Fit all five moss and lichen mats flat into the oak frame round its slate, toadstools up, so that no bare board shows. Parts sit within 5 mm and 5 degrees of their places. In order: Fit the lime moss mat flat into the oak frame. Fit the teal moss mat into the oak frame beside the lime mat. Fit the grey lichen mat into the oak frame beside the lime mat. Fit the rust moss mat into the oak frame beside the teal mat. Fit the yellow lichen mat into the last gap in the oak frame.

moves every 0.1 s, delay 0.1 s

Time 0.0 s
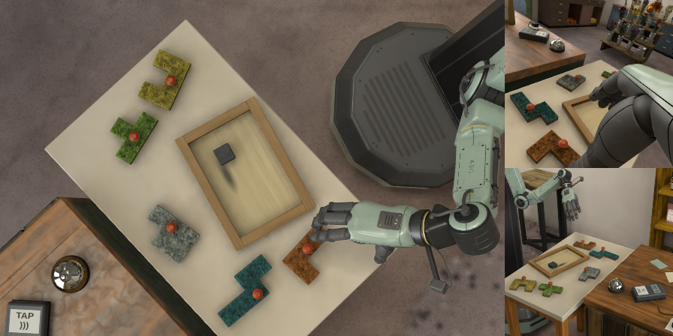C586 R547797230475592470408488538115t519487648i527625649m505626650r484626645e619795307

hold
Rm500498500
Ri497500500m500477498r500488501
Ri495500500m501448482r500451492
Ri493500499m502437455r502430465
Rm502456450r503442438
Rm502482466r503475446
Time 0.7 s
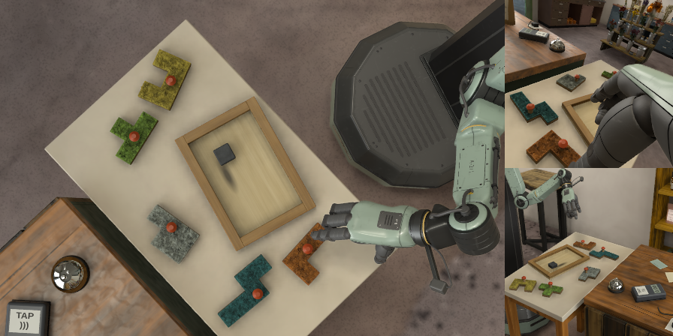C586 R547797230475592470408488538086t519487647i521622649m506562617r484561622e619795307

Rr501496472
Rm500498492r500500492
Rm500499494r500500498
R500502500m500500496
R500508500e500508500
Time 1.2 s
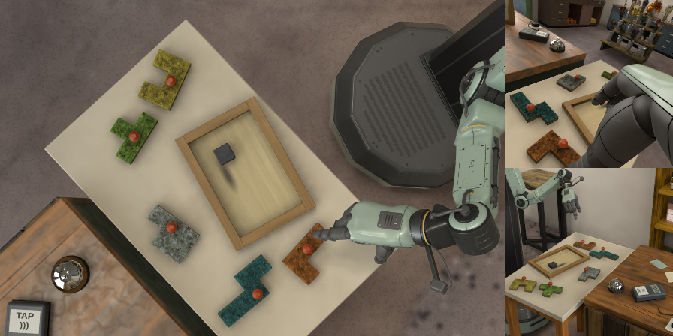C586 R547797230475592470408488538081t520487647i520621650m508552590r486548580e619795307

R500516500e500517500
R500522500e500521501
R500525500e501521502
R500524500e501521502
R500520500e500520500
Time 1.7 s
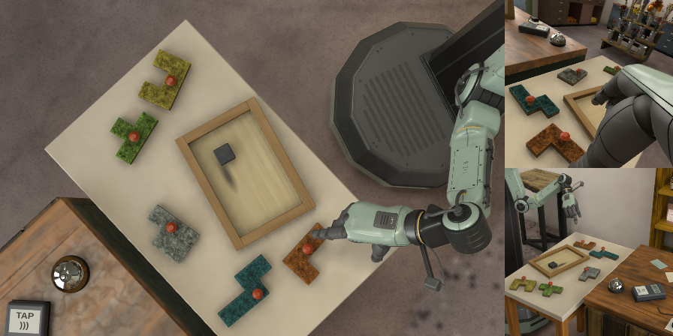C586 R547808230475592470408488538081t520487647i520621650m508553589r486549580e619806308

R500519500e500520500
R500519500e500520500
R500519500e500520500
R500518500e500520499
R500515500e499520497
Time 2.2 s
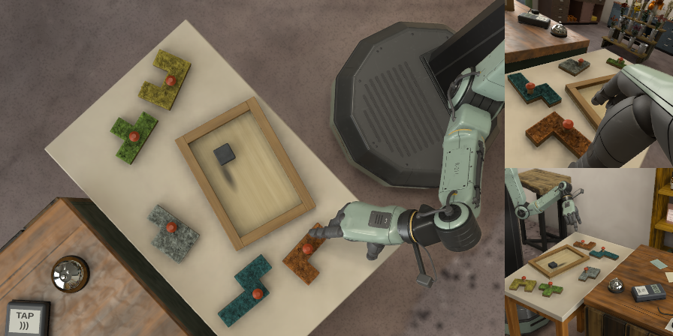C586 R547819230475592470408488538081t520487647i520621650m508553589r486549580e619817308

R500508500e499513497
hold
hold
hold
hold
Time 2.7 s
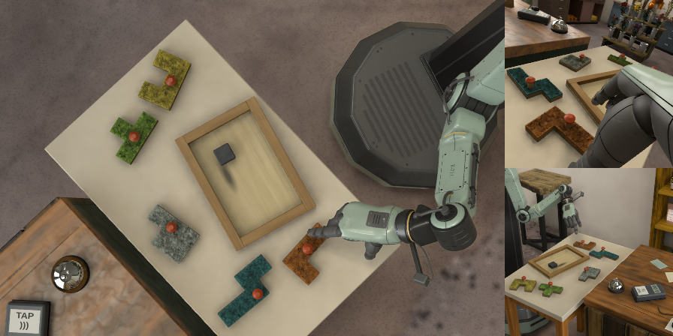C586 R547822230475592470408488538081t520487647i520621650m508553589r486549580e619820307

R497499503t500501500i499500500
R493497506499499500500t500504501i500497500
R484497514497499500500t500507501i500494500
R474499522496499501500t500509501i500491500
R466500529495498501500t500510500i500491500
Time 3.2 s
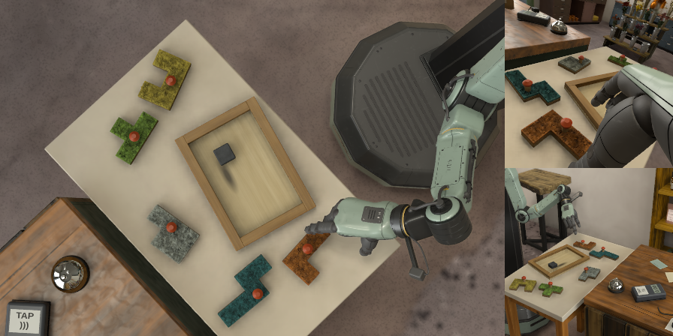C586 R542821234476591467408489537072t520493649i520615650m508553589r486549580e618821311

R461500533494497501500t500510500i500490500
R460500535494497502500t500510500i500490500
R460500535494497502500t500511500i500489500
R460501534494498502500t500511500i500489500
R459501534494498501500t500511500i500489500
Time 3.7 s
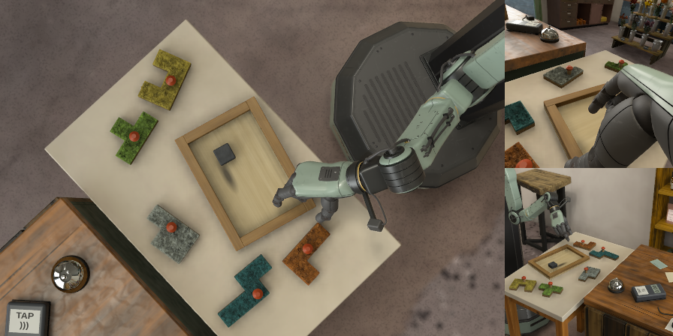C586 R520821252477587456406491532047t520510649i519598650m508553589r486549580e617822320

R459501534494497501500t500510500i500490500
R459500534494498502500t500510500i501490500
R459500535494498502500t500510500i500494500
R459501535494498501500t500510500i500495500
R458501534494498501500t500504499i500492499r500500499
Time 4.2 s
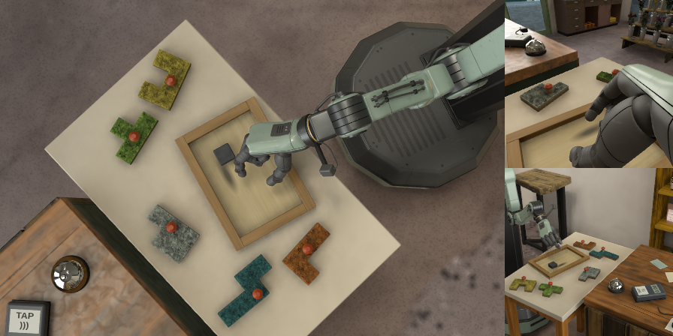C586 R498821270478580445404494528024t520526649i520584650m508552589r486549580e609821323

R458501534494498501500t500499500i500498500r500499500
R459501534494497501500t500501500r500499500
R459500534494497501500t500504499i500497499r501500500
R459500534494498500500t501514497i502487496m500500497r500501497
R459501534494498500500t500501500i500501500m500500501r500501500
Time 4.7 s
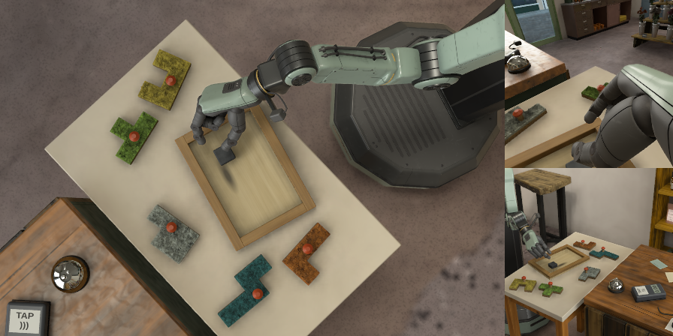C586 R475821289482573434403496523016t520531648i520578649m508553589r487548579e592817328

R459501534494498500500m500500501
R459501534494498500500
R460500533494498501500
R461500532495498501500
R464501529495498500500
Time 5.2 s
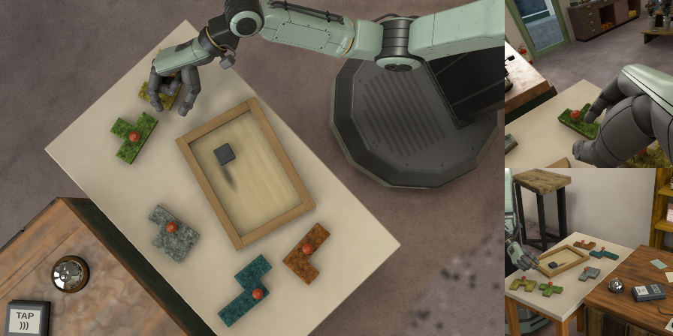C586 R452821307485564425402499518017t520531648i520581650m508553589r487549579e572806337

R468501526495498500500
R475501520497499500500
R483500513499500500500
R492500505500500500500
hold
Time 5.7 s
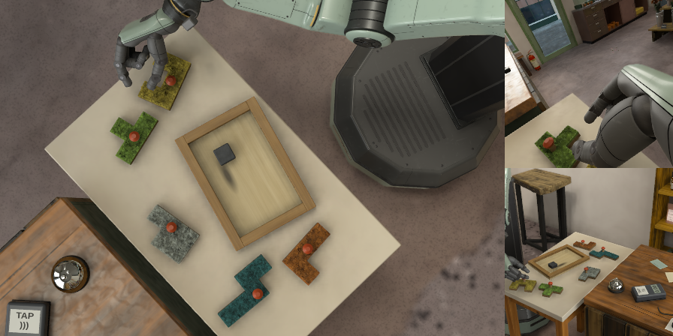C586 R438821318488559420401500515017t520531648i520581650m508553589r487549580e559795344

hold
hold
hold
R499503495
R498506489
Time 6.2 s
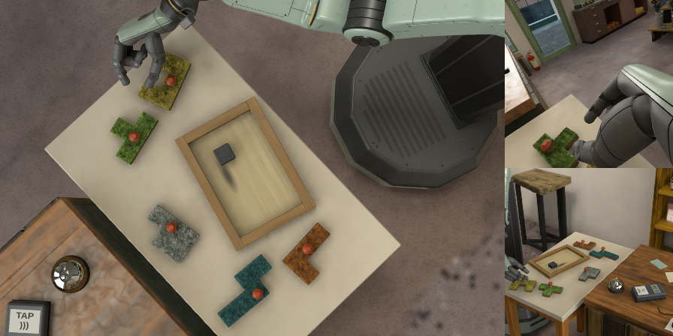C586 R438821318488559420401500515017t520531648i520581650m508553589r487549580e559795343

R497511480
R496515473
R496517470
R496516470
R497512478
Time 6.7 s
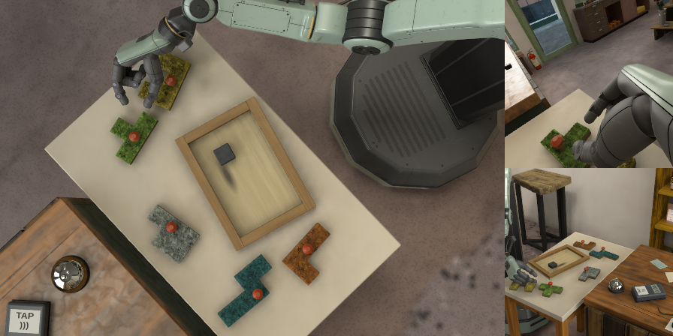C586 R436828305488559420401500515017t520531648i520581650m508553589r487549580e559796337

R498507487
R499503494
hold
hold
R499504491
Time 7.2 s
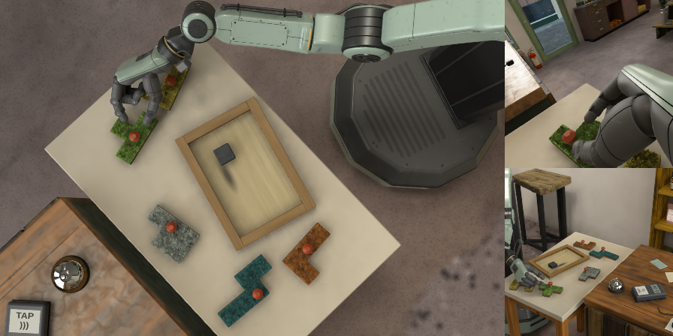C586 R435831300488559420401500515017t520531648i520581650m508553589r487549580e558795336

R497509483499500500500
R497511480
R497509482t500501500i500499500
R498505489t500505500i500496500
R500502495
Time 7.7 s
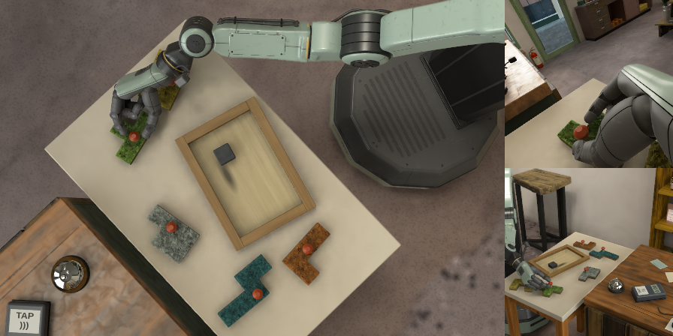C586 R434836291488558420401500515016t520531648i520580650m508553589r487549580e556794332

R500501498i500496500
Rt500503500i501496500
Rt500503500i501496500
Rt500500501i501496500
Rt500503499i500497499
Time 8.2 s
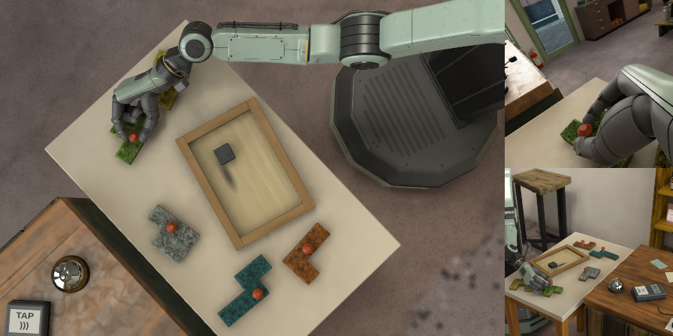C586 R434836290488558420401500515009t520536649i521575650m508552589r487549580e556794332

Rt501508498i501492498m500500497r500500497
Rt501513496i501489496m500500496
R500497500r500500496
R501492499t501513497i502488497m500500496r500500497
R507487496500501500500t501512497i502488497m500500496r500500497
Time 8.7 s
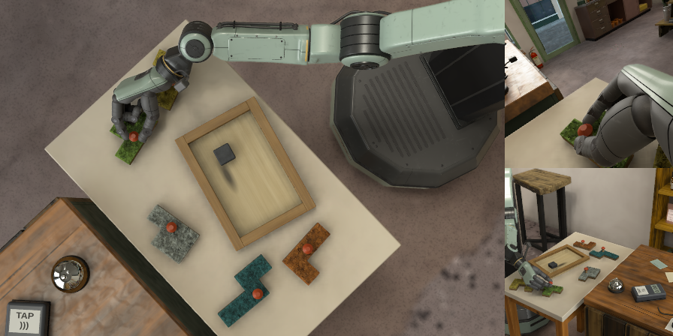C586 R434835290488558420401500515007t520537648i521574650m508553585r487549575e557794331

R514483493500503500500m500500496r500500497
R522484489500504500500m500500496r500501497
R527486486500504500500m500500496r500501497
R530489484500505500500
R535492481500506500500m500500497r500501497
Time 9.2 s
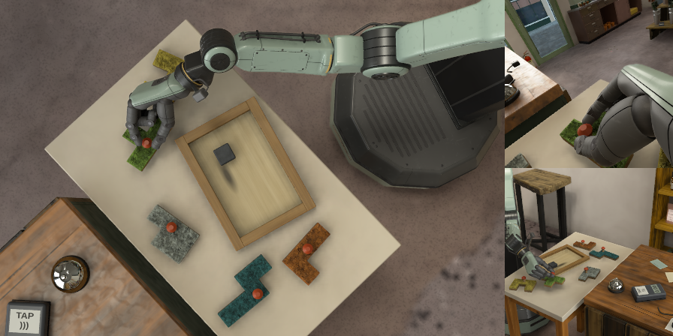C586 R446826285481559422403500523007t520537648i521574650m508553579r487550571e572807327

R542496477499507500500
R546498475499508500500m500501498r500501498
R549500474500508500500
R550500474500508500500
R550501473499508500500
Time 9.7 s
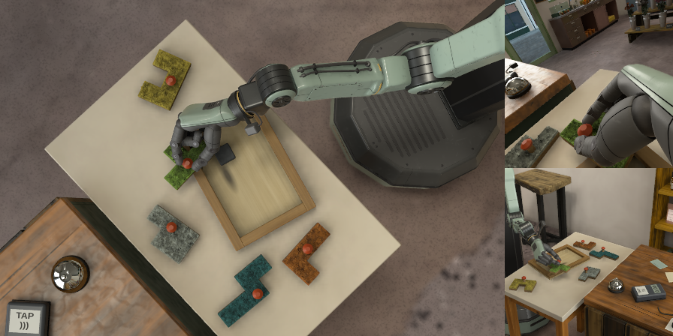C586 R471825272469559426408499539008t520537648i521574650m508554576r487551568e599819323

R549501473499508500500
R549501473500508500500
R550501473500508499500
R550502473499508499500
R547503474500508500500
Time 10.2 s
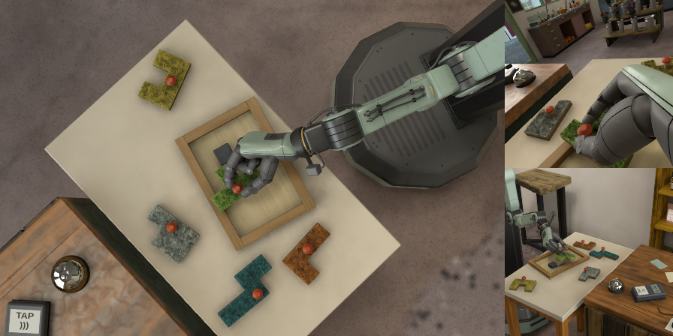C586 R498825258456558432416500554008t520537648i521574650m508554576r487551568e621823324

R543504476500507500500
R532505481500505500500
R520506487
R510505493500501499500
hold
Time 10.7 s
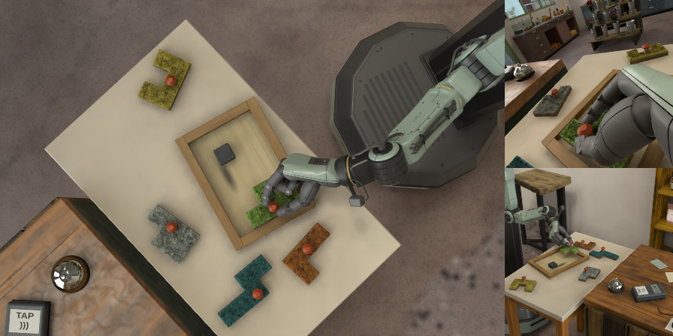C586 R513827250449558436421499562008t520537648i521574650m508554576r487551568e626823327

hold
R500501500
R500501500500499500500
hold
hold
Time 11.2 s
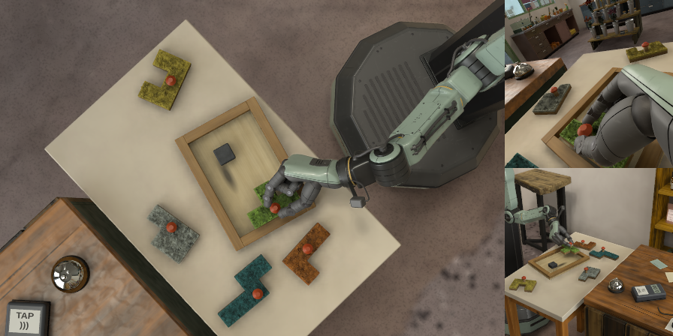C586 R513827250450558436421500561008t520537648i521574650m508554576r487551568e626823327

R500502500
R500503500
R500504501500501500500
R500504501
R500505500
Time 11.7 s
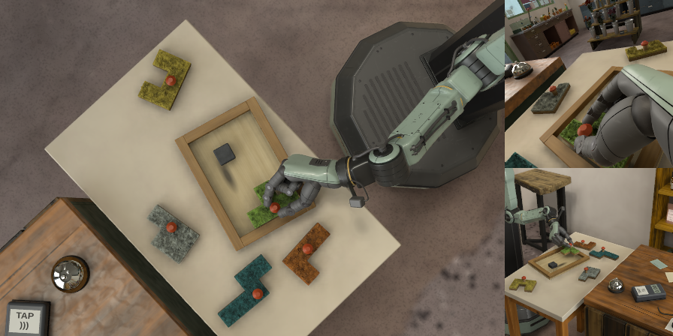C586 R513829250450558436421500562008t520537648i521574650m508554576r487551568e627823328

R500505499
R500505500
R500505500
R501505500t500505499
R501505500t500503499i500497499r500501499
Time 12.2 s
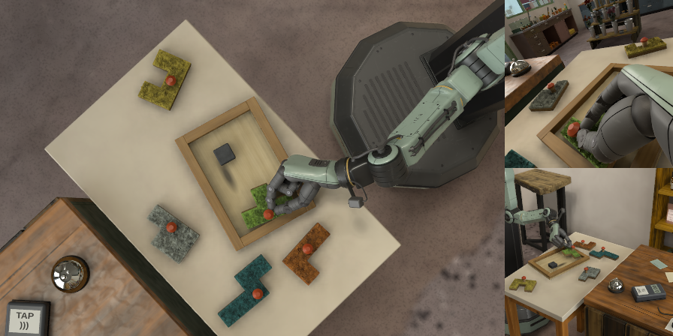C586 R514832250450558436421500562000t521547646i523564647m508554576r487551568e627823328

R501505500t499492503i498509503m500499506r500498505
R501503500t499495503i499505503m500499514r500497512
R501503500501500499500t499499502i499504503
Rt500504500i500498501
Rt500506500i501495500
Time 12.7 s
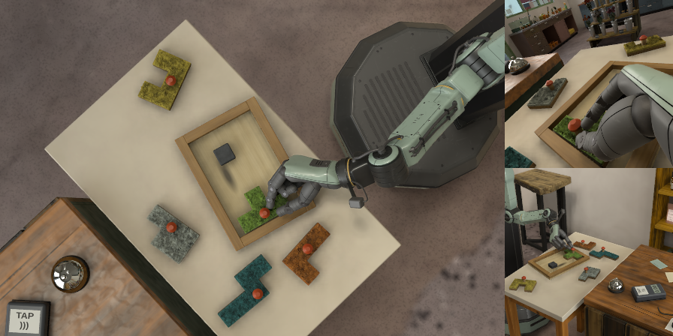C586 R514833250450559437421500562000t519544649i522568651m508553589r487548579e628823328

Rt500505500i501494500
Rt500504500
R500500500t500495500i499505500
Rt500491500i498512501
Rt500489500i498512500
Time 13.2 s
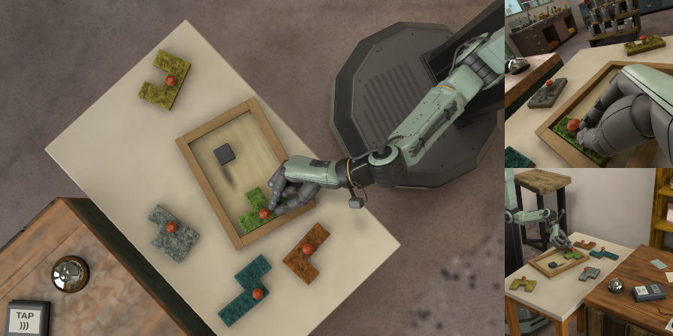C586 R514833250450559437421500562000t519544649i522566651m508553590r487548580e628823328

Rt500489500i498513500
Rt500491500i499510498
hold
hold
hold
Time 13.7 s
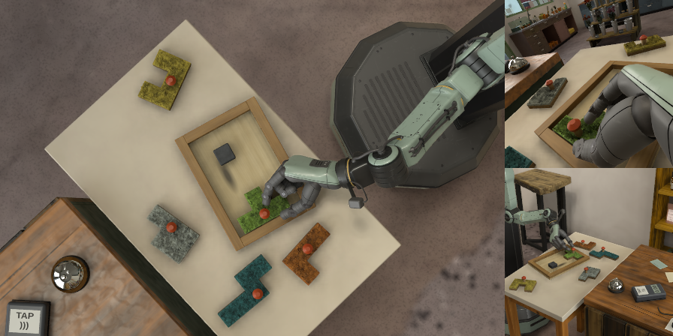C586 R514833250450559437421500562017t519531649i520581650m508553590r487548580e628823328

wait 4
R500498500
R500494500
R501488502
R503482504
R508484509
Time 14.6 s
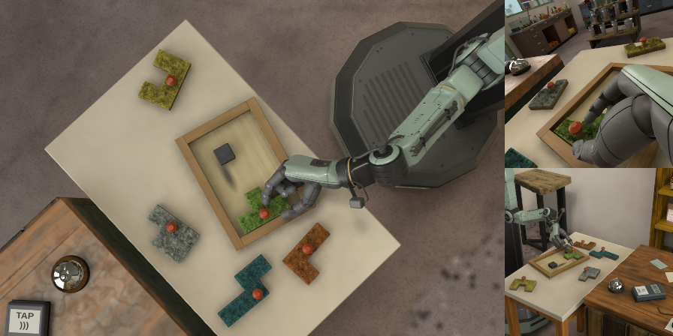C586 R514829251450559437421500562017t519531649i520581650m508553590r487548580e627823328

R513490515
R513496517
R510498513
R505499507
R502500502
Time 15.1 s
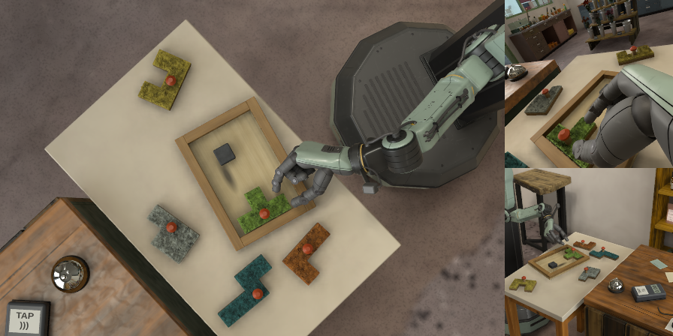C586 R520825258450559437421500562017t519531649i520581650m508553590r487548580e633823334

hold
hold
hold
R497501500500498500500
R493503499500494500500
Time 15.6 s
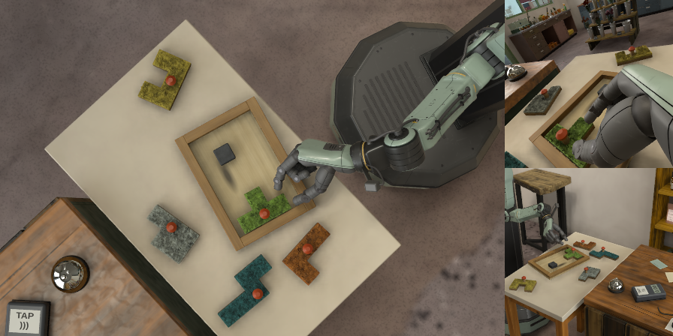C586 R520825258451559436421500561017t519531649i520581650m508553590r487548580e633823334

R488505499500489500500
R484505498500486500500
R483505498500484500500
R483505499500484500500
R487504499500488500500
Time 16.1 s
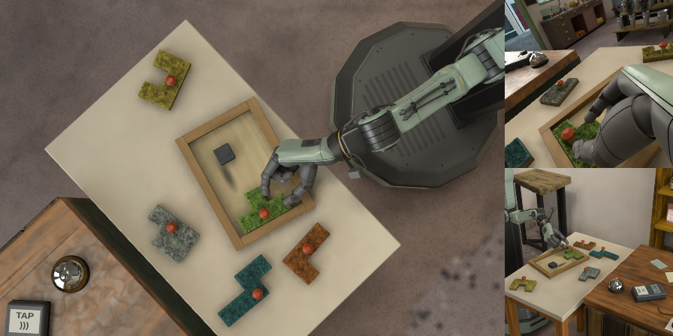C586 R513828256469559425407500538017t519531649i520581650m508553590r487548580e631823330

R492502500500493500500
R496501500
hold
hold
R498505491
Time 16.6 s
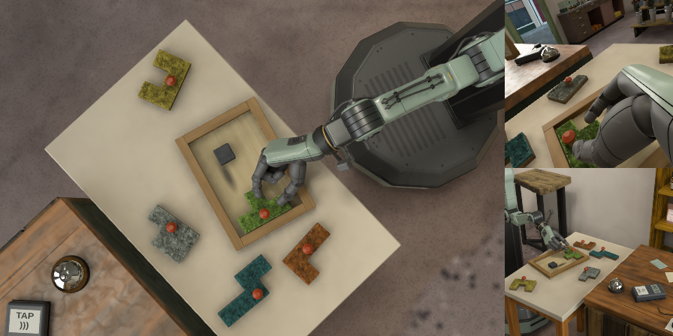C586 R510829256474559424405500532017t519531649i520581650m508553590r487548580e629823329

R495509483
R493510481
R494509483t500504500i500497500
R497506489t500507500i501493500
R499503495
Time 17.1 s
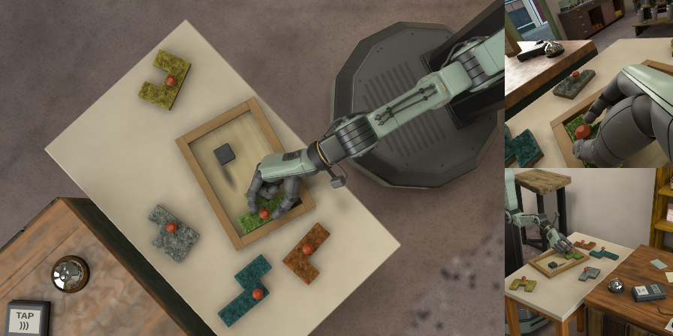C586 R508834247474559424405500532012t519534649i520578651m508553590r487548580e624823327

Rt500506500i501493500
Rt500501499i500497499
Rt500506498i501493498m500500498r500500499
Rt501511496i502489496m500499496r500500496
Rt501514496i502487496
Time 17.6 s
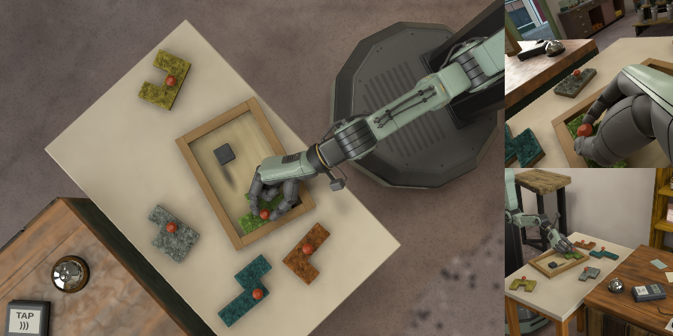C586 R508834247474559424405500532007t519537648i521574650m508553588r487549578e624823326

Rm500500496r500500496
Rm500500496r500500497
R502498501m500500496r500500497
R503497502501500501500m500500496r500501497
R504498502
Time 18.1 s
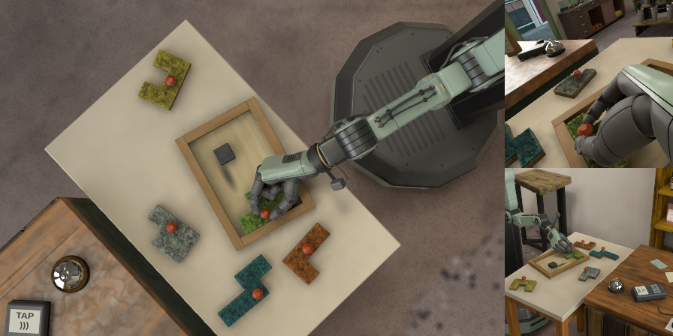C586 R508833247474559424405499532007t519537648i521574650m508553582r487549572e625823327

R505499502501500500500t502513497m500500496r500501497
R505499502501501500500
R504499502501501501500m500500497r500501497
R504500502501500501500
R505500502m500501498r500501498
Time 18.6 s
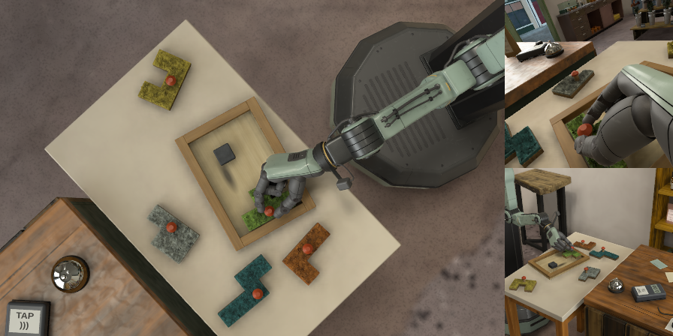C586 R511833249472560425406498533007t519538649i521574650m509553577r487551568e627823328

R505500503
R504500503
R504500502
R505501502t502511497i502490497r500501500
R504502501t501505499i501496499
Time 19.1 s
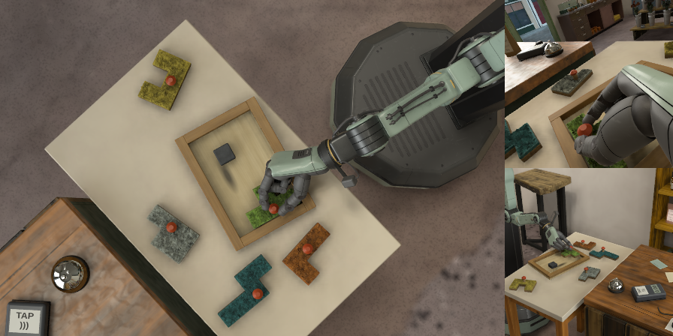C586 R513833250472561425406498533007t520538649i521574650m509554576r487551567e629823330

R503502500t500499500i499500500r500499500
Ri499500500r500499500
Rt500499500i500501500
Rt500499500
Rt500498500i500502500
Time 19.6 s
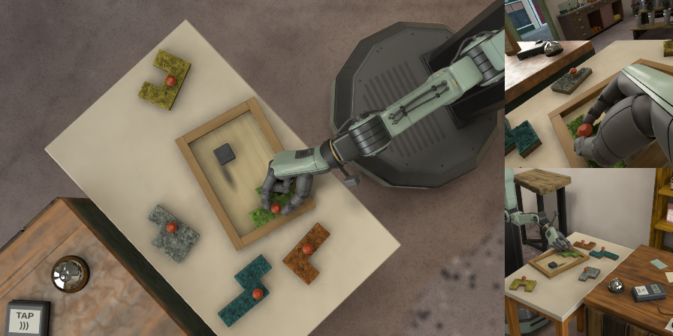C586 R514834250472561425406498533011t519536649i521576650m509554576r487551567e630823330

Rt500494500i499506499m500500502r500499502
Rt500495500m500499506r500499506
Rt500497500i499503500m500500507r500499506
Rm499500507r500499507
R499497498500499500500m499501505r500499506
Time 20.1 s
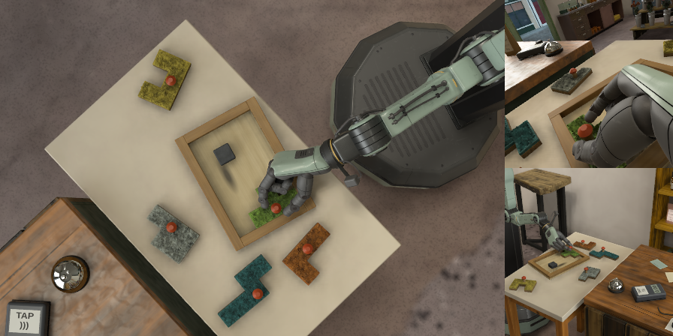C586 R514834250472561425406498533018t519530649i520582650m508553583r487549574e630823330

R498493494500498500500m500500503r500499505
R494487486500494500500m500500503
R490482476499490499500r500500502
R486486467499487499500m500500503
R484492460499484500500
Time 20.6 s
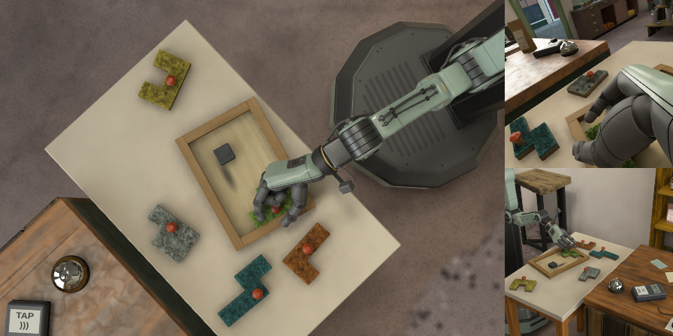C586 R510827239484560422402499519018t519530649i520582650m508553588r487548580e620823324

R483497457499482499500
R482501457499482499500m500500501
R483506460499483500500
R485510464499485500500
R489509474500489500500
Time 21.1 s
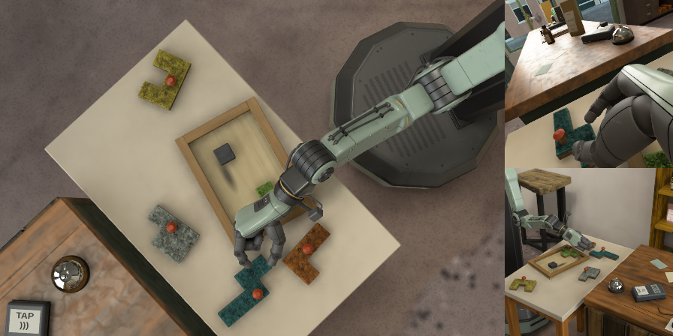C586 R502829216511559420401499486018t519530649i520582650m508553589r487548580e599817312

R493507484500493500500
R497505492
R499502498
hold
hold
R502505491
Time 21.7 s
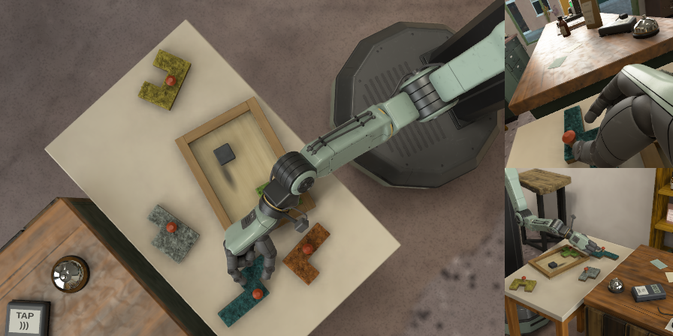C586 R501831212516559421402500480018t519530649i520582650m508553589r487548580e594815309

R504510482
R504511480
R503509483500500499500t500502500i500498500
R502506489t501506500i501494500
R501503495
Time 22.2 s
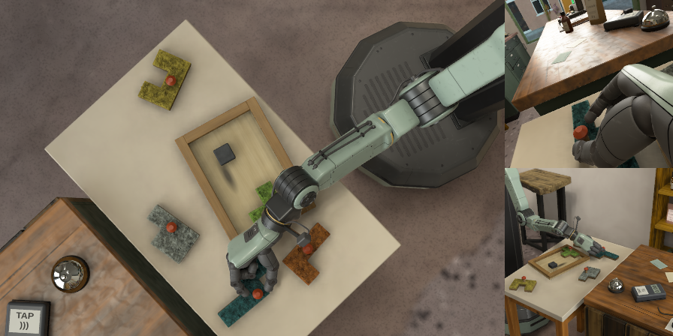C586 R502836203516559421402500480016t519531649i520581650m508553589r487548580e593814305

Rt500505500i501494500
Rt500504500i501495500
Rt499500500i500499500
Rt500505498i500495498m500500499r500500499
Rt501510497i501490497m500499496r500500496
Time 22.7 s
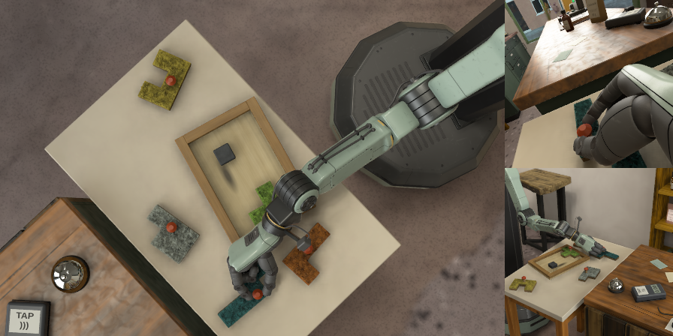C586 R503836203516559421402500480009t520536649i521575651m508553589r487548580e593814305

Rt501513496i502488496
R500499500m500500496r500500496
R501497501500501500500i502488497m500500496r500500497
R501493504500503500500m500500496r500500497
R501488509500507500500i502488496m500500496r500500497
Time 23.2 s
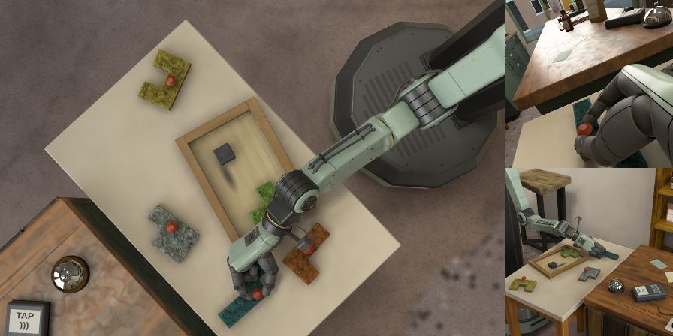C586 R503835203515559420402500482007t520538648i521574650m508552583r487549574e594815305

R502484515500511500500m500500496r500501497
R504482520500515500500
R504480522500518500500t502512497m500500497r500501497
R504480523500519501500
R504480523500518501500m500501498r500501498
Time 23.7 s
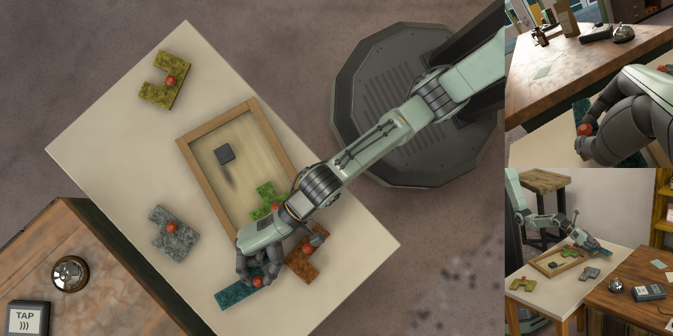C586 R503826213494559419400500508007t520538648i522574650m508552578r487550570e604819310

R503481522500518500500
R503483522500519500500m500501499r500502499
R503487522500519500500
R503491522500519500500
R503496522500519500500
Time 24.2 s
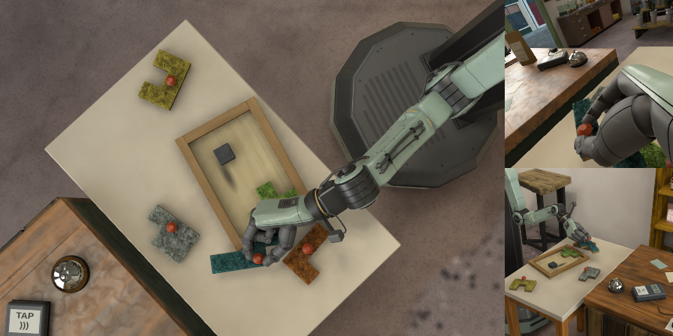C586 R504817226465558426409500542007t520537648i522574650m508554576r487552568e610820312

R503500522501519500500
R503500521501518500500
R503500521500518500500
R502501522500519500500
R502501521501519499500
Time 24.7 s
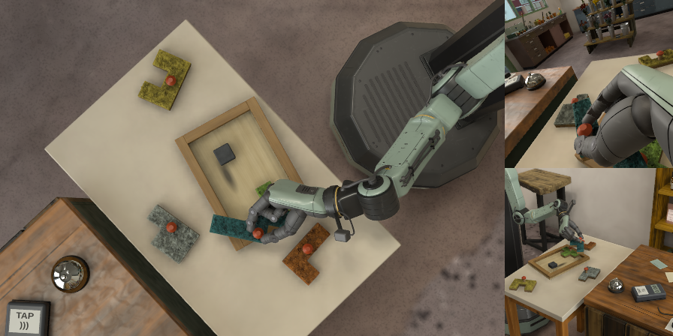C586 R504816240442558443430500571007t520537648i522574650m508554576r487552568e613821311

R502501520501519499500
R502501520500519500500
R502501521500519500500
R502501521501519499500
R501504521501519499500
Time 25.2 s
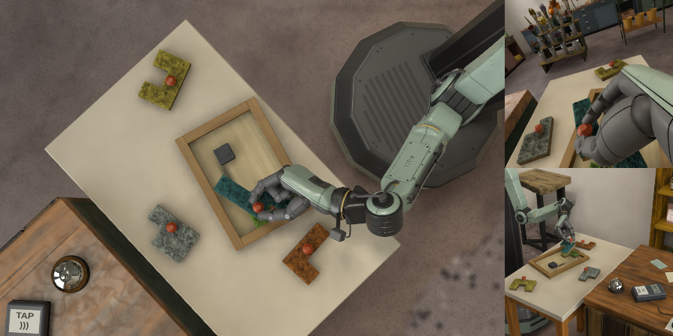C586 R505816253426558467460500591007t520537648i522574650m508554576r487552568e610819306

R501507521501519499500
R501512520500518499500
R500517518500517500500
R500519514501514500500
R500517510501509499500
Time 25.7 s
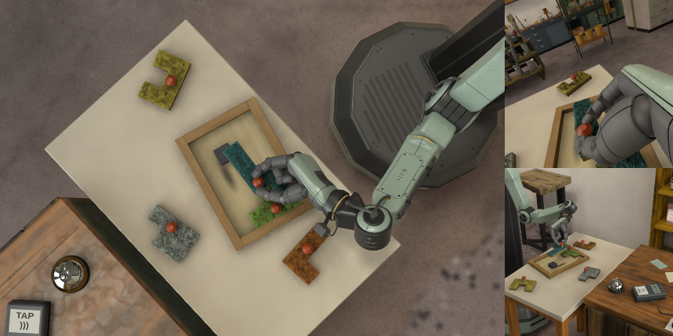C586 R505822265419558493492500600007t520537648i522574650m508554576r487552568e607817302

R500513505500505499500
R501508502
R501504500
hold
hold
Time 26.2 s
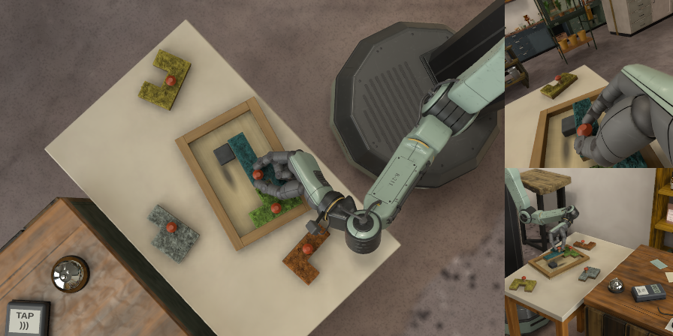C586 R505827267419559499499500600007t520537648i522574650m508554576r487552568e606817302

hold
R500500500
R499502500500501499500
R499503500500501498500
R499504500500501498500
R500504500
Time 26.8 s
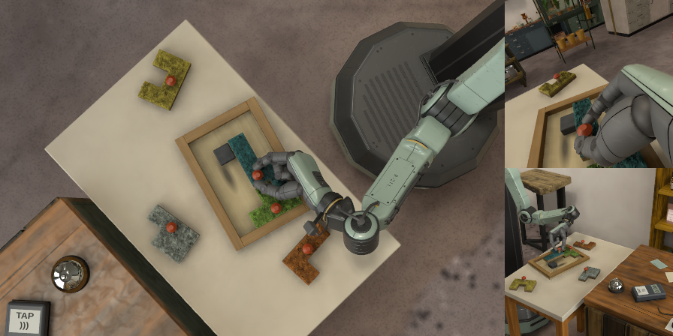C586 R505829267420561500500500600007t520537648i522574650m508554576r487552568e606817301

R500504500
R500505500
R500505500
R500505500
R500505500t503512497
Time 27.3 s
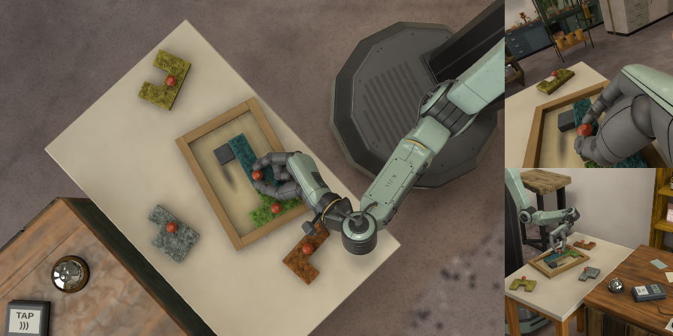C586 R505831267420561500500500600007t520537648i522574650m508554576r487552568e606817301

R501505499
R501504499
R501504499t501506499i501494499
R501504499t499500500i500499500
R501502499t499500500i500501500
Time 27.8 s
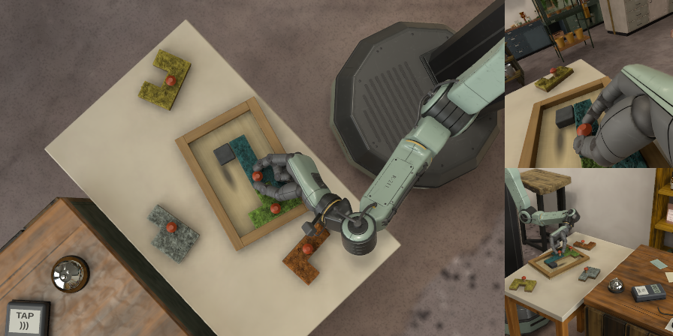C586 R505834266420561500500500600009t521537649i522575650m508554576r487552568e606817301

Rt500499500
Ri500501500
R500500500t500499500
Rt500495499i499504499
hold
Rt500497500i499504500m500499503r500499503
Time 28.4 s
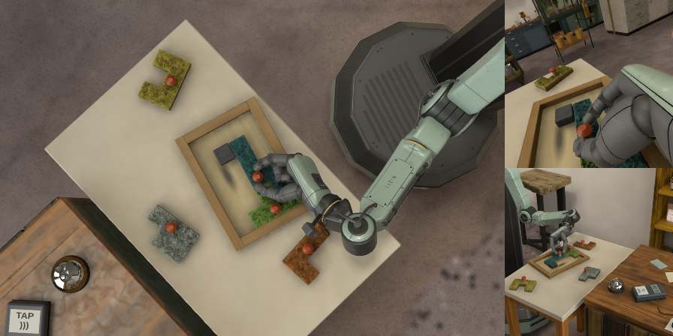C586 R505834266420561500500500600015t520532648i521579649m508554576r487552568e606817301

Rm500500507r500497507
R500498500m500500507r500497508
R500494500i500501500m500501505r500498507
R498487498500499500500m499501504r500499505
R493479496500498500500t500499500m499500503r500500503
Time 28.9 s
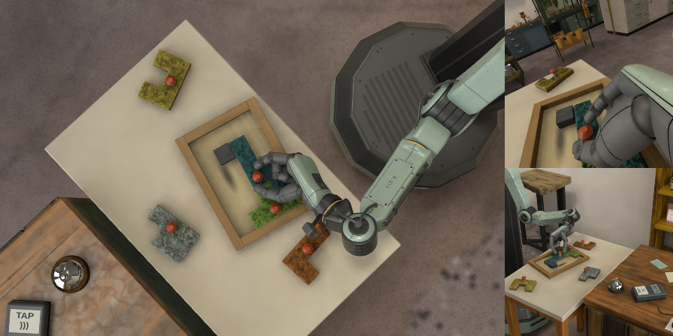C586 R505831266421561500499500600018t520531648i520582650m508554585r487548578e606817301

R484478491500497500500m500500503
R474483484500495500500m500500502r500500501
R466490479500493501500m500500502
R461495476500492501500
R458501475500491501500m500499502
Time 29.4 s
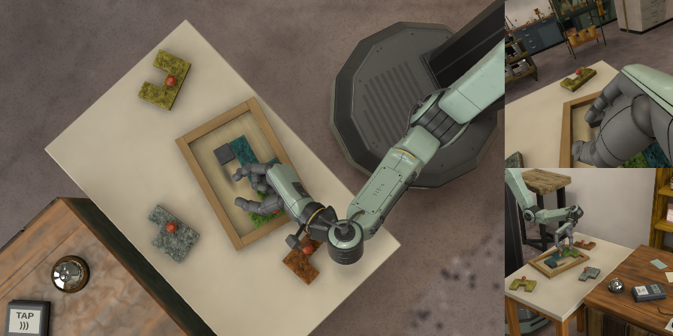C586 R490823256421560492489500599018t520530648i520582650m508553588r487548580e596811293

R458506475500490501500
R460511476499490501500
R463515478499491501500
R471516482499493501500
R481512488500496500500
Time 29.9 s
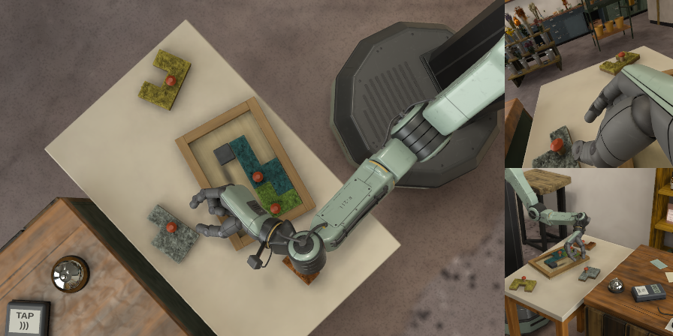C586 R469829243422559479474500597018t520530648i520582650m508552589r487548580e585803286

R490507494500497500500
hold
R500501500
hold
hold
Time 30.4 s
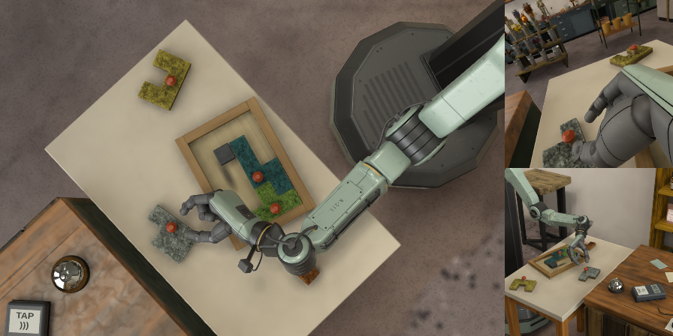C586 R466831241423559477471500596018t520530648i520582650m508552589r487548580e583802285

R491505497
R483509495
R481510495
R483510496t500501500i500499500
R489506497t500504500i500496500
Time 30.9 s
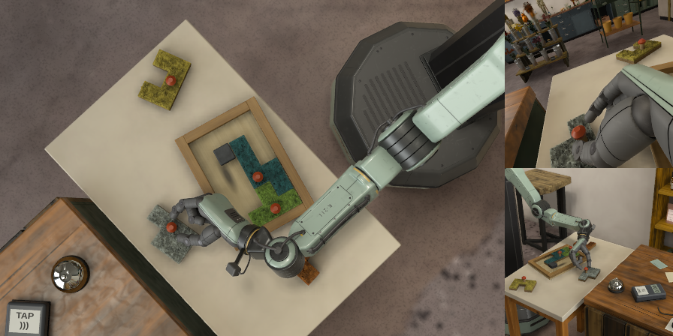C586 R458836239422559477472500596018t520530648i520582650m508552589r487548580e577795281

R495502498
Rt499503500i500496500
Rt499503500i500496500
R500500500i500496500
Rt500503500i500495500
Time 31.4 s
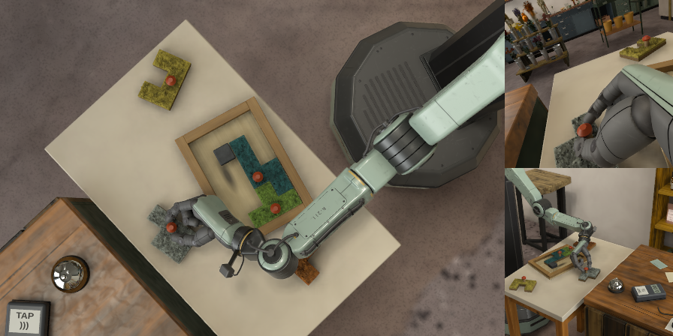C586 R457836238423559477471500596010t519536648i521576650m508552589r487548580e575794280

Rt500503500i500499500
Rt500502499i500497499
Rt501507498i501492497m500500497r500501497
R500497500500499500500t501511497i502488496m500500496r500500496
R500494501500497500500
R499493502500492500500t501512497m500500496r500500497
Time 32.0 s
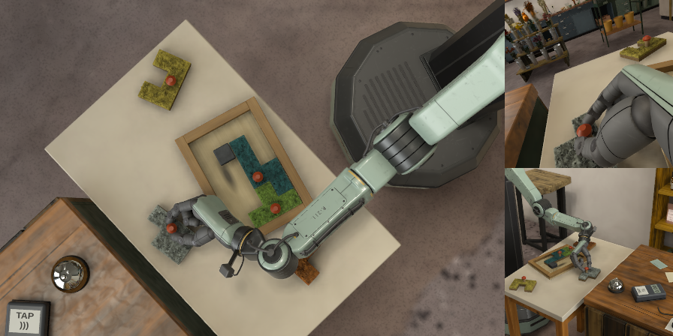C586 R457835238423559476470500595008t519536648i521573649m508553586r487549576e576795281

R498494502500488500500m500500496r500500497
R498496503500484500500m500500496r500500497
R498498504499481500500m500500496r500501497
R499500504499481501500m500500496r500501497
R498500503500481501500
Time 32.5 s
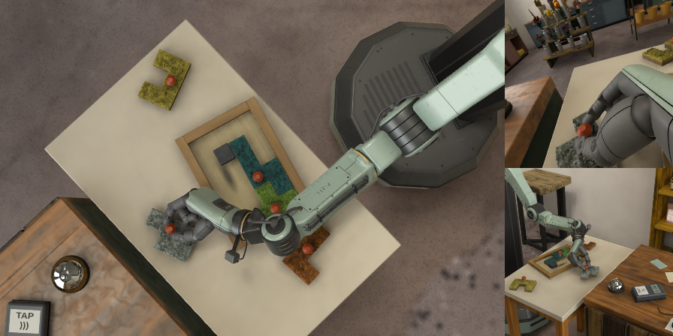C586 R456833239433559456445500584008t519537648i521573649m508553580r487549572e582805294

R498500503500481500500t502512497m500500497r500501497
R497499503499480500500
R497500503499481500500m500501498
R497500503500482501500r499502499
R498503502500486500500
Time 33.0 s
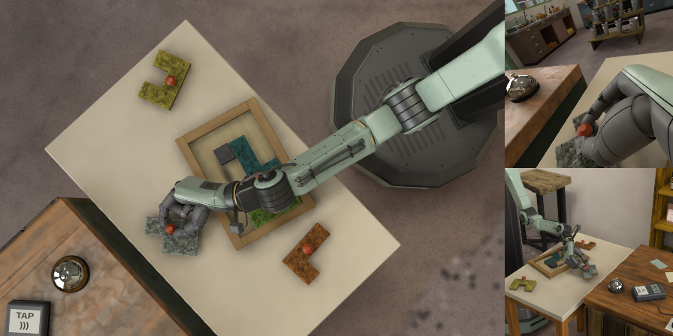C586 R456833239453559435419500559008t519537648i521573649m508554576r487550568e583810304

R499505501499490500500t502509498i501493498r500501499
R500506501t500503499i500497499r501499500
R500506501t500499500i500501500
R500503500500499500500r500499501
Rt500499500
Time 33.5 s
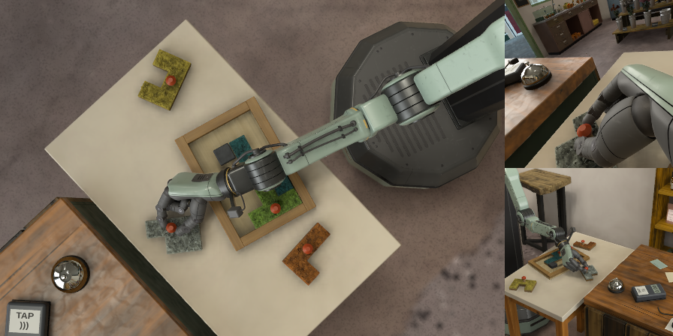C586 R456836239461559429412500548010t519536648i521575650m508554576r487551568e583810306

Rt500499500i500501500
Rt500497500i500503500
Rt500496500i499504500
Rt500497500m500500502r500499502
R500500500500501500500i499503500m500499507r500498506
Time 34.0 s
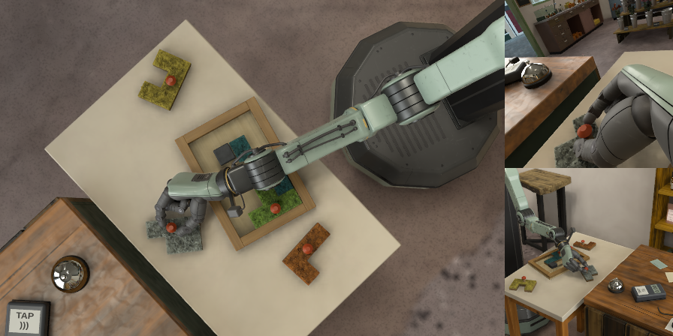C586 R456836239462559429412500547016t519532648i521579650m508554576r486551569e583810306

Rm500497507r500499506
R501501500500502500500m500499507r500499507
R501501499500506500500t501499500i500501500m500501505r500499505
R501500498500511500500m500502504r500499504
R502500498500514500500m500500503r500500502
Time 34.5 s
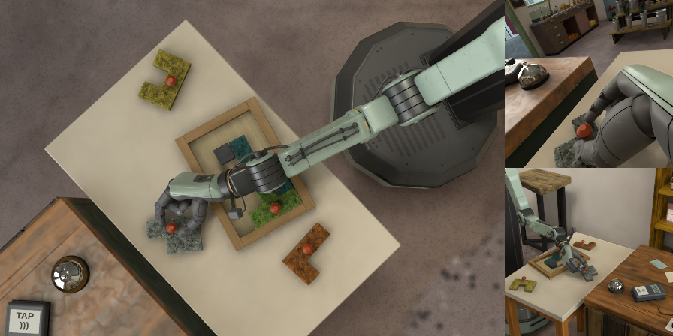C586 R456836239457559432416500554017t519531648i520582650m508552586r487548578e584810304

R503500498500516500500m499500502
R502500497501517500500m499500502
R502499497501518500500
R502500497500518500500m500500501
R501500497500518500500
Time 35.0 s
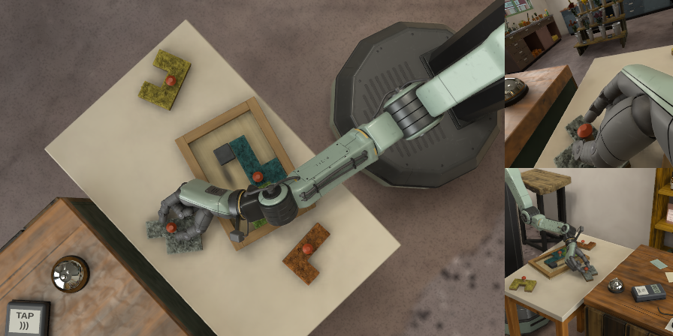C586 R456836239437559449436500577018t520531648i520582650m508552589r487548579e583806295

R501501497500518499500
R502500497500517499500
R502500497501516500500
R501500497501514500500t500501500
R501500498500510500500t500504500i500496500
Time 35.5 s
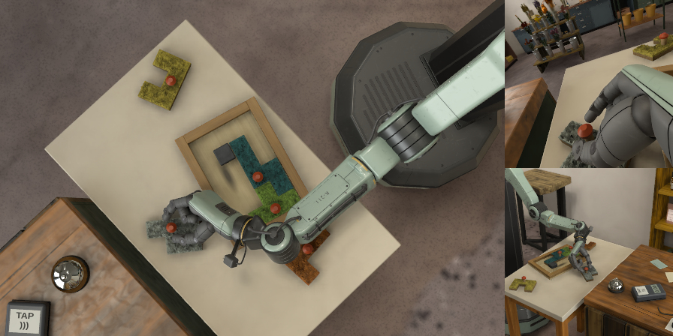C586 R457836238424558471464500593018t520531648i520582650m508552589r487548579e577796283

R501500500500506499500
R500500500500503499500t500503500i500496500
Rt499503500i500496500
Ri500496500
Rt500503500i501496500
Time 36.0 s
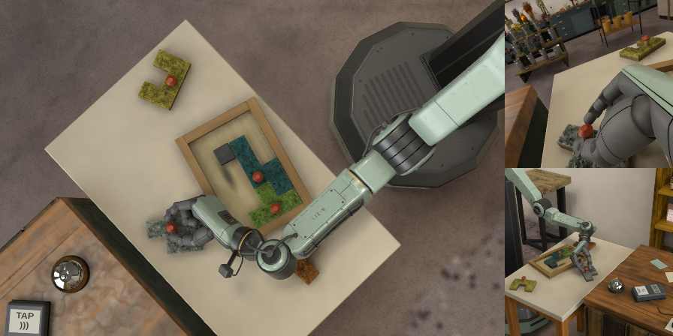C586 R456836238422559477472500596010t519535648i521577650m508552589r487548579e575793280

Rt500503500i500496500
Rt500501500i500498500
R501499500t501505498i501494498m500500498r500500498
R501497500500498500500t501510497i502490497m500500496r500500496
R502494501500497500500t501512497i502489497
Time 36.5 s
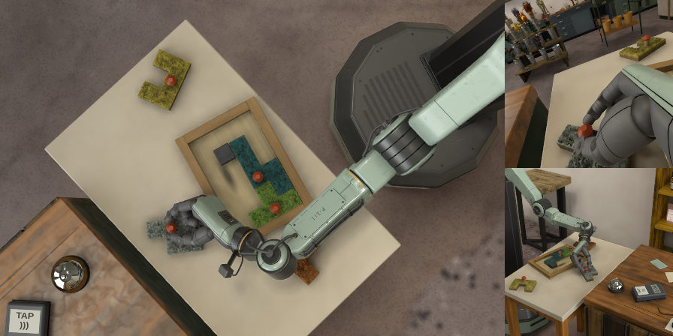C586 R457836238423559477472500596008t519536648i521574650m508553588r487548578e575794281

R503489503500493500500t501512497i501489497m500500496r500500496
R505485504500489500500m500500496r500500497
R508484505500486500500m500500496r500500497
R509483506500484501500m500500496r500501497
R509486506500482501500
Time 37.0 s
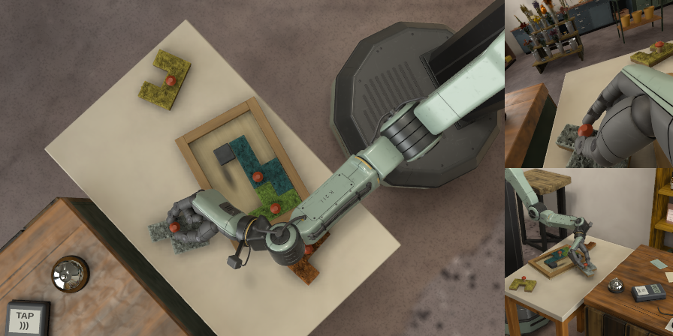C586 R460829240429559463454500589007t519537648i521574650m508553582r487548573e584805292

R509491506499481500500m500500496r500501497
R509496506499481500500
R509499506500481501500t502512497m500501497r500501498
R509500506500481501500
R510500506500481500500r500502498
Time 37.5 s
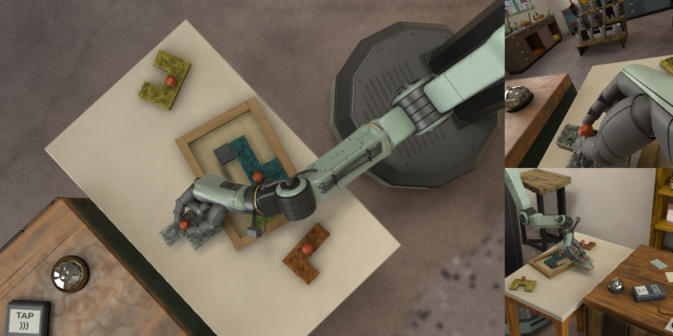C586 R466825242446559440425500567007t519537648i521574650m508554577r487550569e592814305

R509500505499481500500
R509500505499481500500
R509500505500481500500
R508500505500481500500
R508500505500481500500
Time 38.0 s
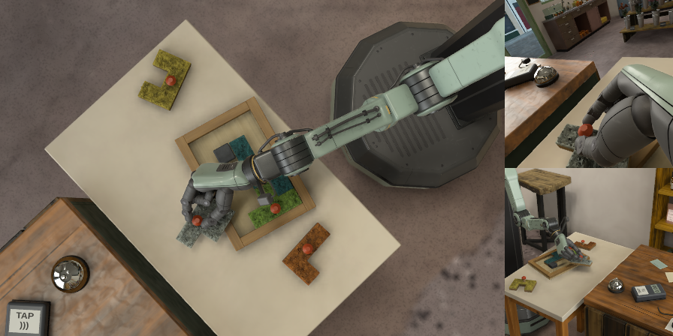C586 R472825244471559424407500536008t519538648i521574650m508554576r486552567e594816314

R509501504500480500500
R509501504500480499500
R508500504500481499500
R508500503500481499500
R509500503500480499500
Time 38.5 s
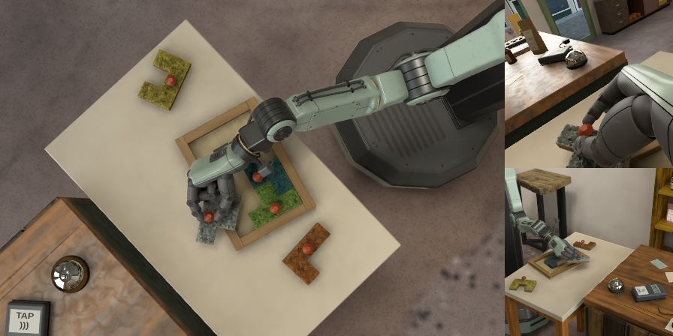C586 R478825246500559419400500500008t519538648i521574650m508554576r486552567e588814318

R509500503500480500500
R508499503499480500500
R508500503499481499500
R509500503500481499500
R509500503501481500500
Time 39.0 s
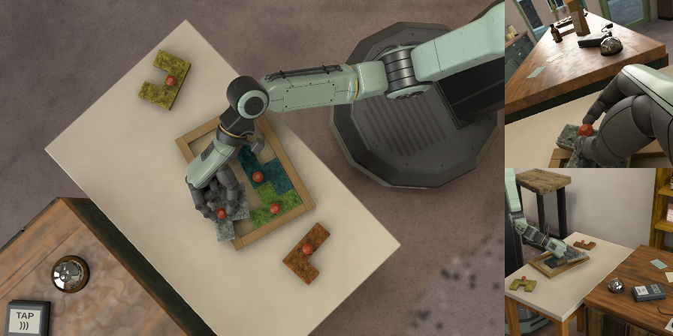C586 R484825248530558424407500464008t519538648i521574650m508554576r486552567e577809320

R508500502501481500500
R506501501500484499500
R505502501500489499500
R503503501500494500500t503511497
R502504501500497500500
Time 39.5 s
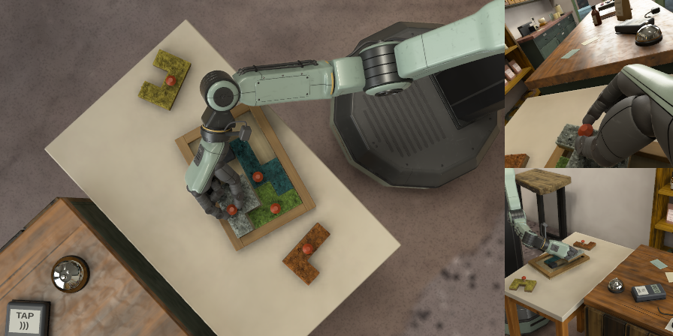C586 R489826249550558436421501439008t519538648i521574650m508554576r486552567e567803320

R501503500
hold
hold
hold
R500500500
R500501500502501501500
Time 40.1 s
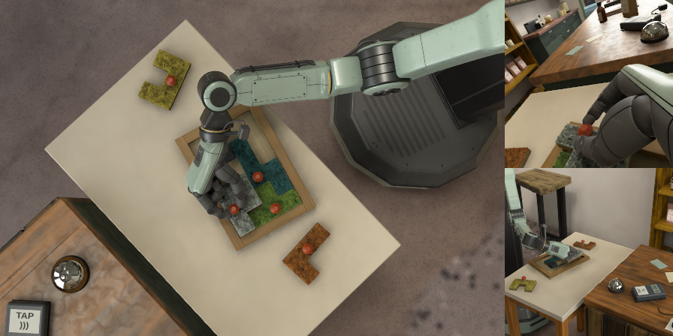C586 R489827249551558436422501438008t520537648i521574650m508554576r486552567e567802320

R500502500502501502500
R500503500502501502500
R500504500
R500504500
R500505500
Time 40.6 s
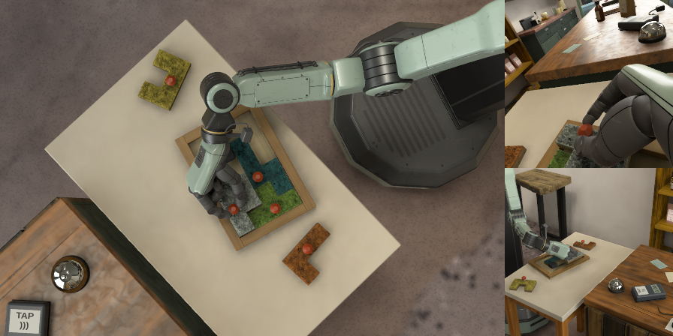C586 R489829249549561438421500439008t520537648i521574650m508554576r486552567e568803319

R500505500
R500505501
R501505500
R501505500
R500505499
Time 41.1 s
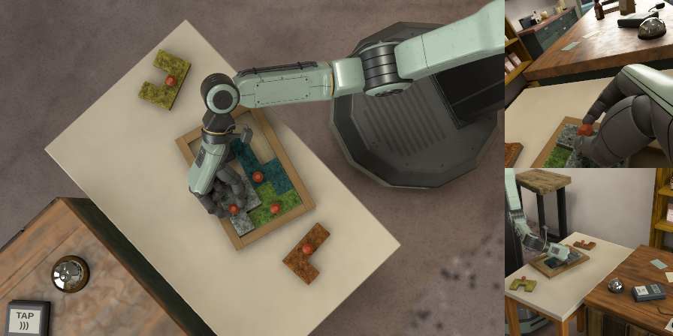C586 R489832249549561437421500439008t520537648i521574650m508554576r486552567e568803319

R500504499t501508498i501492498
R501503498t500502499i500498499
R501503498t500499500i500501500
hold
Rt500499500i500501500
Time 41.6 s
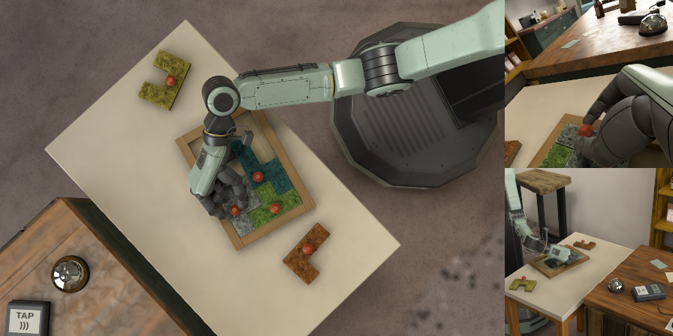C586 R490834248549561437421500439010t519536648i521575650m508554576r486552567e568804319

hold
Rt500497500i499503500
Rt500495500i499505500m500500502r500498504
Rm500501505r500498506
Rt500498500m500499505r500499506
R501499500i500501500m500499508r500499507
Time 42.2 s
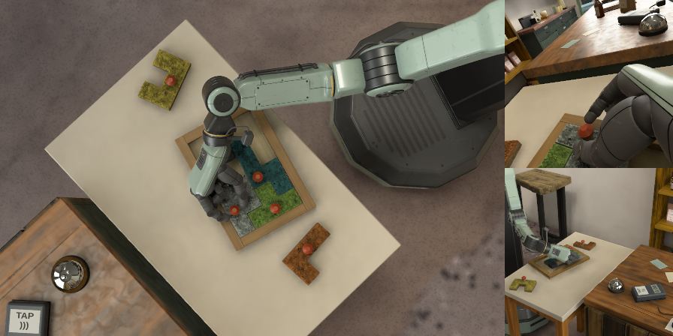C586 R489834248549561437421500439018t519531648i520581650m508554580r487550573e568804319

R504494498m500500505r500499506
R509489495501498501500m500501504r500499505
R521484489501496501500m500500503
R532482483501493501500m500500503
R541489478501491501500
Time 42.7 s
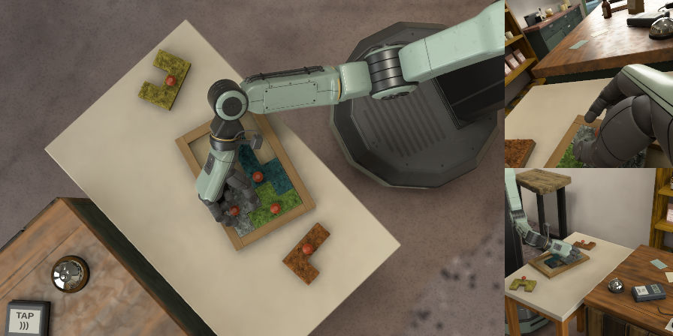C586 R499828244551563441425500434018t519531648i520582650m508553588r487549579e573807317

R545497476501490501500m500500502
R544505477501490501500
R538509480501491501500m500499501
R528510486501493501500
R517508491500496501500
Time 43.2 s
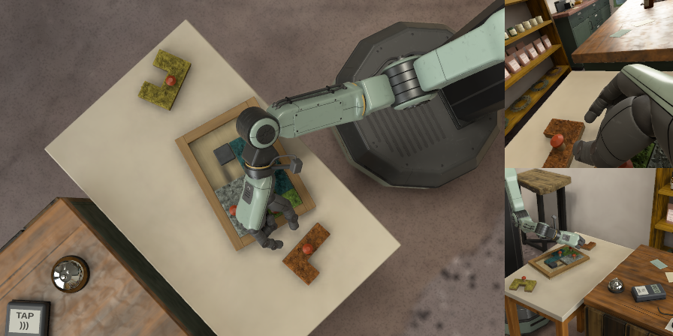C586 R520830234558566452436500423018t519531648i520582650m508552589r487549580e584812314

R507505496
hold
hold
R501500500
R507504495
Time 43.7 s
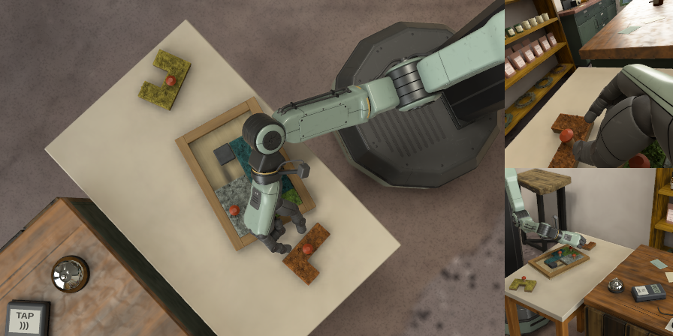C586 R522831233558566453437500422018t519531648i520582650m508552590r487549580e585813314

R513509489500499499500
R515510487
R514509489500500500500i500498500
R509506493t500504500i500495500
R504502497i500495500
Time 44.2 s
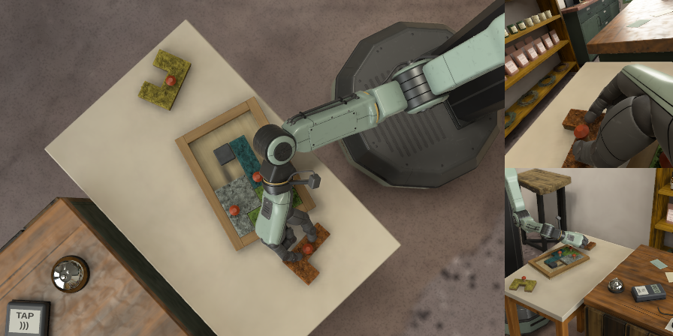C586 R529836227559566453438500422016t519532648i520580650m508552589r487549580e590815313

R501501499i500494500
Rt500503501i501494500
Ri501494500
Rt500501500i500499500
Rt501504498i501495498m500500499
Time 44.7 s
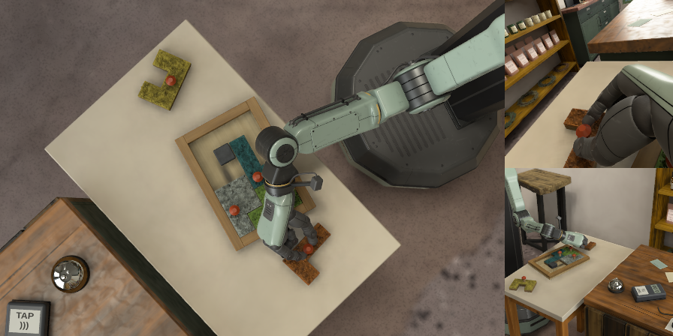C586 R530836227559566453438500422009t519535649i521574651m508552589r487549580e590815313

Rt501509497i501490497m500500497r500500497
Rt501513497i502487496m500500496r500500496
R500497500t501512497m500500496
R500493501t501513497m500500496r500500497
R500488503500502500500m500500496r500500497
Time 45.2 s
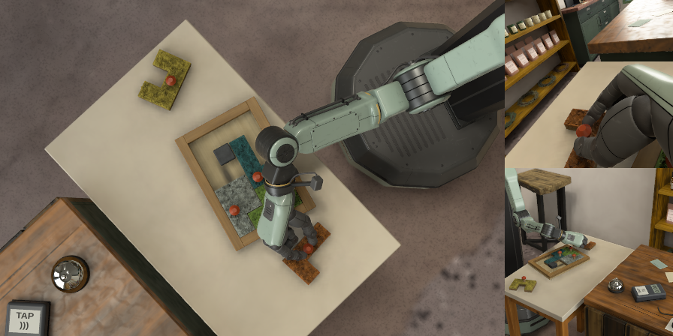C586 R530835227559566453438500422008t519536648i521572650m508552584r487549575e590815313

R498484506500505500500m500500496r500500497
R496482511500509500500i502488496m500500496r500501497
R495480517500513500500
R494480521500516500500m500500497r500501497
R494480523500518500500
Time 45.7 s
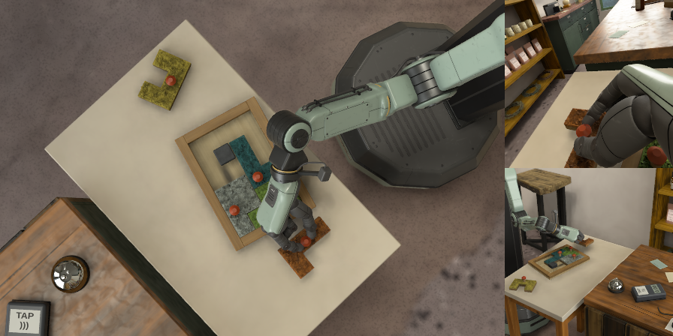C586 R527825234548566442423500436008t519536648i521572650m508553579r487550571e597818317

R494481523500518500500m500501497r500501497
R493483522499518500500
R494487522499518500500
R494492522500518500500
R493496522500518500500
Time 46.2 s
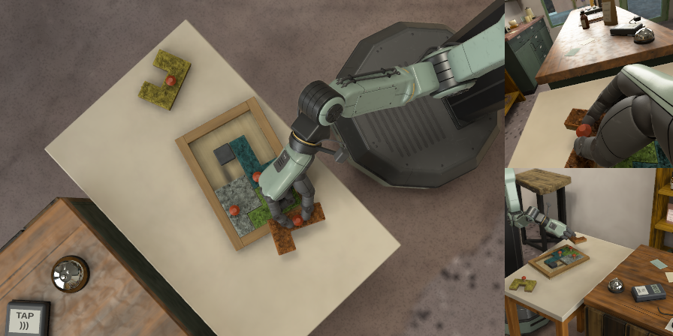C586 R522816246524566429406500467008t519536648i521572650m508554576r487551568e609821323

R493499522500518500500
R494501522500518500500
R494501521500518500500
R494500521500518500500
R494500521500518500500
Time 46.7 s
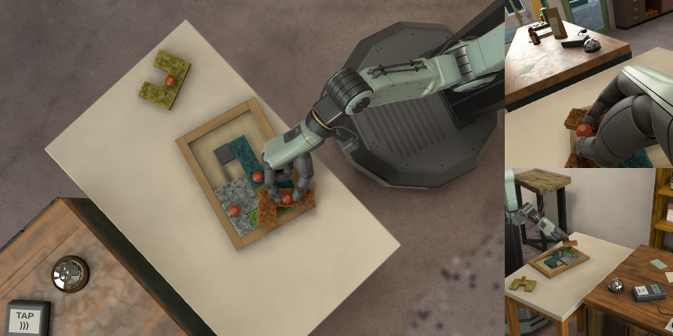C586 R517816258498565424400500502008t519536648i521572650m508554576r487551568e620823326

R494501520501518500500
R493501520501518500500
R493500520500519500500
R494501520500519500500
R493500520501518500500
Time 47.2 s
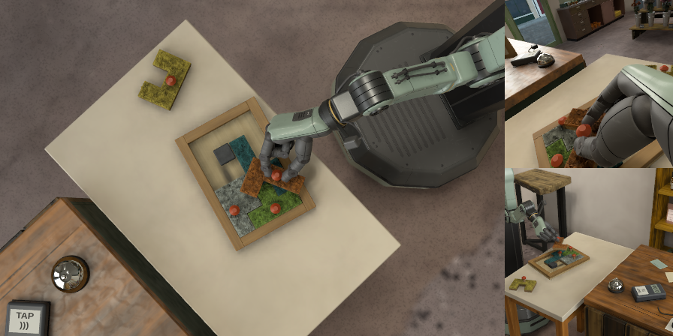C586 R512816270472565430407500537008t519536648i521572650m508554576r487551568e628823329

R493501520501518500500
R493504520500519500500
R493507519500519500500
R493512519501518500500
R493517519501518500500
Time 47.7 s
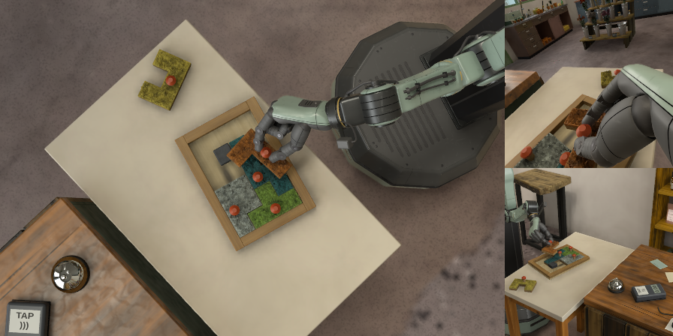C586 R507819282450565444425500567008t519536648i521572650m508554576r487551568e630823330

R493519518500517500500
R494518515500515500500
R495513511501511500500
R497507507501507500500
R499503503
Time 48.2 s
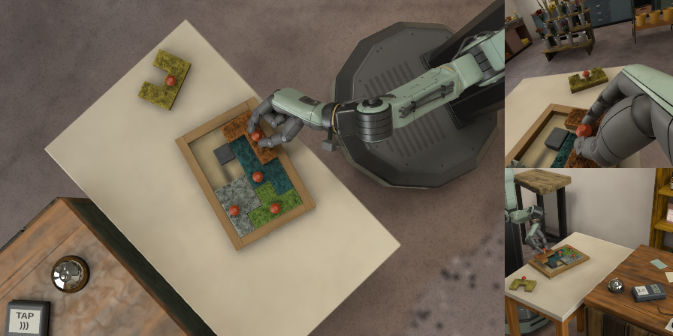C586 R504827290437565458444499583008t519536648i521572650m508554576r487551568e630823330

R500501501500501500500
hold
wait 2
R500502500
R500504500499500501500
R500505500498500501500
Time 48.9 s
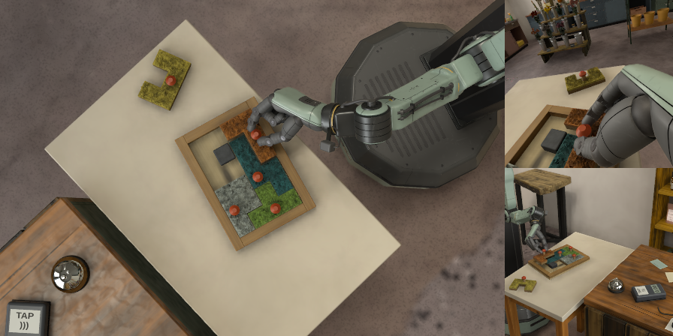C586 R504828290437565458444500583008t519536648i521572650m508554576r487551568e630823330

R500504500t503513497r500501500
R500505500
R500505500
R500505500
R500505500
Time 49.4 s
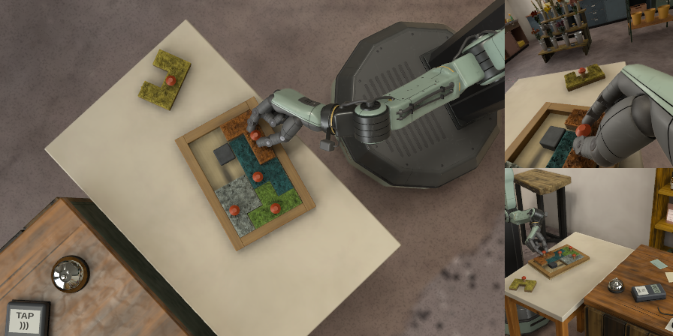C586 R503830290436564457444500583008t521536649i521572650m508554576r487552568e631823330

R500506500
R500505500
R500504500t501513496
R500504501t500509498i501491498
R500504501t500503499i500497499
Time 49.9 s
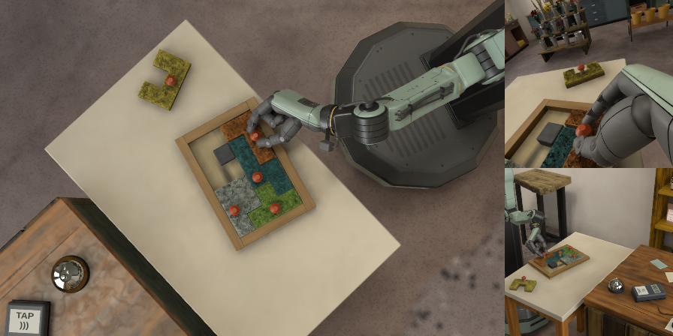C586 R503833290436564457444500583008t521536649i521573650m508554576r487552568e632823331

R500503500t500499500i500500499
Ri500500499
Rt501499500i500501500
hold
Rt501497500i500503500
Rt500494500i499507500m500499503r500499503
R500500500t499496500m500500505r500499506
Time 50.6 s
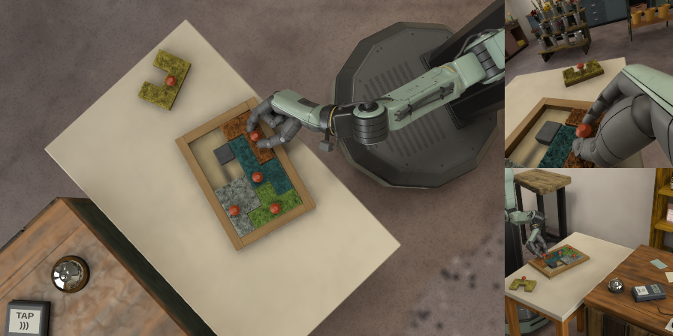C586 R503834290436564457444500583013t521532649i521576650m508554576r487552568e632823331

Rt499499500m500497507r500499506
Rm499499508r500499506
R500497500m499501505r500498505
R500494500m500502504r500498505
R500489500m500500503r500499503
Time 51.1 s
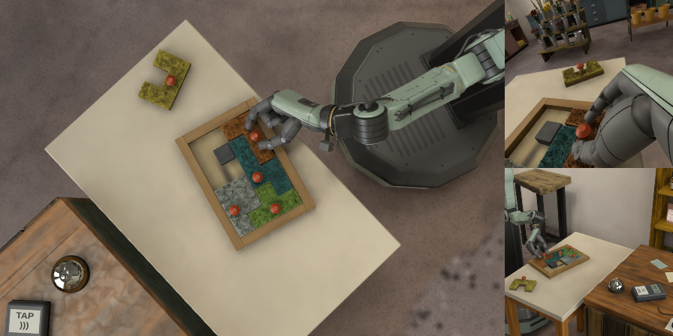C586 R503833290436564457444500583018t520530649i520582650m508552586r487549577e632823331

R499485501m500500503
R495485504500497500500m500500502
R490489508500494500500
R483494514500489500500
R477498519500485500500
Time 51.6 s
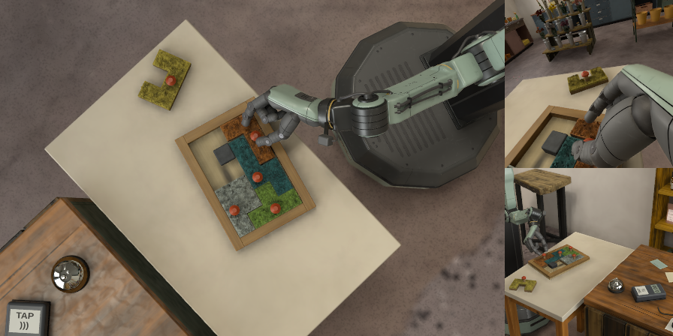C586 R500827293440564453439500579018t520530649i520582650m508552589r487548580e629823329

R475499522500484500500
R475499522500485500500
R474500521500485500500
R474500522500484500500
R473500523501483500500
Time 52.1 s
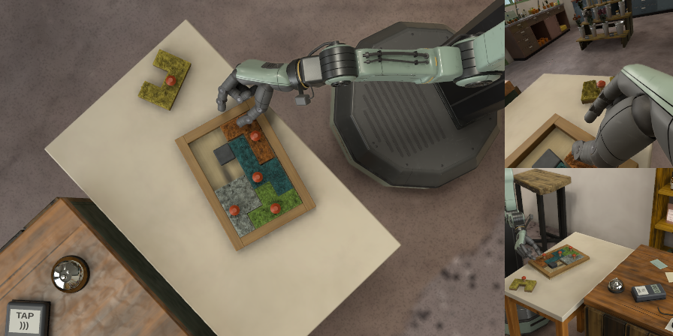C586 R487827303457564437418501557018t520530649i520582650m508552589r487548580e617823329

R472500523501483500500
R471499523500482500500
R471499523500482500500
R471499523501482500500
R472500522501483500500
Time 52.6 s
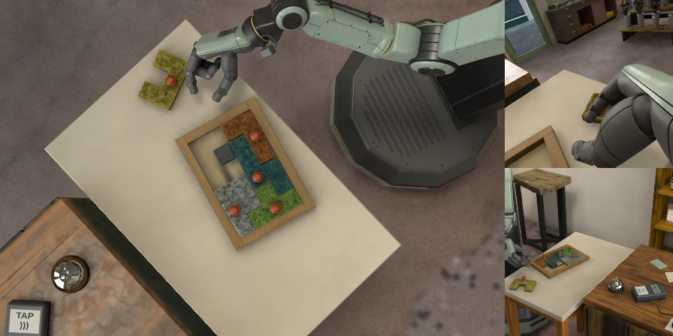C586 R472826316481565426403501525018t520530649i520582650m508552589r487548580e591816337

R473500521501484501500
R477501518501486501500
R479501516501487500500
R481503514501489500500
R484505512500491500500
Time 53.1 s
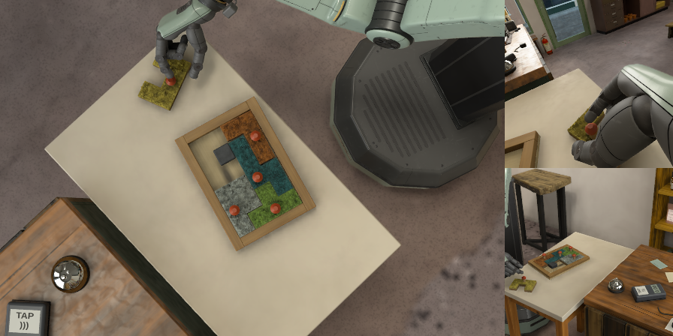C586 R459827326503565424400500496018t520530649i520582650m508552589r487548580e567801348

R487507510500492500500
R487507510501493500500
R489507508501494500500
R492505506501496500500
R496503503501498500500
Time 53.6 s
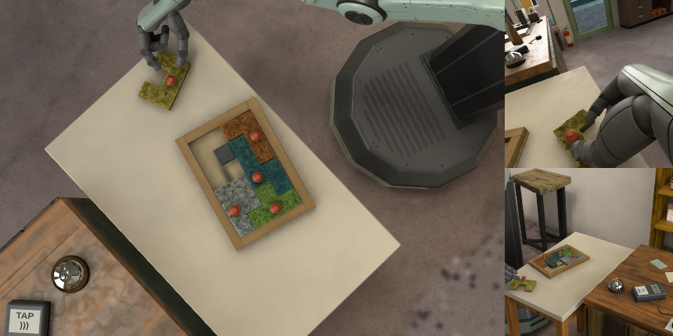C586 R453831331514565425402500481018t520530649i520582650m508552589r487548580e554786355

hold
hold
R501500498
R502504491
R503509483
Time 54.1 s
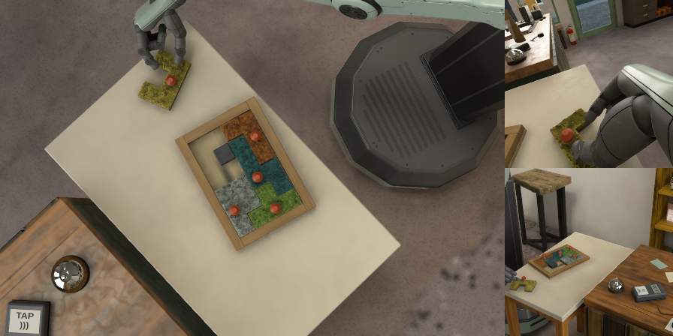C586 R452831331515566426402500480018t520530649i520582650m508552589r487548580e554786354

R504511480
R503509482t499502500i500498500
R502506489t499505500i500495500
R501503495
R501501498t500505500i501495500
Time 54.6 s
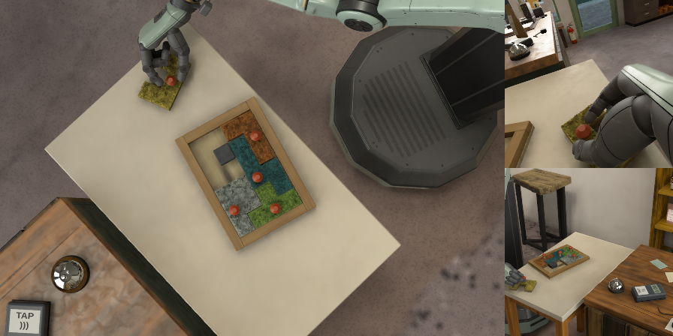C586 R454836323515566426402500480013t519533649i520579650m508552589r487548580e556790350

Rt500504500i500495500
Rt500504500i500495500
Rt500501499i500498499
Rt501506498i501494498m500500499r500500498
Rt501511497i502489497m500500496r500500496
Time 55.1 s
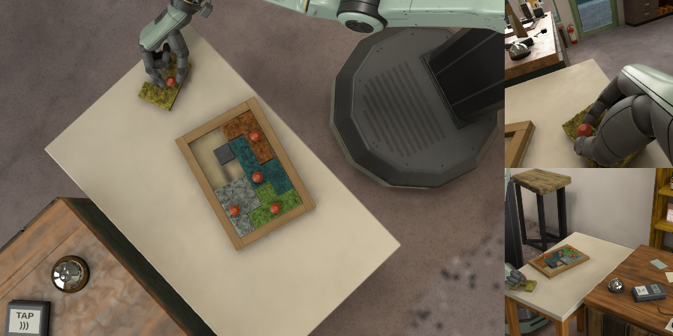C586 R454836322515566426402500480008t519536648i521575650m508552589r487548579e556791350

R500499500t501513497i502488497
R501496499500501500500m500500496r500500496
R501493498500503500500i502488496m500500496r500500497
R503490495500507500500m500500496r500500497
R505486493500510500500m500500496r500501497
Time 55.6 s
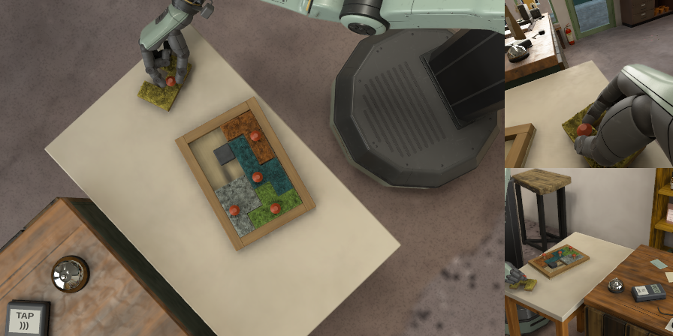C586 R454833321511566425401500486007t519537649i521574650m508553582r487548573e560795348

R507485490500512500500
R507485488500514501500t501513497m500500496r500501497
R508487487500516500500
R509490486499517500500m500501497r500501497
R509494485499518501500
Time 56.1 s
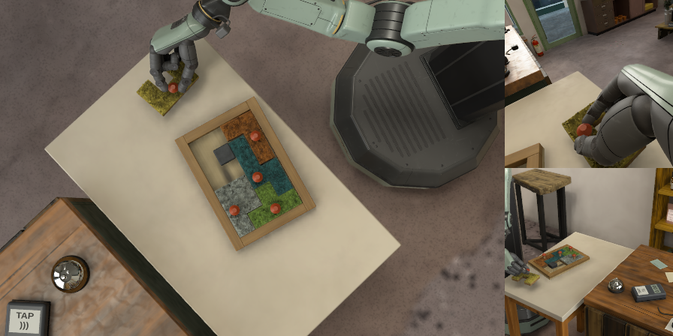C586 R458826315489566426401500515007t519537649i521574650m508553577r487550569e577809339

R509498485500519500500
R509499484500519500500r500501499
R509500484499518500500
R509500484499518500500
R509500484500519500500
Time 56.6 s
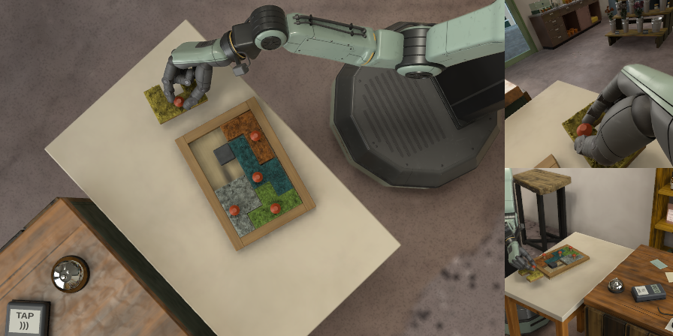C586 R462825307463566434413500549007t519537649i521574650m508554576r487551567e593817330

R509501484500519500500
R509501484500519500500
R508501484500519500500
R508500484500519500500
R508500483500519500500
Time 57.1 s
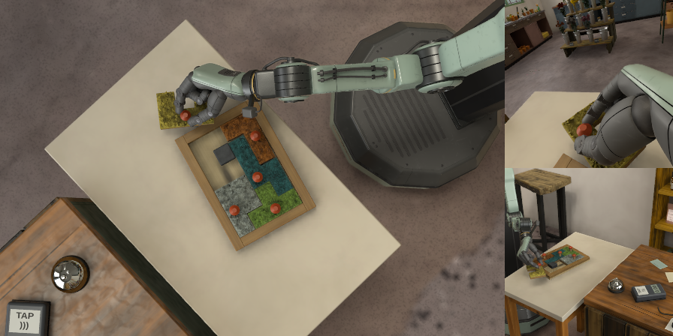C586 R466825299442565452436500577007t519537649i521574650m508554576r487551567e600819323

R508500483500519500500
R507501483500519500500
R507501483500519499500t502513496
R506500483500519499500
R506501484500519499500
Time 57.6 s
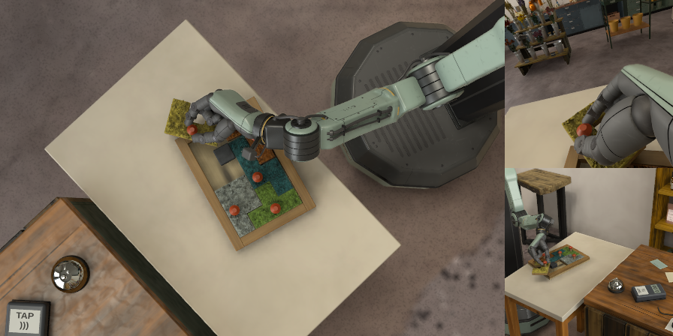C586 R470825291428565476468500595007t520538649i521574650m508554576r487551567e597817313

R507501483500519499500
R507500483501519499500
R506500483501519499500
R506501483500519499500
R506501483499519499500
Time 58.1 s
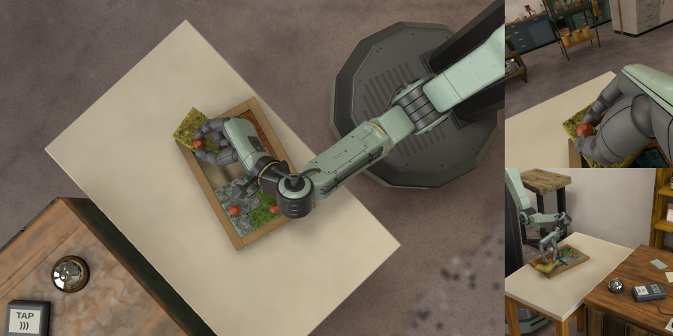C586 R474825282424565503504500600007t520538648i521574650m508554576r487551567e587810299

R505500483500519499500
R505501484500519499500
R505502485500518499500
R504503487499515499500
R503504491499510499500
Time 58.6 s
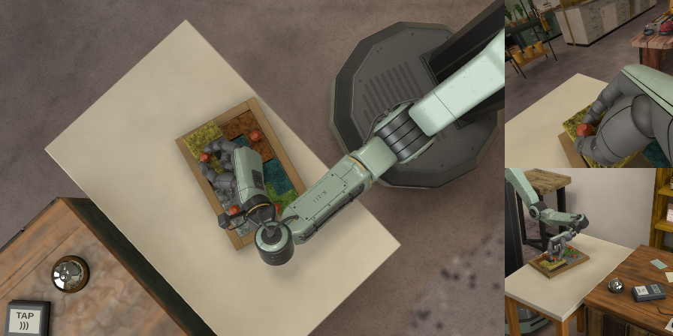C586 R477826275429565529538500593007t520538648i521574650m508554576r487551567e574795284

R502504495500506499500
hold
hold
hold
R500500500499499499500
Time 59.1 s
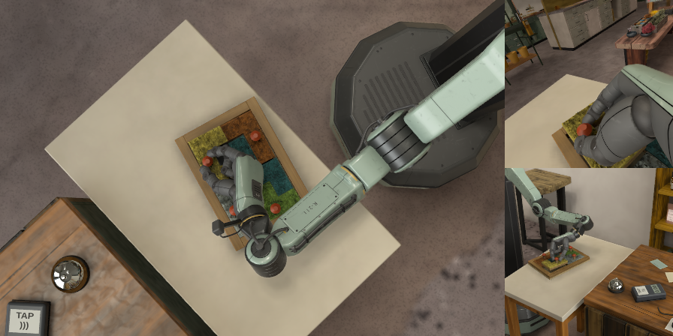C586 R477827274431565533543500590007t520538648i521574650m508554576r487551567e572792281

R499502500498498499500
R499503500498498499500
R500504501498499498500
R500504501499499499500
R500505500
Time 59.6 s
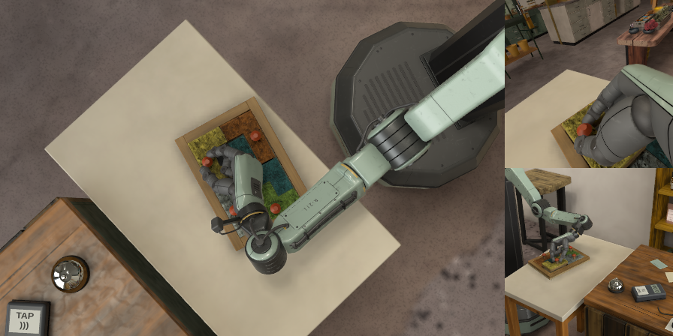C586 R477829274432568529540502592007t520538648i521574650m508554576r487551567e572793282

R500505500
R500505500
R500505500
R500505500
R500504500
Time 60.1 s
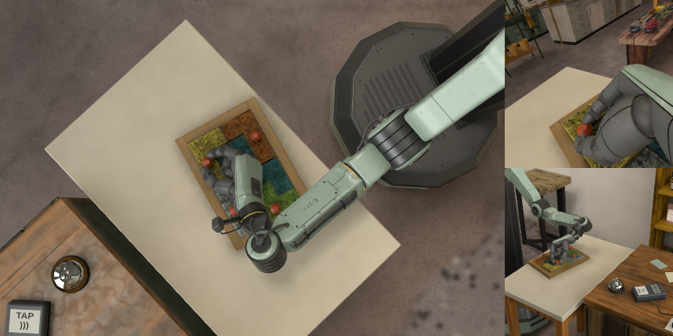C586 R477832274432567529540501592007t520538648i521574650m508554576r487551567e572793282

R500504500t502511497i501490497
R500504500t501505499i500495499
R500503500t500499500i501500500
R500502500i501500500
Ri500501500
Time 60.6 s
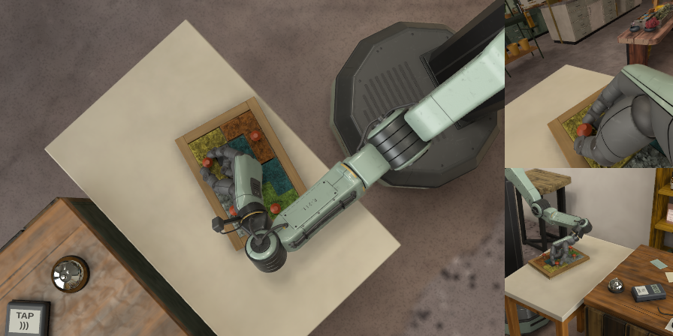C586 R477834274432567529540501592010t520536649i522575650m508554576r487551567e572793282

Rt500499500
Rt500498500i499502500
Rt500494500i499505500m500500502r500499502
Rt500495500i499505500m500499506r500498506
Rt500497500m500499504r500497508
Rm500499508r500498508
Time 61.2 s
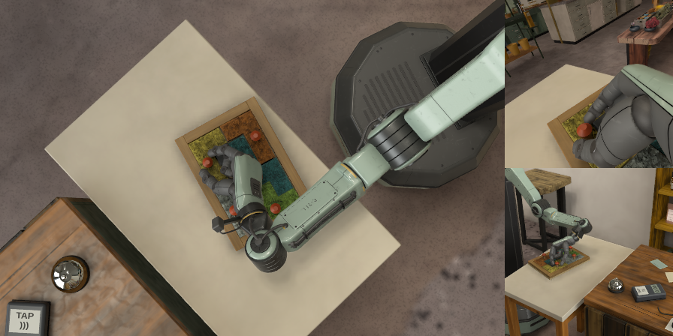C586 R477834274432568529540501592017t519531649i520581650m508553580r487549571e572793282

R500496501r500500506
R500491501m500500506r500500504
R501483500t500497500i499503500
R501473500t500494500i499506500m499500503
R504467498500497500500t500491500i499509500
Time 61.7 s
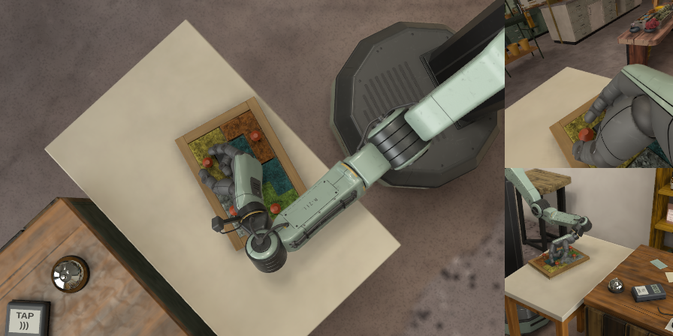C586 R477828274432568528540502592020t519529649i520584650m508552588r487548579e573793283

R508465497500493500500t500489500i500510500
R513466497500489500500t500490500i500510500
R516470495501486500500
R518475494501485501500
R519483494501483501500
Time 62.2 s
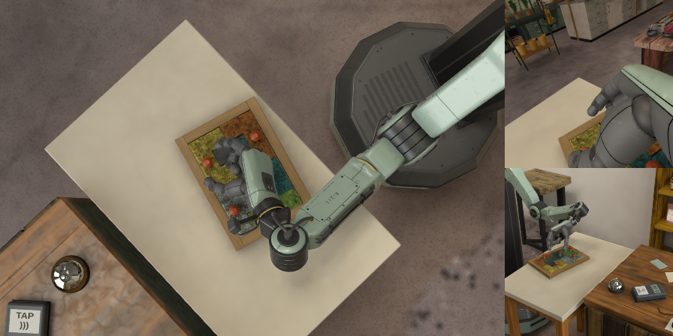C586 R483810271428568515522502598040t519516649i519597650m507552590r487548579e582802287

R520490494501482501500
R520496494500482501500
R520499493500482500500
R520501493500482500500
R519501494500483500500
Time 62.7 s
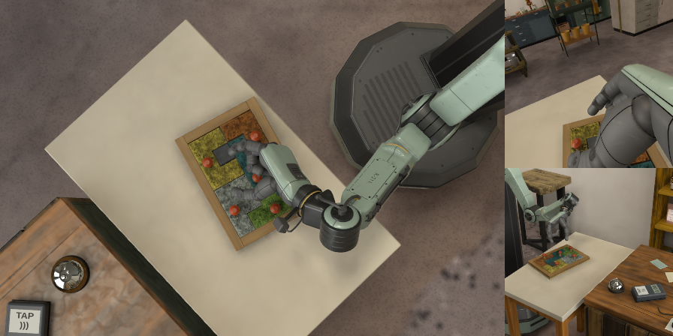C586 R494806267427568490488502599041t519515649i519598650m507552590r487548579e597813297

R517500494500484501500
R514500495500487501500
R509500497500492500500
R504500498500495500500
hold
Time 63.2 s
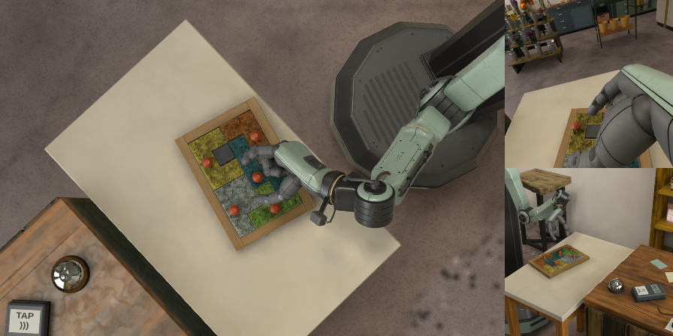C586 R502806263431567473464502593041t519515649i519598650m507552590r487548579e605817304

hold
hold
hold
hold
hold
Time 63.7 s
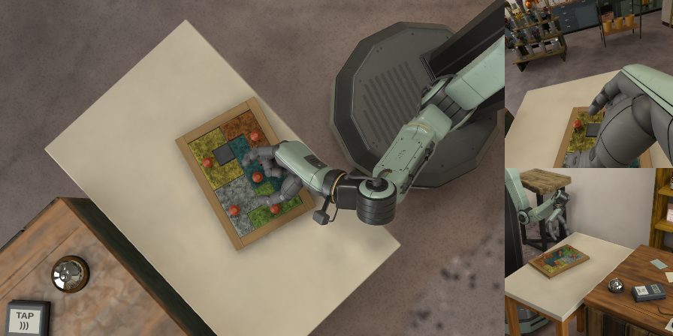C586 R502806263432567472463501593041t519515649i519598650m507552590r487548579e605817304

hold
R501500500
hold
hold
hold
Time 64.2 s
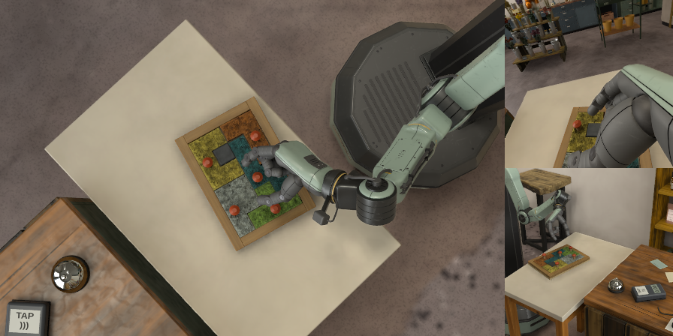C586 R502806263432567472463501593041t519515649i519598650m507552590r487548579e605817304

done
